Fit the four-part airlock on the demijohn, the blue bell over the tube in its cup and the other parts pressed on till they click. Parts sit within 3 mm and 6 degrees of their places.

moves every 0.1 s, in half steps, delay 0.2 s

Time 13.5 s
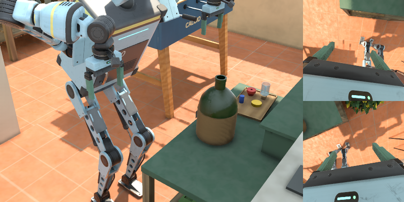C533 R463663519499600500429499430110e391602543 L572671673500600500428500430110e556617748

hold
R500494500 L500494500
R500476502e493496493 L500478500e502486502
R500458502498500498500e491484491 L500460502498500498500e502472504
R500448500e492468495 L500448500e502460504
R498450500e498462500 L498450500e504458500
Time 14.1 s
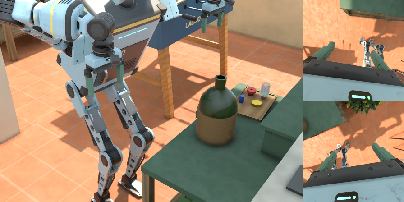C533 R463657520500600499429500430110e390601542 L572667673501600499428500430110e556614749

R500454500e500460500 L500456500e504458500
R500468500e502460498 L500466500e506458501
R502484498502500502500e504466496 L500482498502500502500e508466497
R502500498 L502498498e508484497
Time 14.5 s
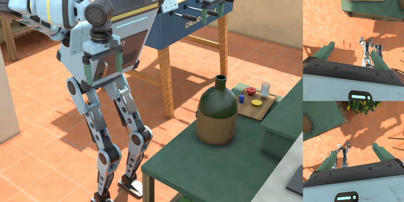C533 R463648520500600499429500430110e389594542 L572658673501600499429500430110e556607749

Le504500498
hold
hold
hold
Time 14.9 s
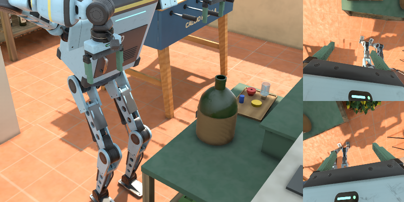C533 R463648519499600500429499430110e390590541 L572657672500600500429500430110e558603748

R500500500 B500498496
B500493484
B500486466
B500479450
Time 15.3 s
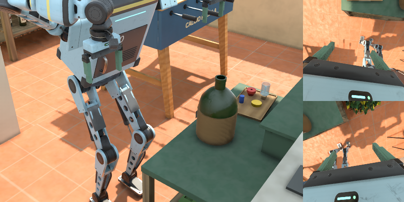C533 R460647519499600500427499431110e387590542 L572657670500600500427500431110e559603746

B500475441
L496498498 B500474439
B500477446
B501483459
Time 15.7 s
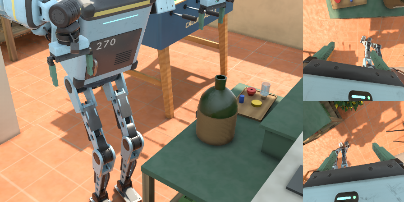C533 R429648512500600500417500444110e362590547 L564656643500600500417500444110e564603720

B501490477
hold
hold
hold
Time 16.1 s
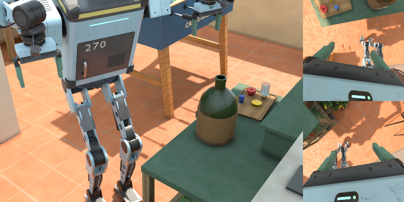C533 R414648511500600500413500451110e349590551 L559656630500600500413500451110e565603707

hold
hold
hold
hold
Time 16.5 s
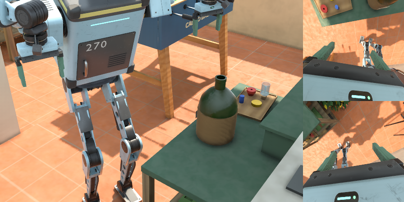C533 R415648511499600500413499451110e350590551 L559656631500600500413500451110e566603708

hold
L510510501500500500460
L522524502
L540542506
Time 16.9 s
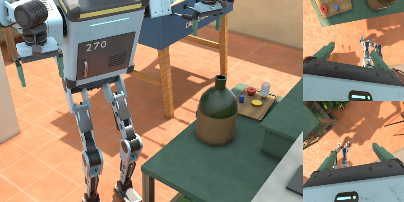C533 R415648511499600500413499451110e350590551 L560657631500600500413500451110e565603708

L555558508
L567572509
L571576510
L573578510
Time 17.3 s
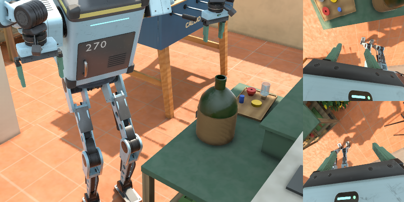C533 R415648511499600500413499451110e350590551 L571669632499600500413499451070e568611709

L573580510
L573580512500502498500
L573580512
L571580510
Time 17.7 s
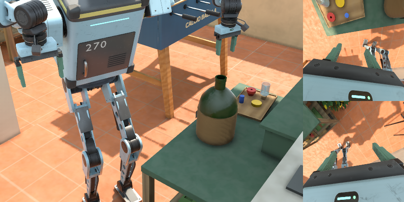C533 R415648511500600500413499451110e350590551 L584684634499600500413499451070e570615709

L571582510500500498500
L571582510
L569582510500500498500
L567584509
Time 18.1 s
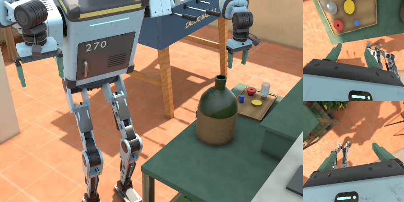C533 R415648511499600500413499451110e350590551 L600701636499600500413499451070e574623706

L566584507
L560580507500500498500
L552574506
L538556504
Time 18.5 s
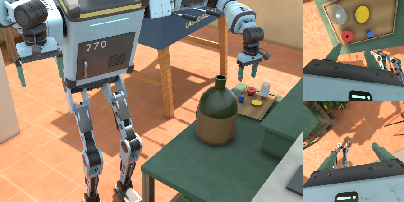C533 R415648511499600500413499451110e350590551 L615721638499600500413499451070e578642701

L522538502500500498500
L510518501
hold
hold
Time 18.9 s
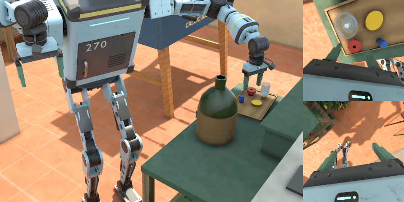C533 R415648511499600500413499451110e350590551 L620730639500600500413500451070e578651699

hold
L498504496
L497510492
L499514494
L500514498
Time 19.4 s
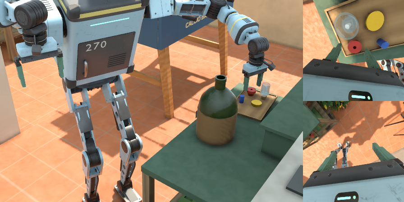C533 R415648511499600500413499451110e350590551 L620730638500600500413500451070e578651699

L500512498
L498508500
hold
L500500500
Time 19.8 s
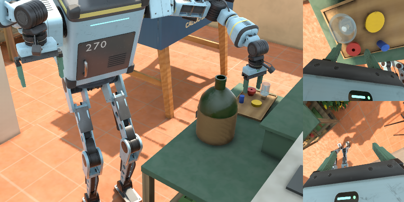C533 R415648511499600500413499451110e350590551 L620734637500600500413500451070e578654698

hold
L500500500500500500460
L500500500500500500460
L500500500500500500460
L500500500500500500460
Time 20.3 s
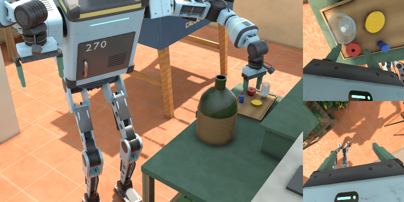C533 R415648511499600500413499451110e350590551 L620734637500600500413500451066e578654698

L500500500500500500490
L500500500500500500490
L500492500500500500490
L500478500
L500456500
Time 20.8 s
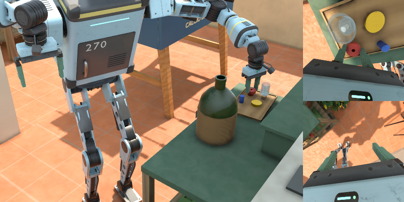C533 R415648511499600500413499451110e350590551 L620734637500600500413500451042e578654698

L500436500
L502422498
L500418498
L493426491
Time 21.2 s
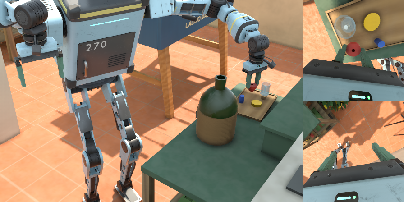C533 R415648511499600500413499451110e350590551 L620723637500600500413500451042e578646700

L485432476
L472436459
L462432443
L457430435
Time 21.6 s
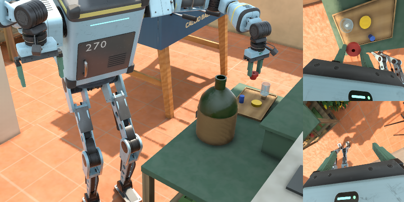C533 R415648511499600500413499451110e350590551 L618707634500600500413500452042e579643700

L453430430500500502500
L451432430
L451434430e514526431
L452436428e516500429
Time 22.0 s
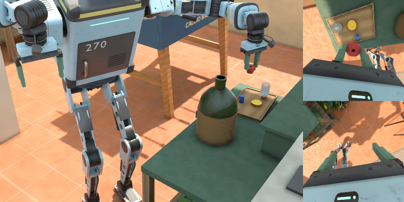C533 R415648511499600500413499451110e350590551 L610694622500600500412500452042e580651693

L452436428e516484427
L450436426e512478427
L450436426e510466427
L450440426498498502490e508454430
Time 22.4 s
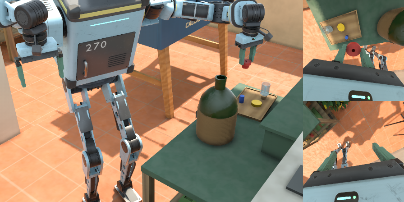C533 R415648511499600500413499451110e350590551 L598678606500600500412500452039e584651674

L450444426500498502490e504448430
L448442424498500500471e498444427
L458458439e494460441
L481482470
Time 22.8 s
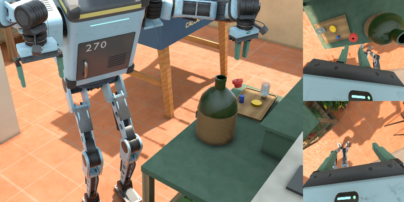C533 R415648511499600500413499451110e350590551 L587665590500600500413500451027e585641658

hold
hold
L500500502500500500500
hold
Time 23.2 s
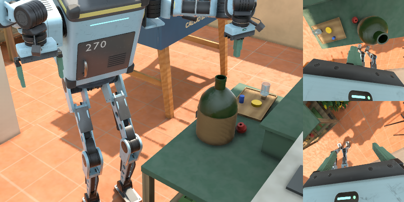C533 R415648511499600500413499451110e350590551 L583661584500600500413500451000e585639654

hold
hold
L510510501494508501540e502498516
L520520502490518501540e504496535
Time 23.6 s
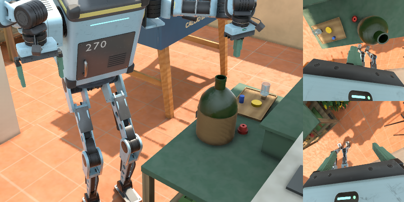C533 R415648511499600500413499451110e350590551 L583661584500600500413500451000e585639654

L530528505484524502540e505502543
L532534504482528502540
L534536504482530502528
L534534504482530502500
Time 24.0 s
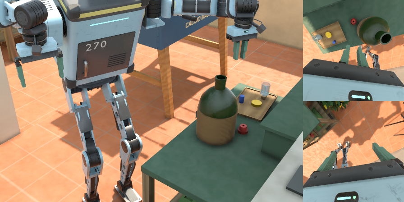C533 R415648511499600500413499451110e350590551 L588666584498600491407495464036e585640662

L532538504480530502500
L530540501480530502500
L528542501481530504500
L524542499481530504500
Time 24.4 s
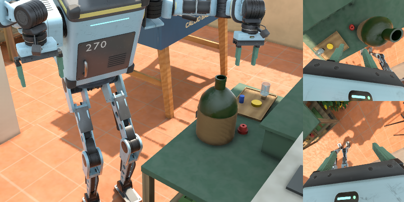C533 R415648511500600500413499451110e350590551 L594674585493597478401490487057e585643671

L520542498482530502500
L517544496480530502500
L513546495480530502500
L511548495482530502500
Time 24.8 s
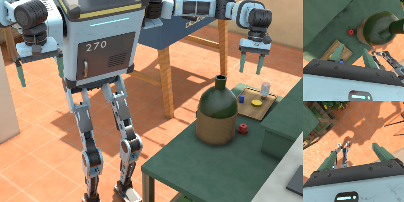C533 R415648511499600500413499451110e350590551 L599683584485593468401488511057e585646675

L507548493482530502500
L503548490482530502500
L499550488482530502500
L497554488482530502500
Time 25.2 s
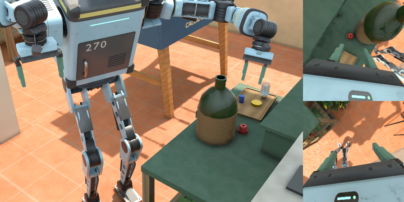C533 R415648511499600500413499451110e350590551 L601692583476588460406489532057e584649676

L497552490482530502500
L497546490482530502500
L497540490482530502500
L495538489484528502500
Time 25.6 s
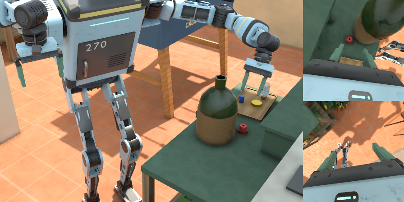C533 R415648511499600500413499451110e350590551 L601704580463581454417494556057e583657672

L495542489488520503500
L495548487492514501500
L496556485
L496558481
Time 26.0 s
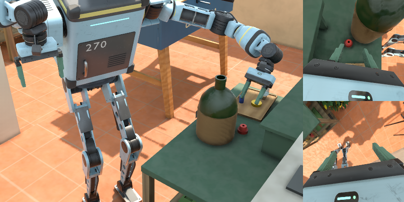C533 R415648511499600500413499451110e350590551 L600711578454575453428499569057e582661668

L494560481
L494558479
L494550483
L495538487
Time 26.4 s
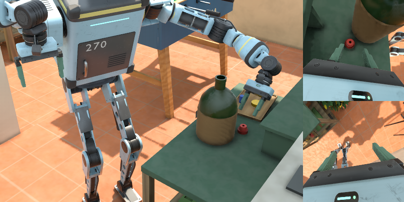C533 R415648511499600500413499451110e350590551 L599725574452574453430500571057e579669659

L499520494
hold
hold
L500500500
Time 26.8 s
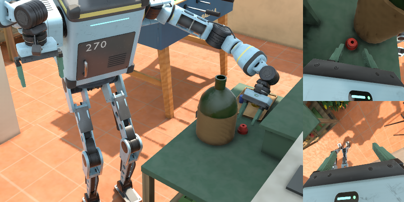C533 R415648511499600500413499451110e350590551 L598732571452574453430500571057e578672656

L500500498
L497504492
L494508485
L490514481
L488516479e494502479
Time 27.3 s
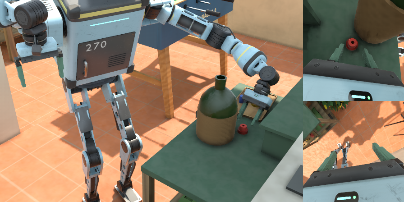C533 R415648511499600500413499451110e350590551 L598732571452574453430500571057e578672656

L486518480
L488518485
L489518489
L493512493
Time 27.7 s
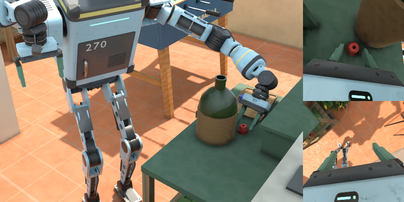C533 R415648511499600500413499451110e350590551 L595736566452574453430500571057e576673651

L496506498
hold
L500500500500500500460
L500500500500500500460
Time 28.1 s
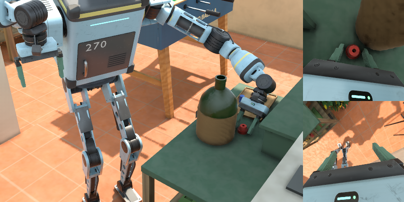C533 R415648511499600500413499451110e350590551 L594738565452574453429500571057e575674650

L500500500500500500460
L500500500500500500490
L500500500500500500490
L500500500500500500490
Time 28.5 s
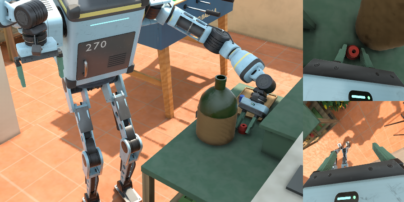C533 R415648511499600500413499451110e350590551 L594738565452574453429500571040e575674650

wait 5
L505488507
L508474515
L514466522
L515466526500502498500
L515474526503504490500
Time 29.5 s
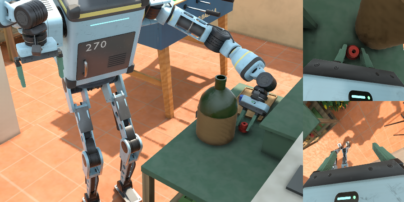C533 R415648511499600500413499451110e350590551 L595735566452574453429500571040e577673652

L515484524508508481500
L515490524511510475500
L517488526511510473500
L521484530511510471500
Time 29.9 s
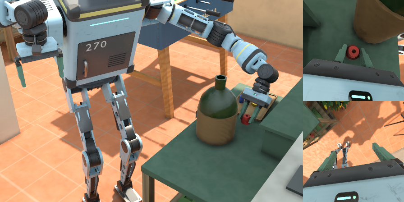C533 R415648511499600500413499451110e350590551 L598730572457579456432503573040e579669658

L524482535511512469500
L524484535511512469500
L523486533511512469500e509470525
L519488532513512469500
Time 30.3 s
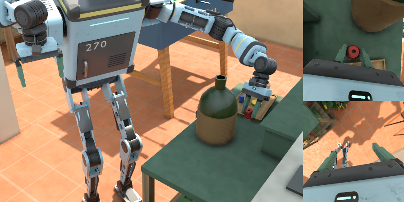C533 R415648511499600500413499451110e350590551 L602727578473590466439511579040e582664664

L517488530513510469500
L515492530513510469500
L515494528511512469500
L513496528511512469500
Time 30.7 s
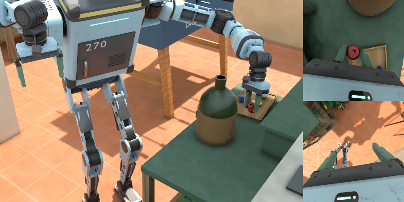C533 R415648511499600500413499451110e350590551 L607724585492597476449516584040e583658669

L511498527511512469500
L509498527513512469500
L509500527513512469500
L509500527513510469500
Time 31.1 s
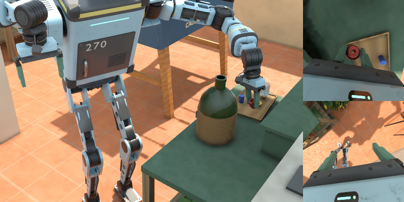C533 R415648511499600500413499451110e350590551 L610723592516598486462520591040e583656674

L507502525511510469500
L506502523511512469500
L506502521513512469500
L506500517514512467500
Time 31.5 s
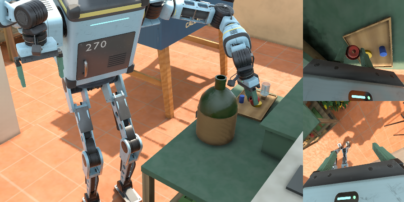C533 R415648511499600500413499451110e350590551 L612724597538592492474519595040e583655677

L502502514514512467500
L498506514511512469500
L496512514511512469500
L493516511511512469500e497514488
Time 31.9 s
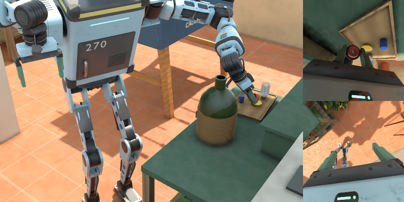C533 R415648511499600500413499451110e350590551 L613724601558581496487514598040e583657677

L491518507511510469500
L492514503511510469500
L494512503513512469500
L494516501511510475500
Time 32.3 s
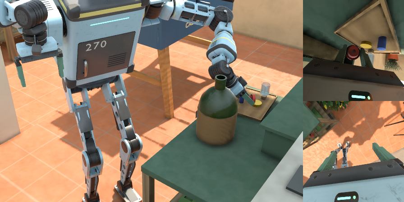C533 R415647511499600500413499451110e350590551 L612727603573568497496509600040e582660675

L494522501506506483500
L494526501503504490500
L496524500503502494500
L498516500
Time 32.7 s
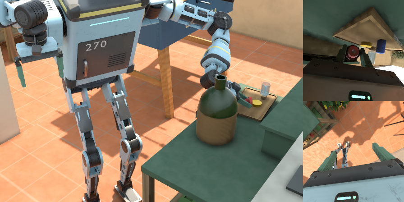C533 R415648511499600500413499451110e350590551 L610730603584554497503501600040e581665672

hold
hold
hold
L500506500
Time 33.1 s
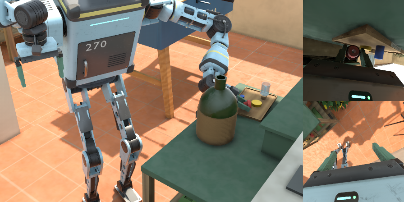C533 R415648511499600500413499451110e350590551 L610734603585552497504500600040e580667671

L500512500
L500514500
L500510500
L500506500
L500504500500500500520
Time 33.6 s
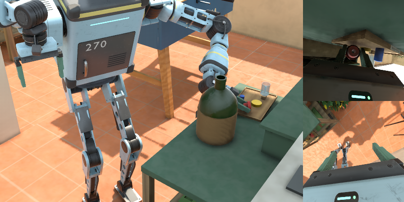C533 R415648511499600500413499451110e350590551 L610736603585552497504500600040e580668670

hold
hold
hold
hold
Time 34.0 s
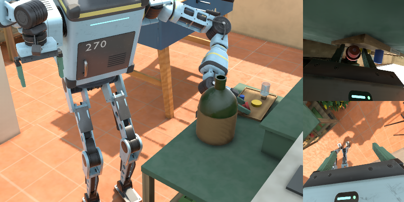C533 R415648511499600500413499451110e350590551 L610737603585552497504500600059e580668670

hold
L500498500499500506500
L500498500500500516500
L500496500501500526500
L498494500502498532500
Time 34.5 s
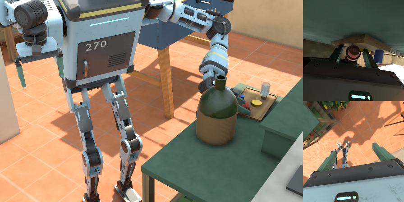C533 R415648511499600500413499451110e350590551 L610737603584555497504500600060e580667671

L498494500500498534500
L498496500500500536500
L500494500502500536500
L500494500502498536500
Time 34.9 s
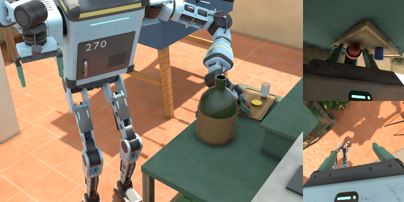C533 R415648511499600500413499451110e350590551 L609736603571570497504500600060e581663674

L498496500500498536500
L498496500500498536500
L498498500502500536500
L500496500502500536500
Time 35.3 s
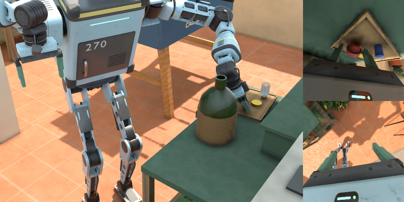C533 R415648511499600500413499451110e350590551 L609735603547588498503500600060e583658677

L500498500500498536500
L498498502500498536500
L498500500502500536500
L500500500502500536500e502498480
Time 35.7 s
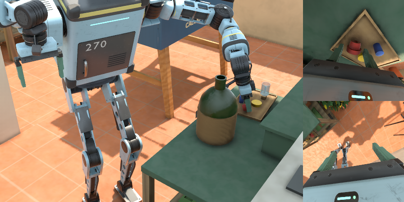C533 R415648511499600500413499451110e350590551 L609734603521598499503500600060e583656676

L498500500500498536500
L498500500502498534500
L498502500502498534500
L498502500502500536500
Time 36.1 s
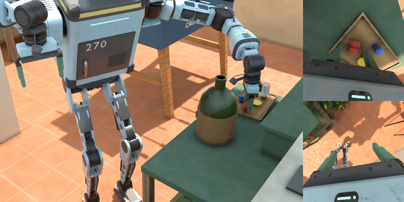C533 R415648511499600500413499451110e350590551 L608734603497600500503501600060e583656673

L500502502502500536500
L498502500500498534500
L498502500501498528500
L498502500502500520500
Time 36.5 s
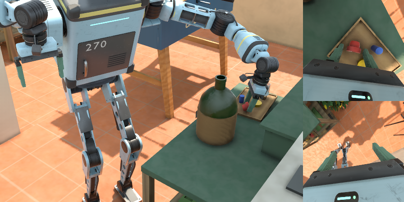C533 R415648511499600500413499451110e350590551 L608734603468595501502500600060e582661662

hold
L500500500500500502500
hold
hold
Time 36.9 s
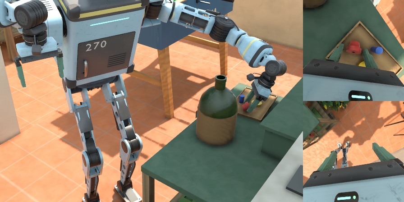C533 R415648511499600500413499451110e350590551 L607734603456590501502500600060e581663657

hold
L500502500500500500460
L498502500500500500460
L498502500500500500460
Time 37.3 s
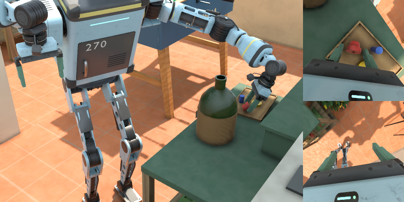C533 R415648511499600500413499451110e350590551 L607734603456590501502500600060e581663657

L500500500500500500460
L502500500500500498500
L502498500501500492500
L502494500500500484500
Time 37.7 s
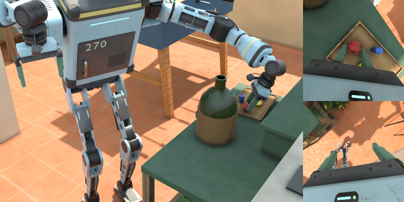C533 R415648511499600500413499451110e350590551 L607735603456590501502500600040e581663657

L502490500499500476500
L502488500499500470500
L502486500500500468500
L504486498498500466500
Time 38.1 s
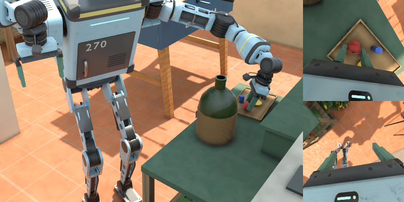C533 R415648511499600500413499451110e350590551 L608733603472596501502500600040e583659666

L504490498498502466500e504476533
L504492498500502466500
L504494498500500466500
L502496498500500466500
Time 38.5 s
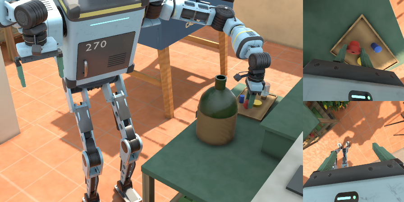C533 R415648511499600500413499451110e350590551 L609731603498600500502500600040e584655673

L504498500500500466500
L504500500500502466500
L504502500500502466500
L504502498500500466500
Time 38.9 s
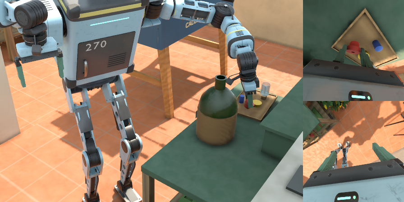C533 R415648511499600500413499451110e350590551 L610730603521598500502500600040e584654676

L504504498498500466500
L504504498498500466500
L504508500500502466500
L506508499500502466500
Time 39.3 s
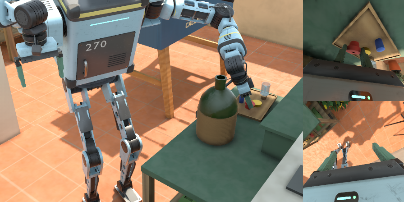C533 R415648511499600500413499451110e350590551 L611731603545589499502500600040e583655676

L504510498499500470500
L502510498499500476500
L500510500500500486500
L500510500501500492500
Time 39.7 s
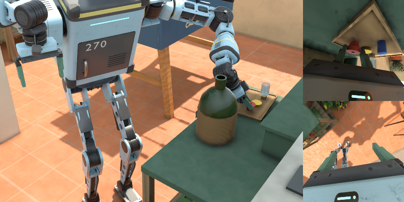C533 R415648511499600500413499451110e350590551 L612732602564576498502501600040e583659675

L502508500
L500506500
L500504502
hold
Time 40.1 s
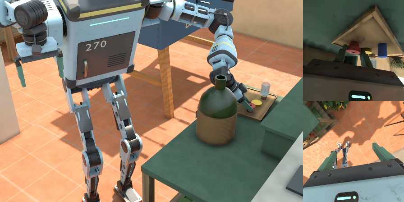C533 R415648511499600500413499451110e350590551 L612734602569572498502500600040e582661673

L500506500
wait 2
L502504502
L502502502502500502530
hold
L500500500500500500500
hold
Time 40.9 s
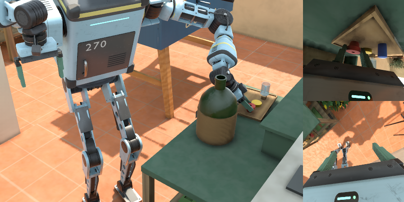C533 R415648511499600500413499451110e350590551 L612734603568573499502500600055e582661673

L500498500
L500498500497494506500
L500498498495488511500
L500496498492482517500
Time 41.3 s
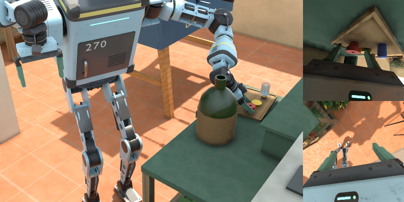C533 R415648511499600500413499451110e350590551 L612734603568573499502500600070e582661673

L500496500492476521500
L500496500491472523500
L500496500489472523500
L498496500489474523500e504488496
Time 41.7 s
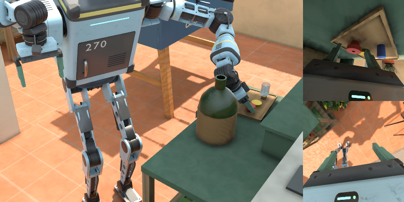C533 R415648511499600500413499451110e350590551 L612734602559580503489505599070e582660673

L500498500489474523500
L500500500489472525500
L500498500489472525500
L500500500491474523500
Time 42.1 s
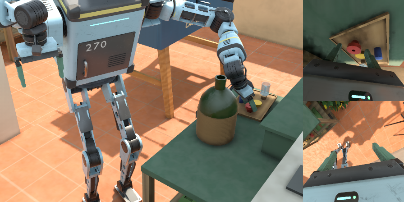C533 R415648511499600500413499451110e350590551 L612733602541591507466509594070e583658672

L500502500491474523500
L500504498489472525500
L500504500489472525500
L498504500489474523500
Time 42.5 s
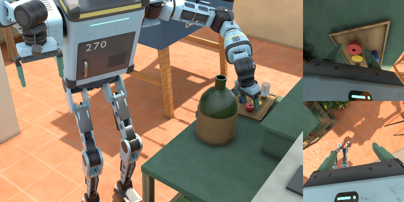C533 R415648511499600500413499451110e350590551 L611733602525597507449507586070e583658672

L498504500490474521500
L500502500492478517500
L500502500494486513500
L500502500497492508500
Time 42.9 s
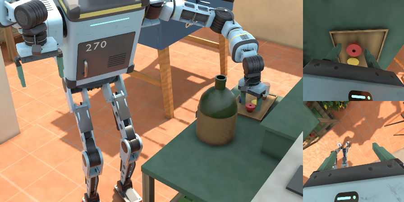C533 R415648511499600500413499451110e350590551 L611734602505600502430502572070e583659672

hold
L500500500
hold
hold
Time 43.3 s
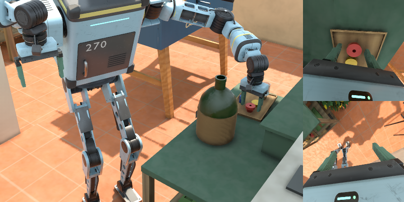C533 R415648511499600500413499451110e350590551 L611734602500600500427500568070e583659672

L500498502
L498496502500500500460
L498496502500500500460
L500498502500500500460
L500500502500500500460
L500500500500500500460
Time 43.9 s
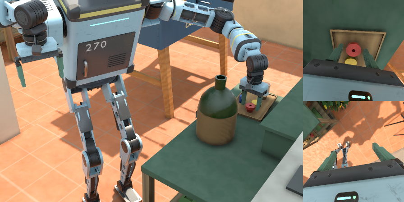C533 R415648511499600500413499451110e350590551 L611733602500600500427500568047e583659672

hold
L500498500
L500488500
L500472498
L493454491500494500500
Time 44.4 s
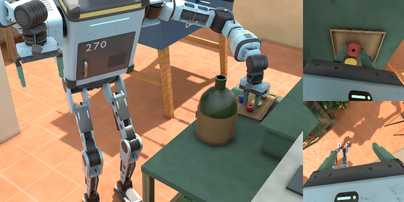C533 R415648511499600500413499451110e350590551 L611733602500600500427500568039e583658672

L484440484500486500500
L476432477500476500500
L473430473500470502500
L471428471500468502500e503480488
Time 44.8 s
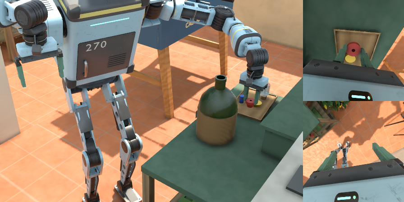C533 R415648511499600500413499451110e350590551 L609722600500600500422500563039e584655673

L469428468500468500500e504478482
L467428468500466500500
L467430468500466502500
L468428466500466502500
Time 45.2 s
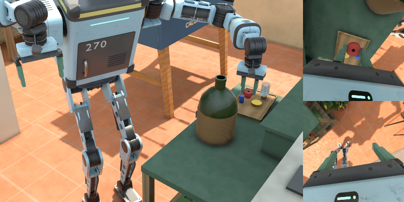C533 R415647511499600500413499451110e350590551 L603709595500600500411500545039e584652671

L466428464500468500500
L464428466500468500500
L464428466500466500500
L466430464500466500500
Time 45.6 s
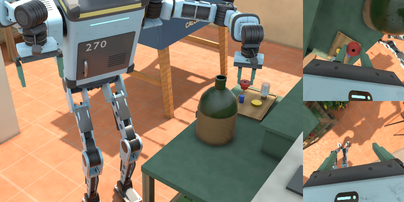C533 R415648511499600500413499451110e350590551 L595691587500600500402500519039e585648662

L466432464500466500500e497474455
L464434464500466500500e497460457
L462434462500466500500e495450457
L460436461500466502500e492446459
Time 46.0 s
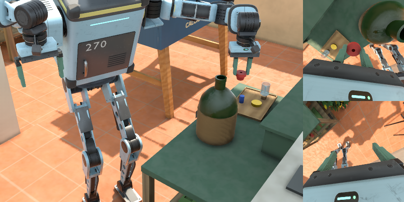C533 R415648511499600500413499451110e350590551 L588678581500600500400500496039e584645655

L460436461500466502500e490442463
L458442459500468500500e486442462
L456446457500468500500e481440456
L455454455498474500500e479450455
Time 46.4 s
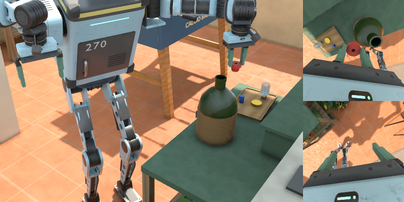C533 R415648511499600500413499451110e350590551 L579663572500600500405500469039e582630644

L455470455498480500500e479468455
L464492464500488500500e484486466
L477504475
L489508489
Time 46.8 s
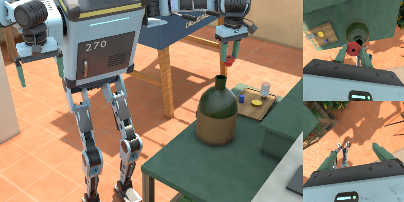C533 R415648511499600500413499451110e350590551 L569654562500600500412500452039e578623635

hold
hold
hold
L498510504
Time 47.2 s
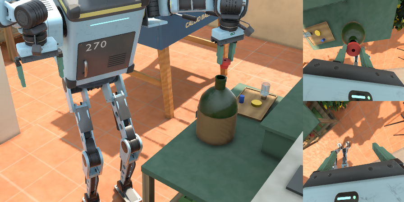C533 R415648511499600500413499451110e350590551 L567655560500600500413500452039e577623634

L493520509
L493534511
L493544511
L497544508
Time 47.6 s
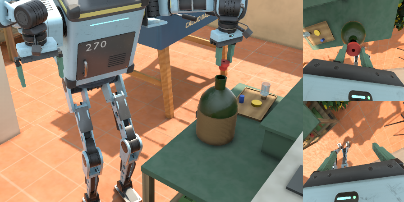C533 R415648511499600500413499451110e350590551 L566658561500600500412500452039e578624635

L500536504
L500528500
L500526500
L500522500
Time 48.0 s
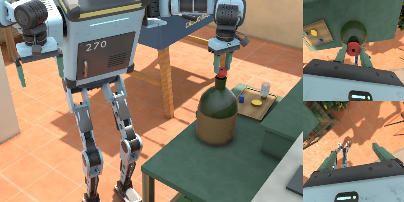C533 R415648511499600500413499451110e350590551 L565668563500600500412500452039e580629637

L500520500
L500518502
L500518502502500502500
L500522502504500502500
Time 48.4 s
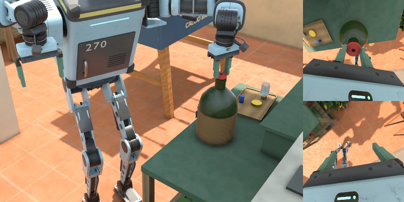C533 R415648511499600500413499451110e350590551 L566671563500600500413500452039e580631638

L502528502
L502534504506500501500
L502536504506500503500
L502538504
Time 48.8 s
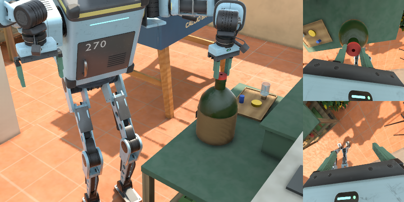C533 R414648511500600500413499451110e350590551 L566672562500600500413500451039e580631637

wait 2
L502528504
L502520504e500500500
L500514502502500502500
L500506502500500500500
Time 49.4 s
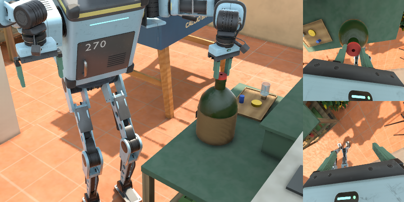C533 R414648511499600500413499451110e350590551 L566672562499600501413500451039e580631637

L500500500
L500494500498500500500
hold
hold
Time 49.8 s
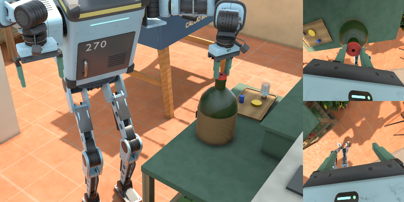C533 R415648511499600500413499451110e350590551 L566672562499600501413500451039e580631637

L500494498498500500530
hold
hold
hold
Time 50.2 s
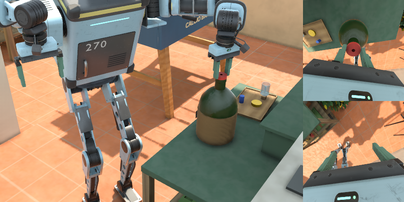C533 R415647511500600500413499451110e350590551 L566671562499600500413499451056e580630637

hold
hold
L500500502
L500488502
L500472500
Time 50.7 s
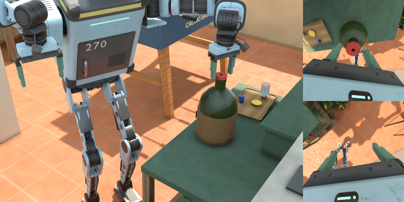C533 R415648511499600500413499451110e350590551 L566671562499600500413499451069e580630637

L504458502
L509452509
L524466523
L540488539
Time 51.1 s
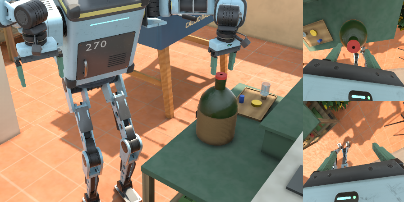C533 R415648511499600500413499451110e350590551 L566666563499600500413499452069e579628637

L556510557e519504561
L567524566
L571534570
L571540570
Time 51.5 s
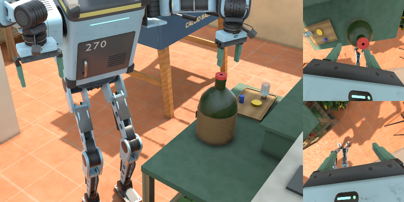C533 R415648511499600500413499451110e350590551 L576663572499600500413499452069e583628649

L569544568
L567546568
L567550568
L567552566
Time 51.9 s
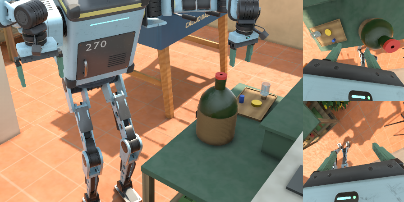C533 R415648511500600500413499451110e350590551 L591671587499600500413499452069e585633664

L565554566
L563554565500500498500
L563556563e495508548
L563558563e496506538
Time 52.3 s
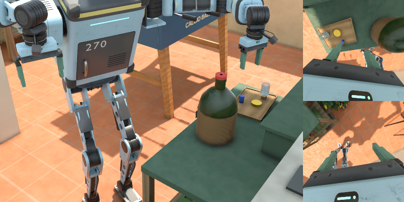C533 R415648511500600500413499451110e350590551 L605682601499600499413499451069e585638677

L562560561
L562564561
L560566561502500498500
L556568559
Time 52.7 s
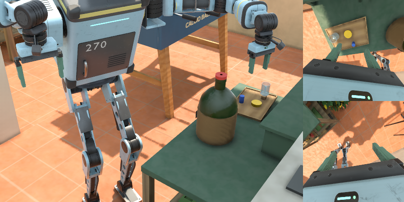C533 R415648511499600500413499451110e350590551 L617694612499600499413499451069e584639683

L549568550
L544564543
L531550532
L518532518
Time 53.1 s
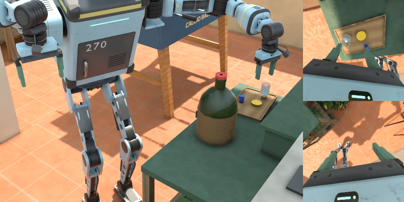C533 R415648511499600500413499451110e350590551 L630710625499600500413500451069e583643686

L507516507
hold
hold
hold
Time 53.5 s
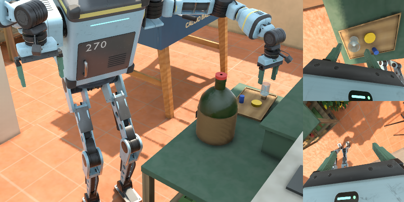C533 R415648511499600500413499451110e350590551 L633716629499600500413500451069e583644685

L500514498
L498530496
L498538496
L500536498
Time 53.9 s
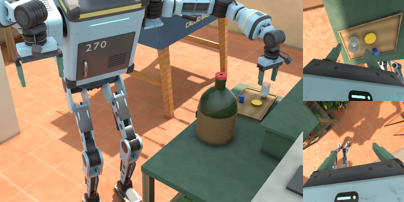C533 R415648511499600500413499451110e350590551 L633718628500600500413500451069e583644685

L500524500
L500512502
L500504500
hold
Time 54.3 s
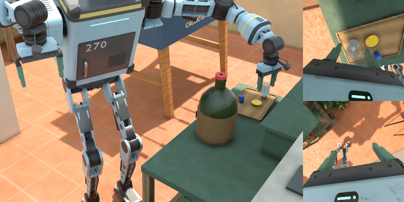C533 R415648511499600500413499451110e350590551 L633725628499600500413500451069e584647683

hold
L500500500500500500460
L500500500500500500460
L500500500500500500460
L500500500500500500460
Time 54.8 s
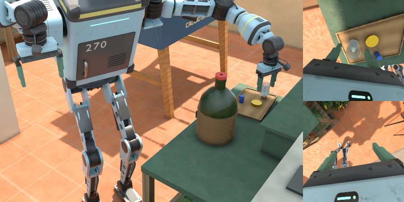C533 R415648511499600500413499451110e350590551 L633725628499600500413500451063e584647683

L500500500500500500460
hold
L500498500
L500486500
L500470498
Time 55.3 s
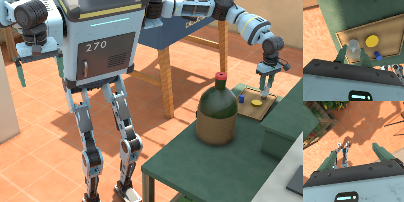C533 R415648511499600500413499451110e350590551 L633725628499600500413500451038e584647683

L496454496
L491442493
L480428480e499476510
L466420466e499474506
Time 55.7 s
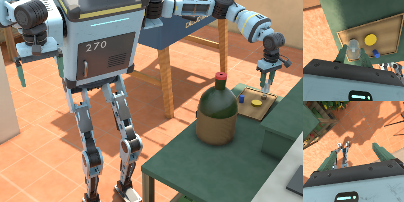C533 R415648511499600500413499451110e350590551 L633719627500600500413500451038e583645684

L455418455
L449422450
L448422446
L446424444
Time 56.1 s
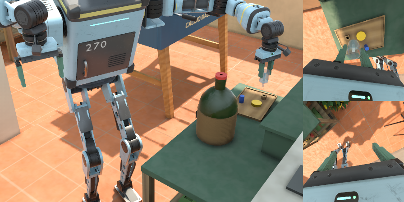C533 R415648511499600500413499451110e350590551 L626703621500600500413500451038e583640686

L444426443498500502500
L444428443
L442430441
L440432439
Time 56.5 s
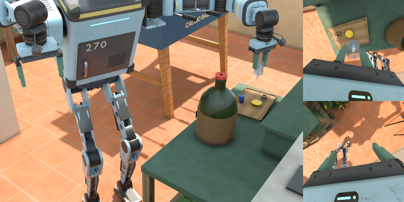C533 R415648511499600500413499451110e350590551 L613684609500600499413500451038e585637680

L440432439e504472446
L440432441
L438434441
L438434439
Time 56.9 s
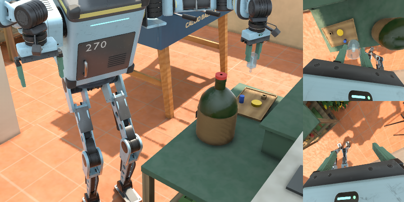C533 R415648511499600500413499451110e350591551 L600669596500600500413500451038e585632669

L439438437
L437440437e487460436
L435442436e483446438
Re498496500 L435444436e475438439
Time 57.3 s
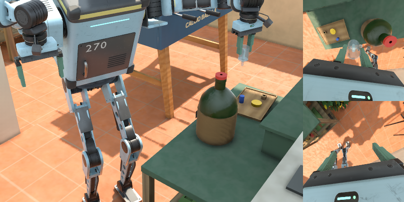C533 R415648511499600500413499451110e350591551 L587655583500600500412500452038e584625655

L435452434e471448438
L439462437e468452444
L449482448e473466455
L462498462e481484468
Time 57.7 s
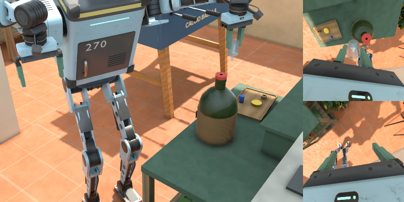C533 R415648511499600500413499451110e350590551 L573644570500600500412500452038e577613641

L478518479
L491524491
L498518498
hold
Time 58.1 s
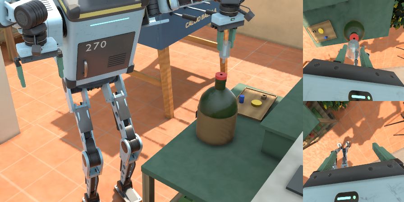C533 R415648511499600500413499451110e350590551 L566644563500600500412500452038e575611637

hold
hold
L500512502
L500524502502500502500
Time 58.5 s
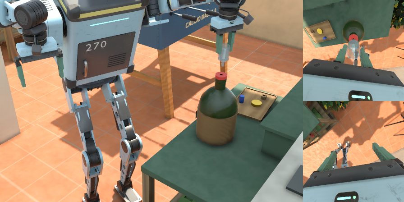C533 R415648511499600500413499451110e350590551 L565647562500600500412500452038e575613637

L500534502504500502500
L500538500
L500532500
L500522502
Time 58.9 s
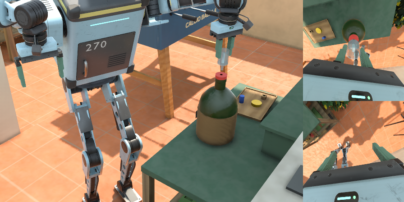C533 R415648511499600500413499451110e350590551 L566653563499600502412500452038e577616637

L500514502
L500512500
L500508500
hold
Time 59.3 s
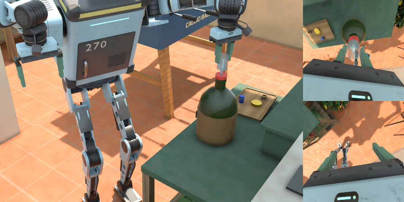C533 R415648511499600500413499451110e350590551 L565656563499600501412500452038e577617637

hold
L500506500
L500514500
L500518500
L500516500
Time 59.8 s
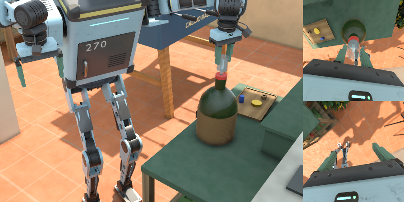C533 R415648511499600500413499451110e350590551 L565658563499600501412500452038e578618637

L500514500502500500500
L500514502
L500518502504500500500
L502524502506500503500e499502494
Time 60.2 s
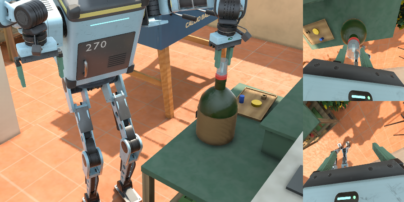C533 R415648511499600500413499451110e350590551 L565661563499600502412500452038e578619637

L502528502
L502530504506500503500
L502532504
hold
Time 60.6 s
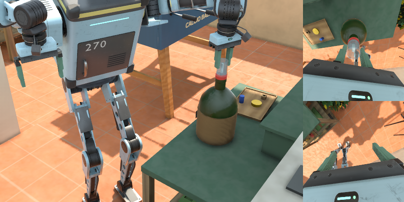C533 R414648512500600500413499451110e350590551 L565661563499600502412500452038e578619637

hold
L502524504
L500516502504500502500
L500510502502500500500
L500504500
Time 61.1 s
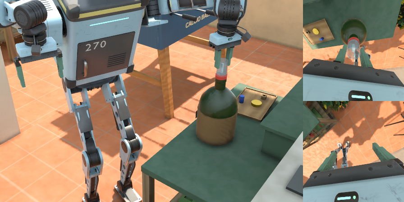C533 R414648511499600500413499451110e350590551 L565661563499600502412500452038e578619637

L500500500500500500500
L500498500
L500496500
hold
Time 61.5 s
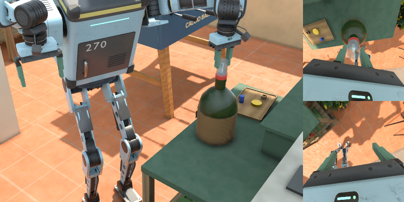C533 R415648511499600500413499451110e350590551 L565661563499600501412500452038e578619638

L500500500
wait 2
L500494500
L500490500
L500492500
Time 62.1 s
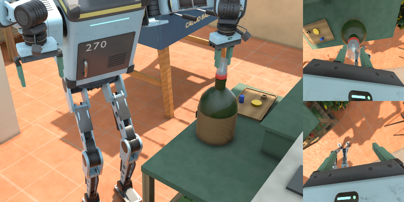C533 R415647511499600500413499451110e350590551 L565660563499600502412500452038e578619637

hold
hold
L500508500
L500514500
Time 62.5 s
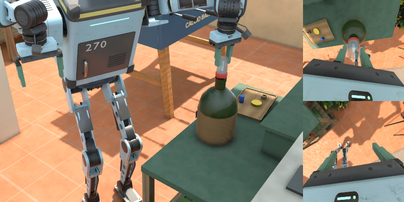C533 R415648511499600500413499451110e350590551 L565659563499600502412500452038e577618637

L500518500502500502500
L500516502
L500520502504500500500
L502526502506500503500
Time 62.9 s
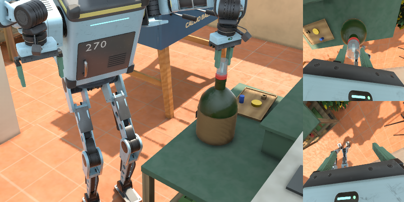C533 R415647511499600500413499451110e350590551 L565661563499600502412500452038e578619637

L502530502
L502532504506500503500
L502534504
hold
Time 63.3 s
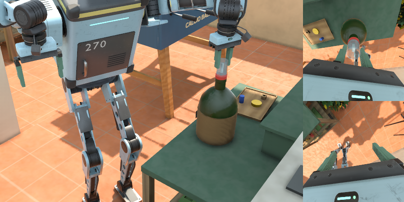C533 R414648512500600500413499451110e350590551 L565661563499600502412500452038e578619637

hold
L502524502
L502516502504500502500
L500510502502500500500
L500504500500500500500
L500500500
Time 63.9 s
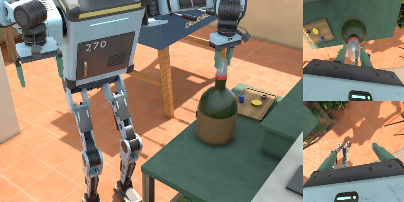C533 R415648511499600500413499451110e350590551 L565661563498600502412500452038e578620637

L500498500
L500496500
L500494500498500500500
hold
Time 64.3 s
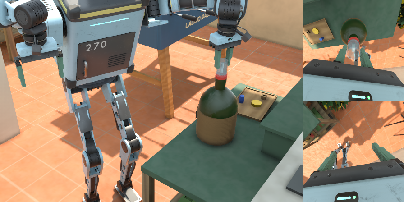C533 R415647511499600500413499451110e350590551 L565661563498600502412500452038e578620637

hold
L500494498500500500529
hold
hold
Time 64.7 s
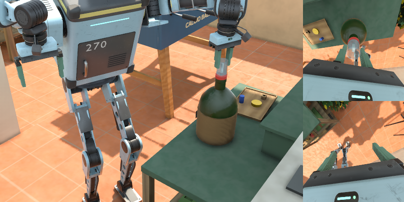C533 R415647511499600500413499451110e350590551 L565661563499600502412500452042e578619637

hold
L500502502
L500488502e500488502
L500468502500500500480
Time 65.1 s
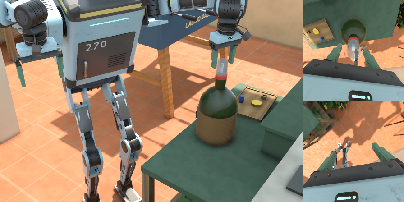C533 R415648511499600500413499451110e350590551 L565660563499600502412500452067e578619637

L505450507
L514446520500500500500
L531458544
L545480565
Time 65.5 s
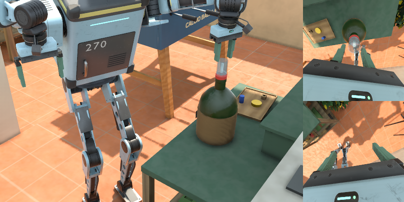C533 R415648511499600500413499451110e350590551 L567651565499600502412500452047e577615638

L554514578e525512581
L555542581e526528589
L552564578500500500500e523538585
L548574572
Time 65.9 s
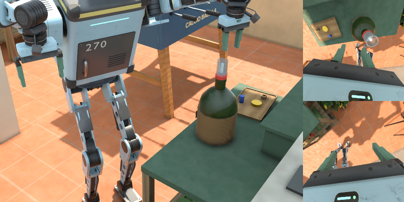C533 R415648511500600500413499451110e350590551 L577652580499600501412500452047e582618654

L545582567
L543584565
L540588561
L538590559498500500500
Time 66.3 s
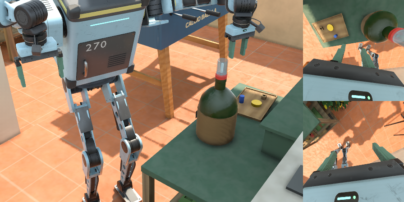C533 R415647511500600500413499451110e350590551 L587669595499600501412500452047e585627671

L536594554
L534594554500500498500
L533596550
L531598548
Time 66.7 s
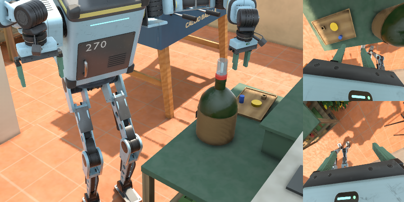C533 R415648511500600500413499451110e350590551 L595689606499600500412500452047e584635683

L529600545
L528602541
L524600535e497512512
L519592528e500508500
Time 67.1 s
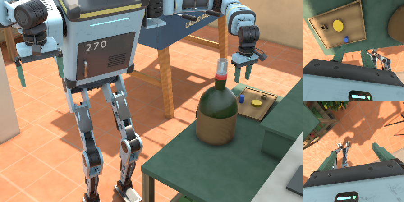C533 R415648511499600500413499451110e350590551 L602711616499600500412500452047e583640689

L512568519498500498500
L507544511
L504520504
hold
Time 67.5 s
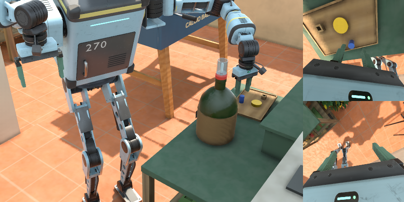C533 R415648511499600500413499451110e350590551 L605726620500600500413500451047e583642689

hold
L502508502
L504516504
L503520506
L502518502
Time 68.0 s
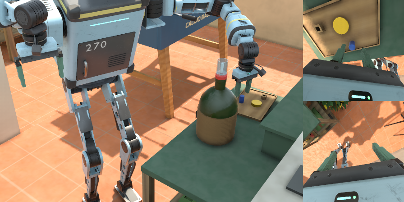C533 R415648511499600500413499451110e350590551 L605728620500600500413500451047e583642688

L500512500
L500508500
hold
hold
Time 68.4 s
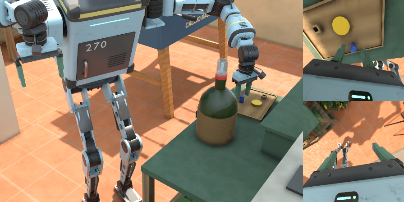C533 R415648511499600500413499451110e350590551 L605731621500600500413500451047e583643687

L500500500500500500460
L500500500500500500460
L500500500500500500460
L500500500500500500472
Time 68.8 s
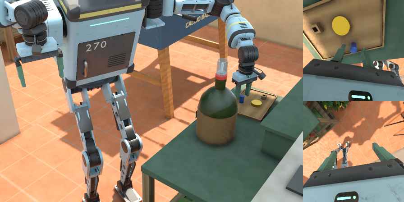C533 R415648511499600500413499451110e350590551 L605732621500600500413500451035e583643687

hold
hold
L500498500
L498486498
L497468494
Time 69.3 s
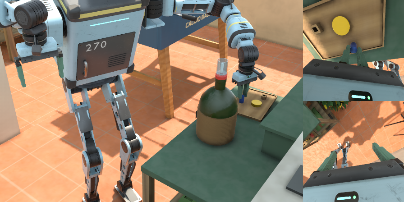C533 R415648511499600500413499451110e350590551 L605732621500600500413500451021e583643687

L490446485
L483426474
L479410468
L478402463
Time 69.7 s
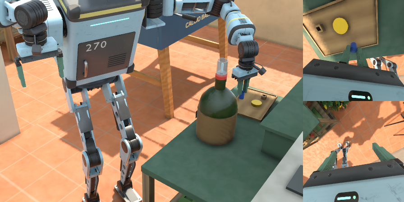C533 R415648511499600500413499451110e350590551 L604723619500600499413500451021e583642689

L476400463
L474400463e507474477
L474400461
L474398459500500502500
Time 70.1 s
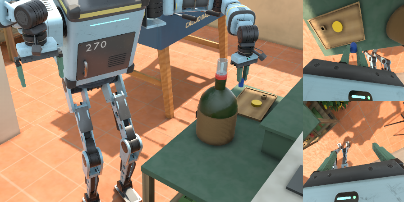C533 R415648511499600500413499451110e350590551 L599702611500600500413500452021e583639688

L472402459
L473402457
L471404453
L469406450
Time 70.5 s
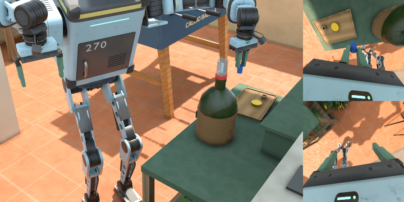C533 R415648511499600500413499451110e350590551 L592678602500600500412500452021e584631679

L466408448e496458441
L464410446e493452437
L460416439e489452432
L457426435e484454424
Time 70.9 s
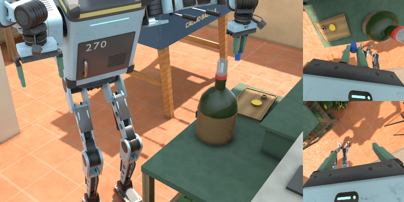C533 R415647511499600500413499451110e350590551 L586660593500600500412500452021e585626670

L452432426
L446448422500498500500
L445468419
L450486424
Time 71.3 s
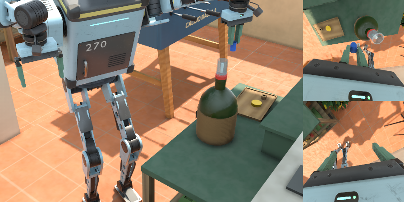C533 R415648511499600500413499451110e350590551 L575643576499600500413500451021e580614649

L462498441
L476504463
L488504483
hold
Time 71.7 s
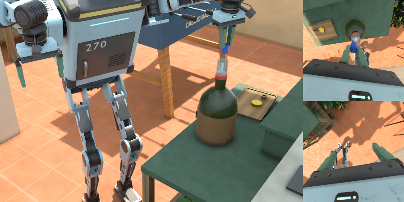C533 R415648511499600500413499451110e350590551 L566642563499600501413500451021e575611636

hold
hold
L500512500
L500524502500500498500e505506509
L500532502e505506507
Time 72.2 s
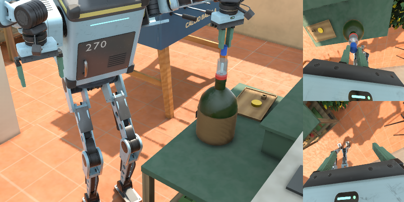C533 R415648511499600500413499451110e350590551 L565642563499600500413499451021e575612636

L500534500
L500536500
L500536500
L500528500
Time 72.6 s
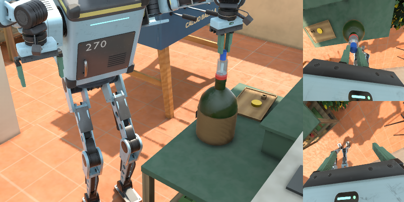C533 R415647511499600500413499451110e350590551 L565648563500600500413500451021e576613637

L500520502
L500508500
L500502500
hold
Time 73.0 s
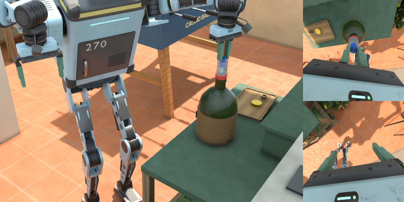C533 R415648511499600500413499451110e350590551 L565655563500600500413500451021e577616638

hold
L500500500500500500512
hold
hold
hold
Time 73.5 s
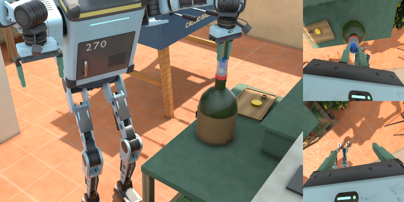C533 R415648511499600500413499451110e350590551 L565655563500600500413500451033e577616638

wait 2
L500486500
L502470500500500500536
L506456505
L513454513500502500500
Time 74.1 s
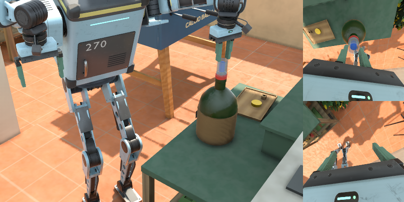C533 R415648511499600500413499451110e350590551 L565653563500600500413500451034e577615637

L527468527500504500500
L544490541500506500500e514498540
L558516555500506500500e522512557
L567534564500508500500e527528569
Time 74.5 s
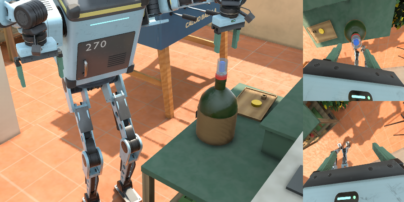C533 R415648511499600500413499451110e350590551 L570645567500600500412500453069e578613642

L569548566500508500500e525532569
L566556562500506500500
L562564559500506500500
L560568557500506500500
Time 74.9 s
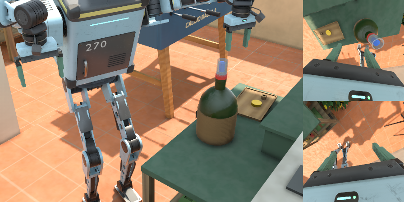C533 R415647511500600500413499451110e350590551 L582651578500600499410500457069e582618653

L556572555502506500500
L555576552502506500500
L553578550500506500500
L549582548500504500500e501528542
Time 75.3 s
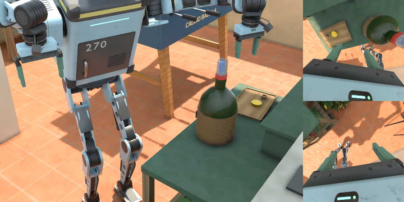C533 R415648511500600500413499451110e350590551 L595666590500600500408500461069e585626666

L545584545500504500500e500522536
L544586543500504498500e498522532
L542588541500504498500
L540590539
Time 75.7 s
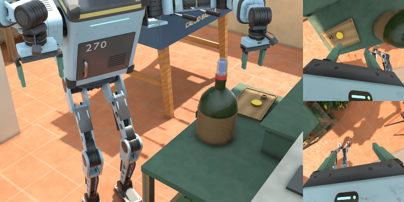C533 R415648511499600500413499451110e350591551 L607686602499600500406499465069e585634677

L536596536500502500500
L533594532
L529596529500502498500
L525596527
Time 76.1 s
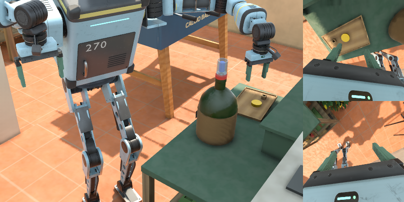C533 R415648511499600500413499451110e350590551 L615705609499600500406499467069e585639680

L522594523e502522484
L518584516e500518482
L513562511
L507540507
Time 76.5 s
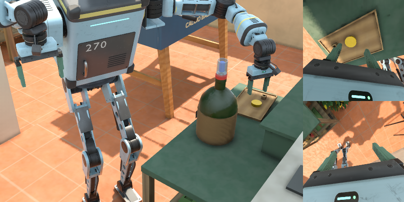C533 R415647511499600500413499451110e350590551 L620726614500600500406500467069e585644677

L504518504
hold
L500500500
hold
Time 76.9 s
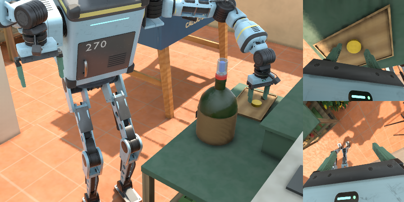C533 R415648511499600500413499451110e350590551 L622733616500600500406500467069e585646676

L498502500
L498508498
L498516498
L498520498
L500520498
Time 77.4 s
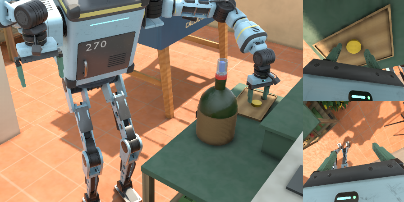C533 R415648511499600500413499451110e350590551 L621735615500600500406500467069e585647675

L500514500
L500508500
hold
hold
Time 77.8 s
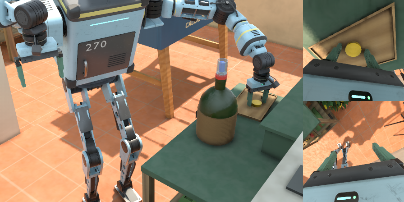C533 R415648511499600500413499451110e350590551 L621738615500600500406500467069e585648673

L500500500500500500460
L500500500500500500460
L500500500500500500460
L500500500500500500460
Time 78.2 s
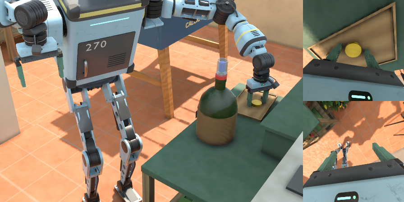C533 R415648511499600500413499451110e350590551 L621739615500600500406500467057e585648673

L500500500500500500490
L500500500500500500490
L500498500500500500490
L500486500
L500472500
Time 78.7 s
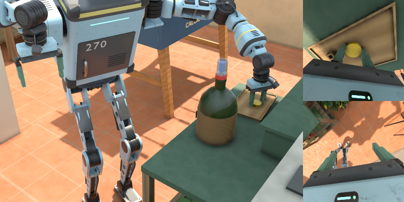C533 R415648511499600500413499451110e350590551 L621738615500600500406500467045e585648673

L498452498
L494438495
L487420489
L482406482500498502500e500468516
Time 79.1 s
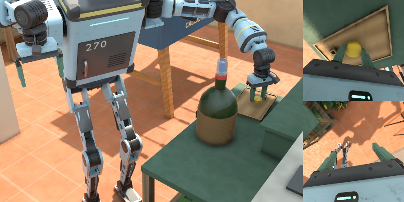C533 R415648511499600500413499451110e350590551 L621729615500600500406500467045e585645677

L475400475
L469402470500496500500
L464408464500496500500
L462410462500496502500
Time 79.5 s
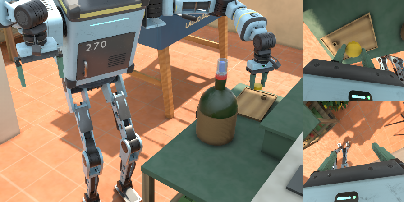C533 R415648511499600500413499451110e350590551 L616708610500600499406500466045e585639680

L458410457502496502500
L457412455502496500500e503474470
L453416455500496500500e502468468
L451416454500494502500
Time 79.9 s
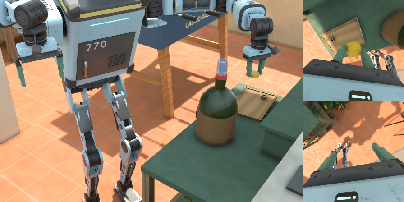C533 R415648511499600500413499451110e350590551 L608691603500600500407500463045e585636678

L449416450500494502500
L449424450
L447422448500496500500
L446424446500494500500
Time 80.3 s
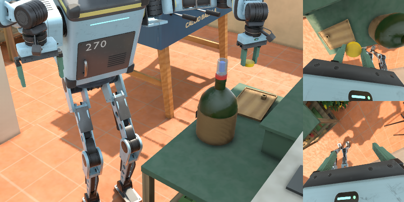C533 R415648511499600500413499451110e350590551 L596671591500600500408500460045e585628667

L442428445500494500500e490460443
L442430443500494500500e483456440
L440432441500494500500e481460439
L438438441500494502500e477464437
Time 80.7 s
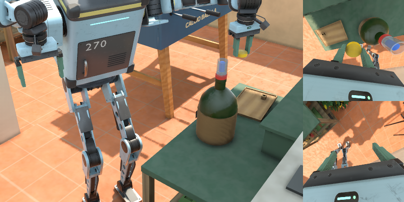C533 R415647511499600500413499451110e350590551 L584655580500600500410500456045e583619655

L436440439498494500500
L440458443500494500500
L451476452
L464502466
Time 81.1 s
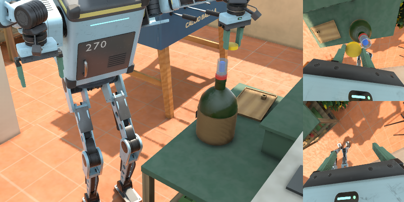C533 R415648511499600500413499451110e350590551 L571643568500600500412500452045e577612641

L480520482
L493524493
L500518498
hold
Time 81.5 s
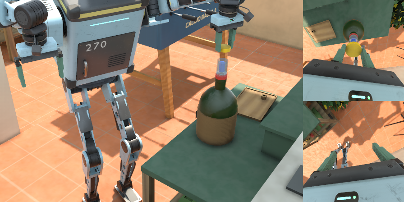C533 R415648511499600500413499451110e350590551 L565645563500600500412500452045e575612636

hold
hold
L500514502
L502528502502500500500
L502536500e504510500
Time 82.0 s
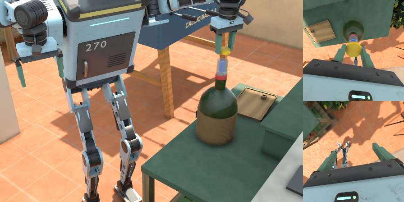C533 R415648511499600500413499451110e350590551 L565646562500600500412500452045e576613636

L500534500e504506504
L498526500
L500520500
hold
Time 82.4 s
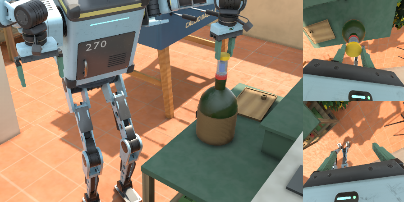C533 R415648511499600500413499451110e350591551 L566654563500600501412500452045e577616637

hold
hold
L500504502
L500508502
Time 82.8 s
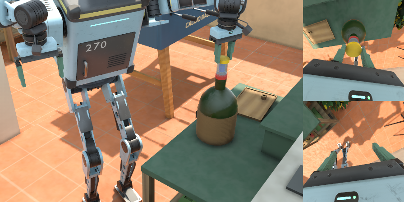C533 R415648511499600500413499451110e350590551 L566655563499600501412500452045e577616637

L500510500
L500510500502500500500
L500512500
L502514502
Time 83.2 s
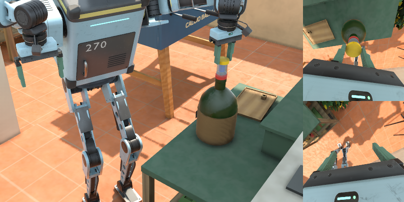C533 R415648511499600500413499451110e350590551 L565657563500600501412500452045e577617637

L502518502504500502500
L502518502
hold
hold
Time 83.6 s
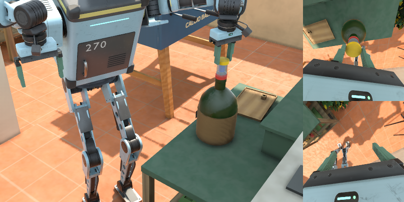C533 R414648511499600500413499451110e350590551 L565657563499600502412500452045e577617637

L502514502
L500510500502500500500
L500506500500500500500
L500502500
L500500500
L500498500500500500500
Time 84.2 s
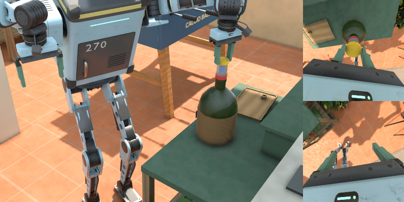C533 R415648511499600500413499451110e350590551 L565657563499600501412500452045e577617637

hold
L500496500
hold
hold
L500496500498500500523
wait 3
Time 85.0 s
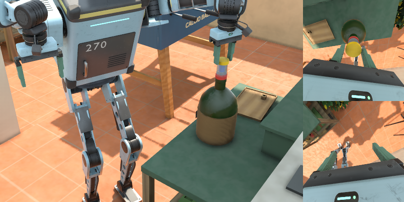C533 R415647511499600500413499451110e350590551 L566656563499600501412500452058e577617637

L500494500
L500480500
L497464506
L494456515
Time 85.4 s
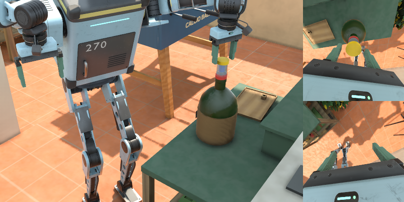C533 R415648511499600500413499451110e350590551 L566654563499600501412500452068e577616637

L492462537
L487478565e516490556
L481490582
L478494586
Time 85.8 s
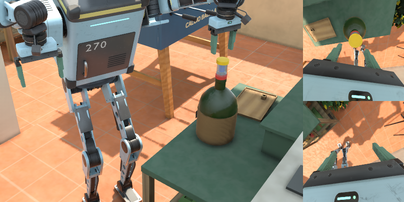C533 R415648511499600500413499451110e350590551 L564647568500600500412500452068e577614640

L482498572502500502500
L486498551
L493500529
L496500514
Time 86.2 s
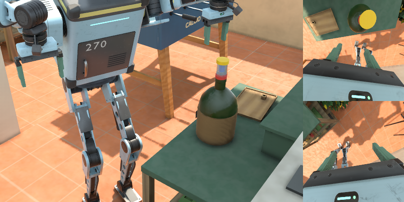C533 R415648511499600500413499451110e350590551 L560646585500600500412500452068e581615654

hold
hold
hold
hold
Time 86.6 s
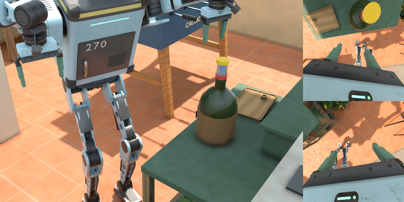C533 R415648511499600500413499451110e350590551 L560646588499600501412500452068e582615658

hold
hold
hold
hold
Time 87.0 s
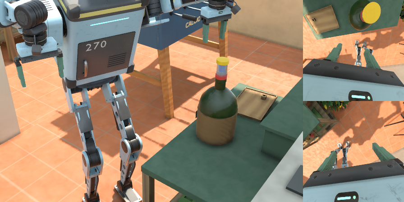C533 R415648511499600500413499451110e350590551 L560646588499600501412500452068e582615657

hold
hold
hold
hold
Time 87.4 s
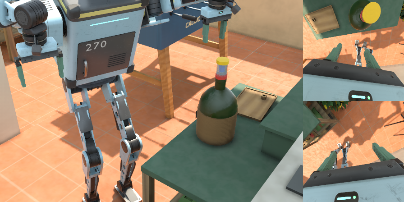C533 R415648511499600500413499451110e350590551 L560646588499600501412500452068e582615657

done
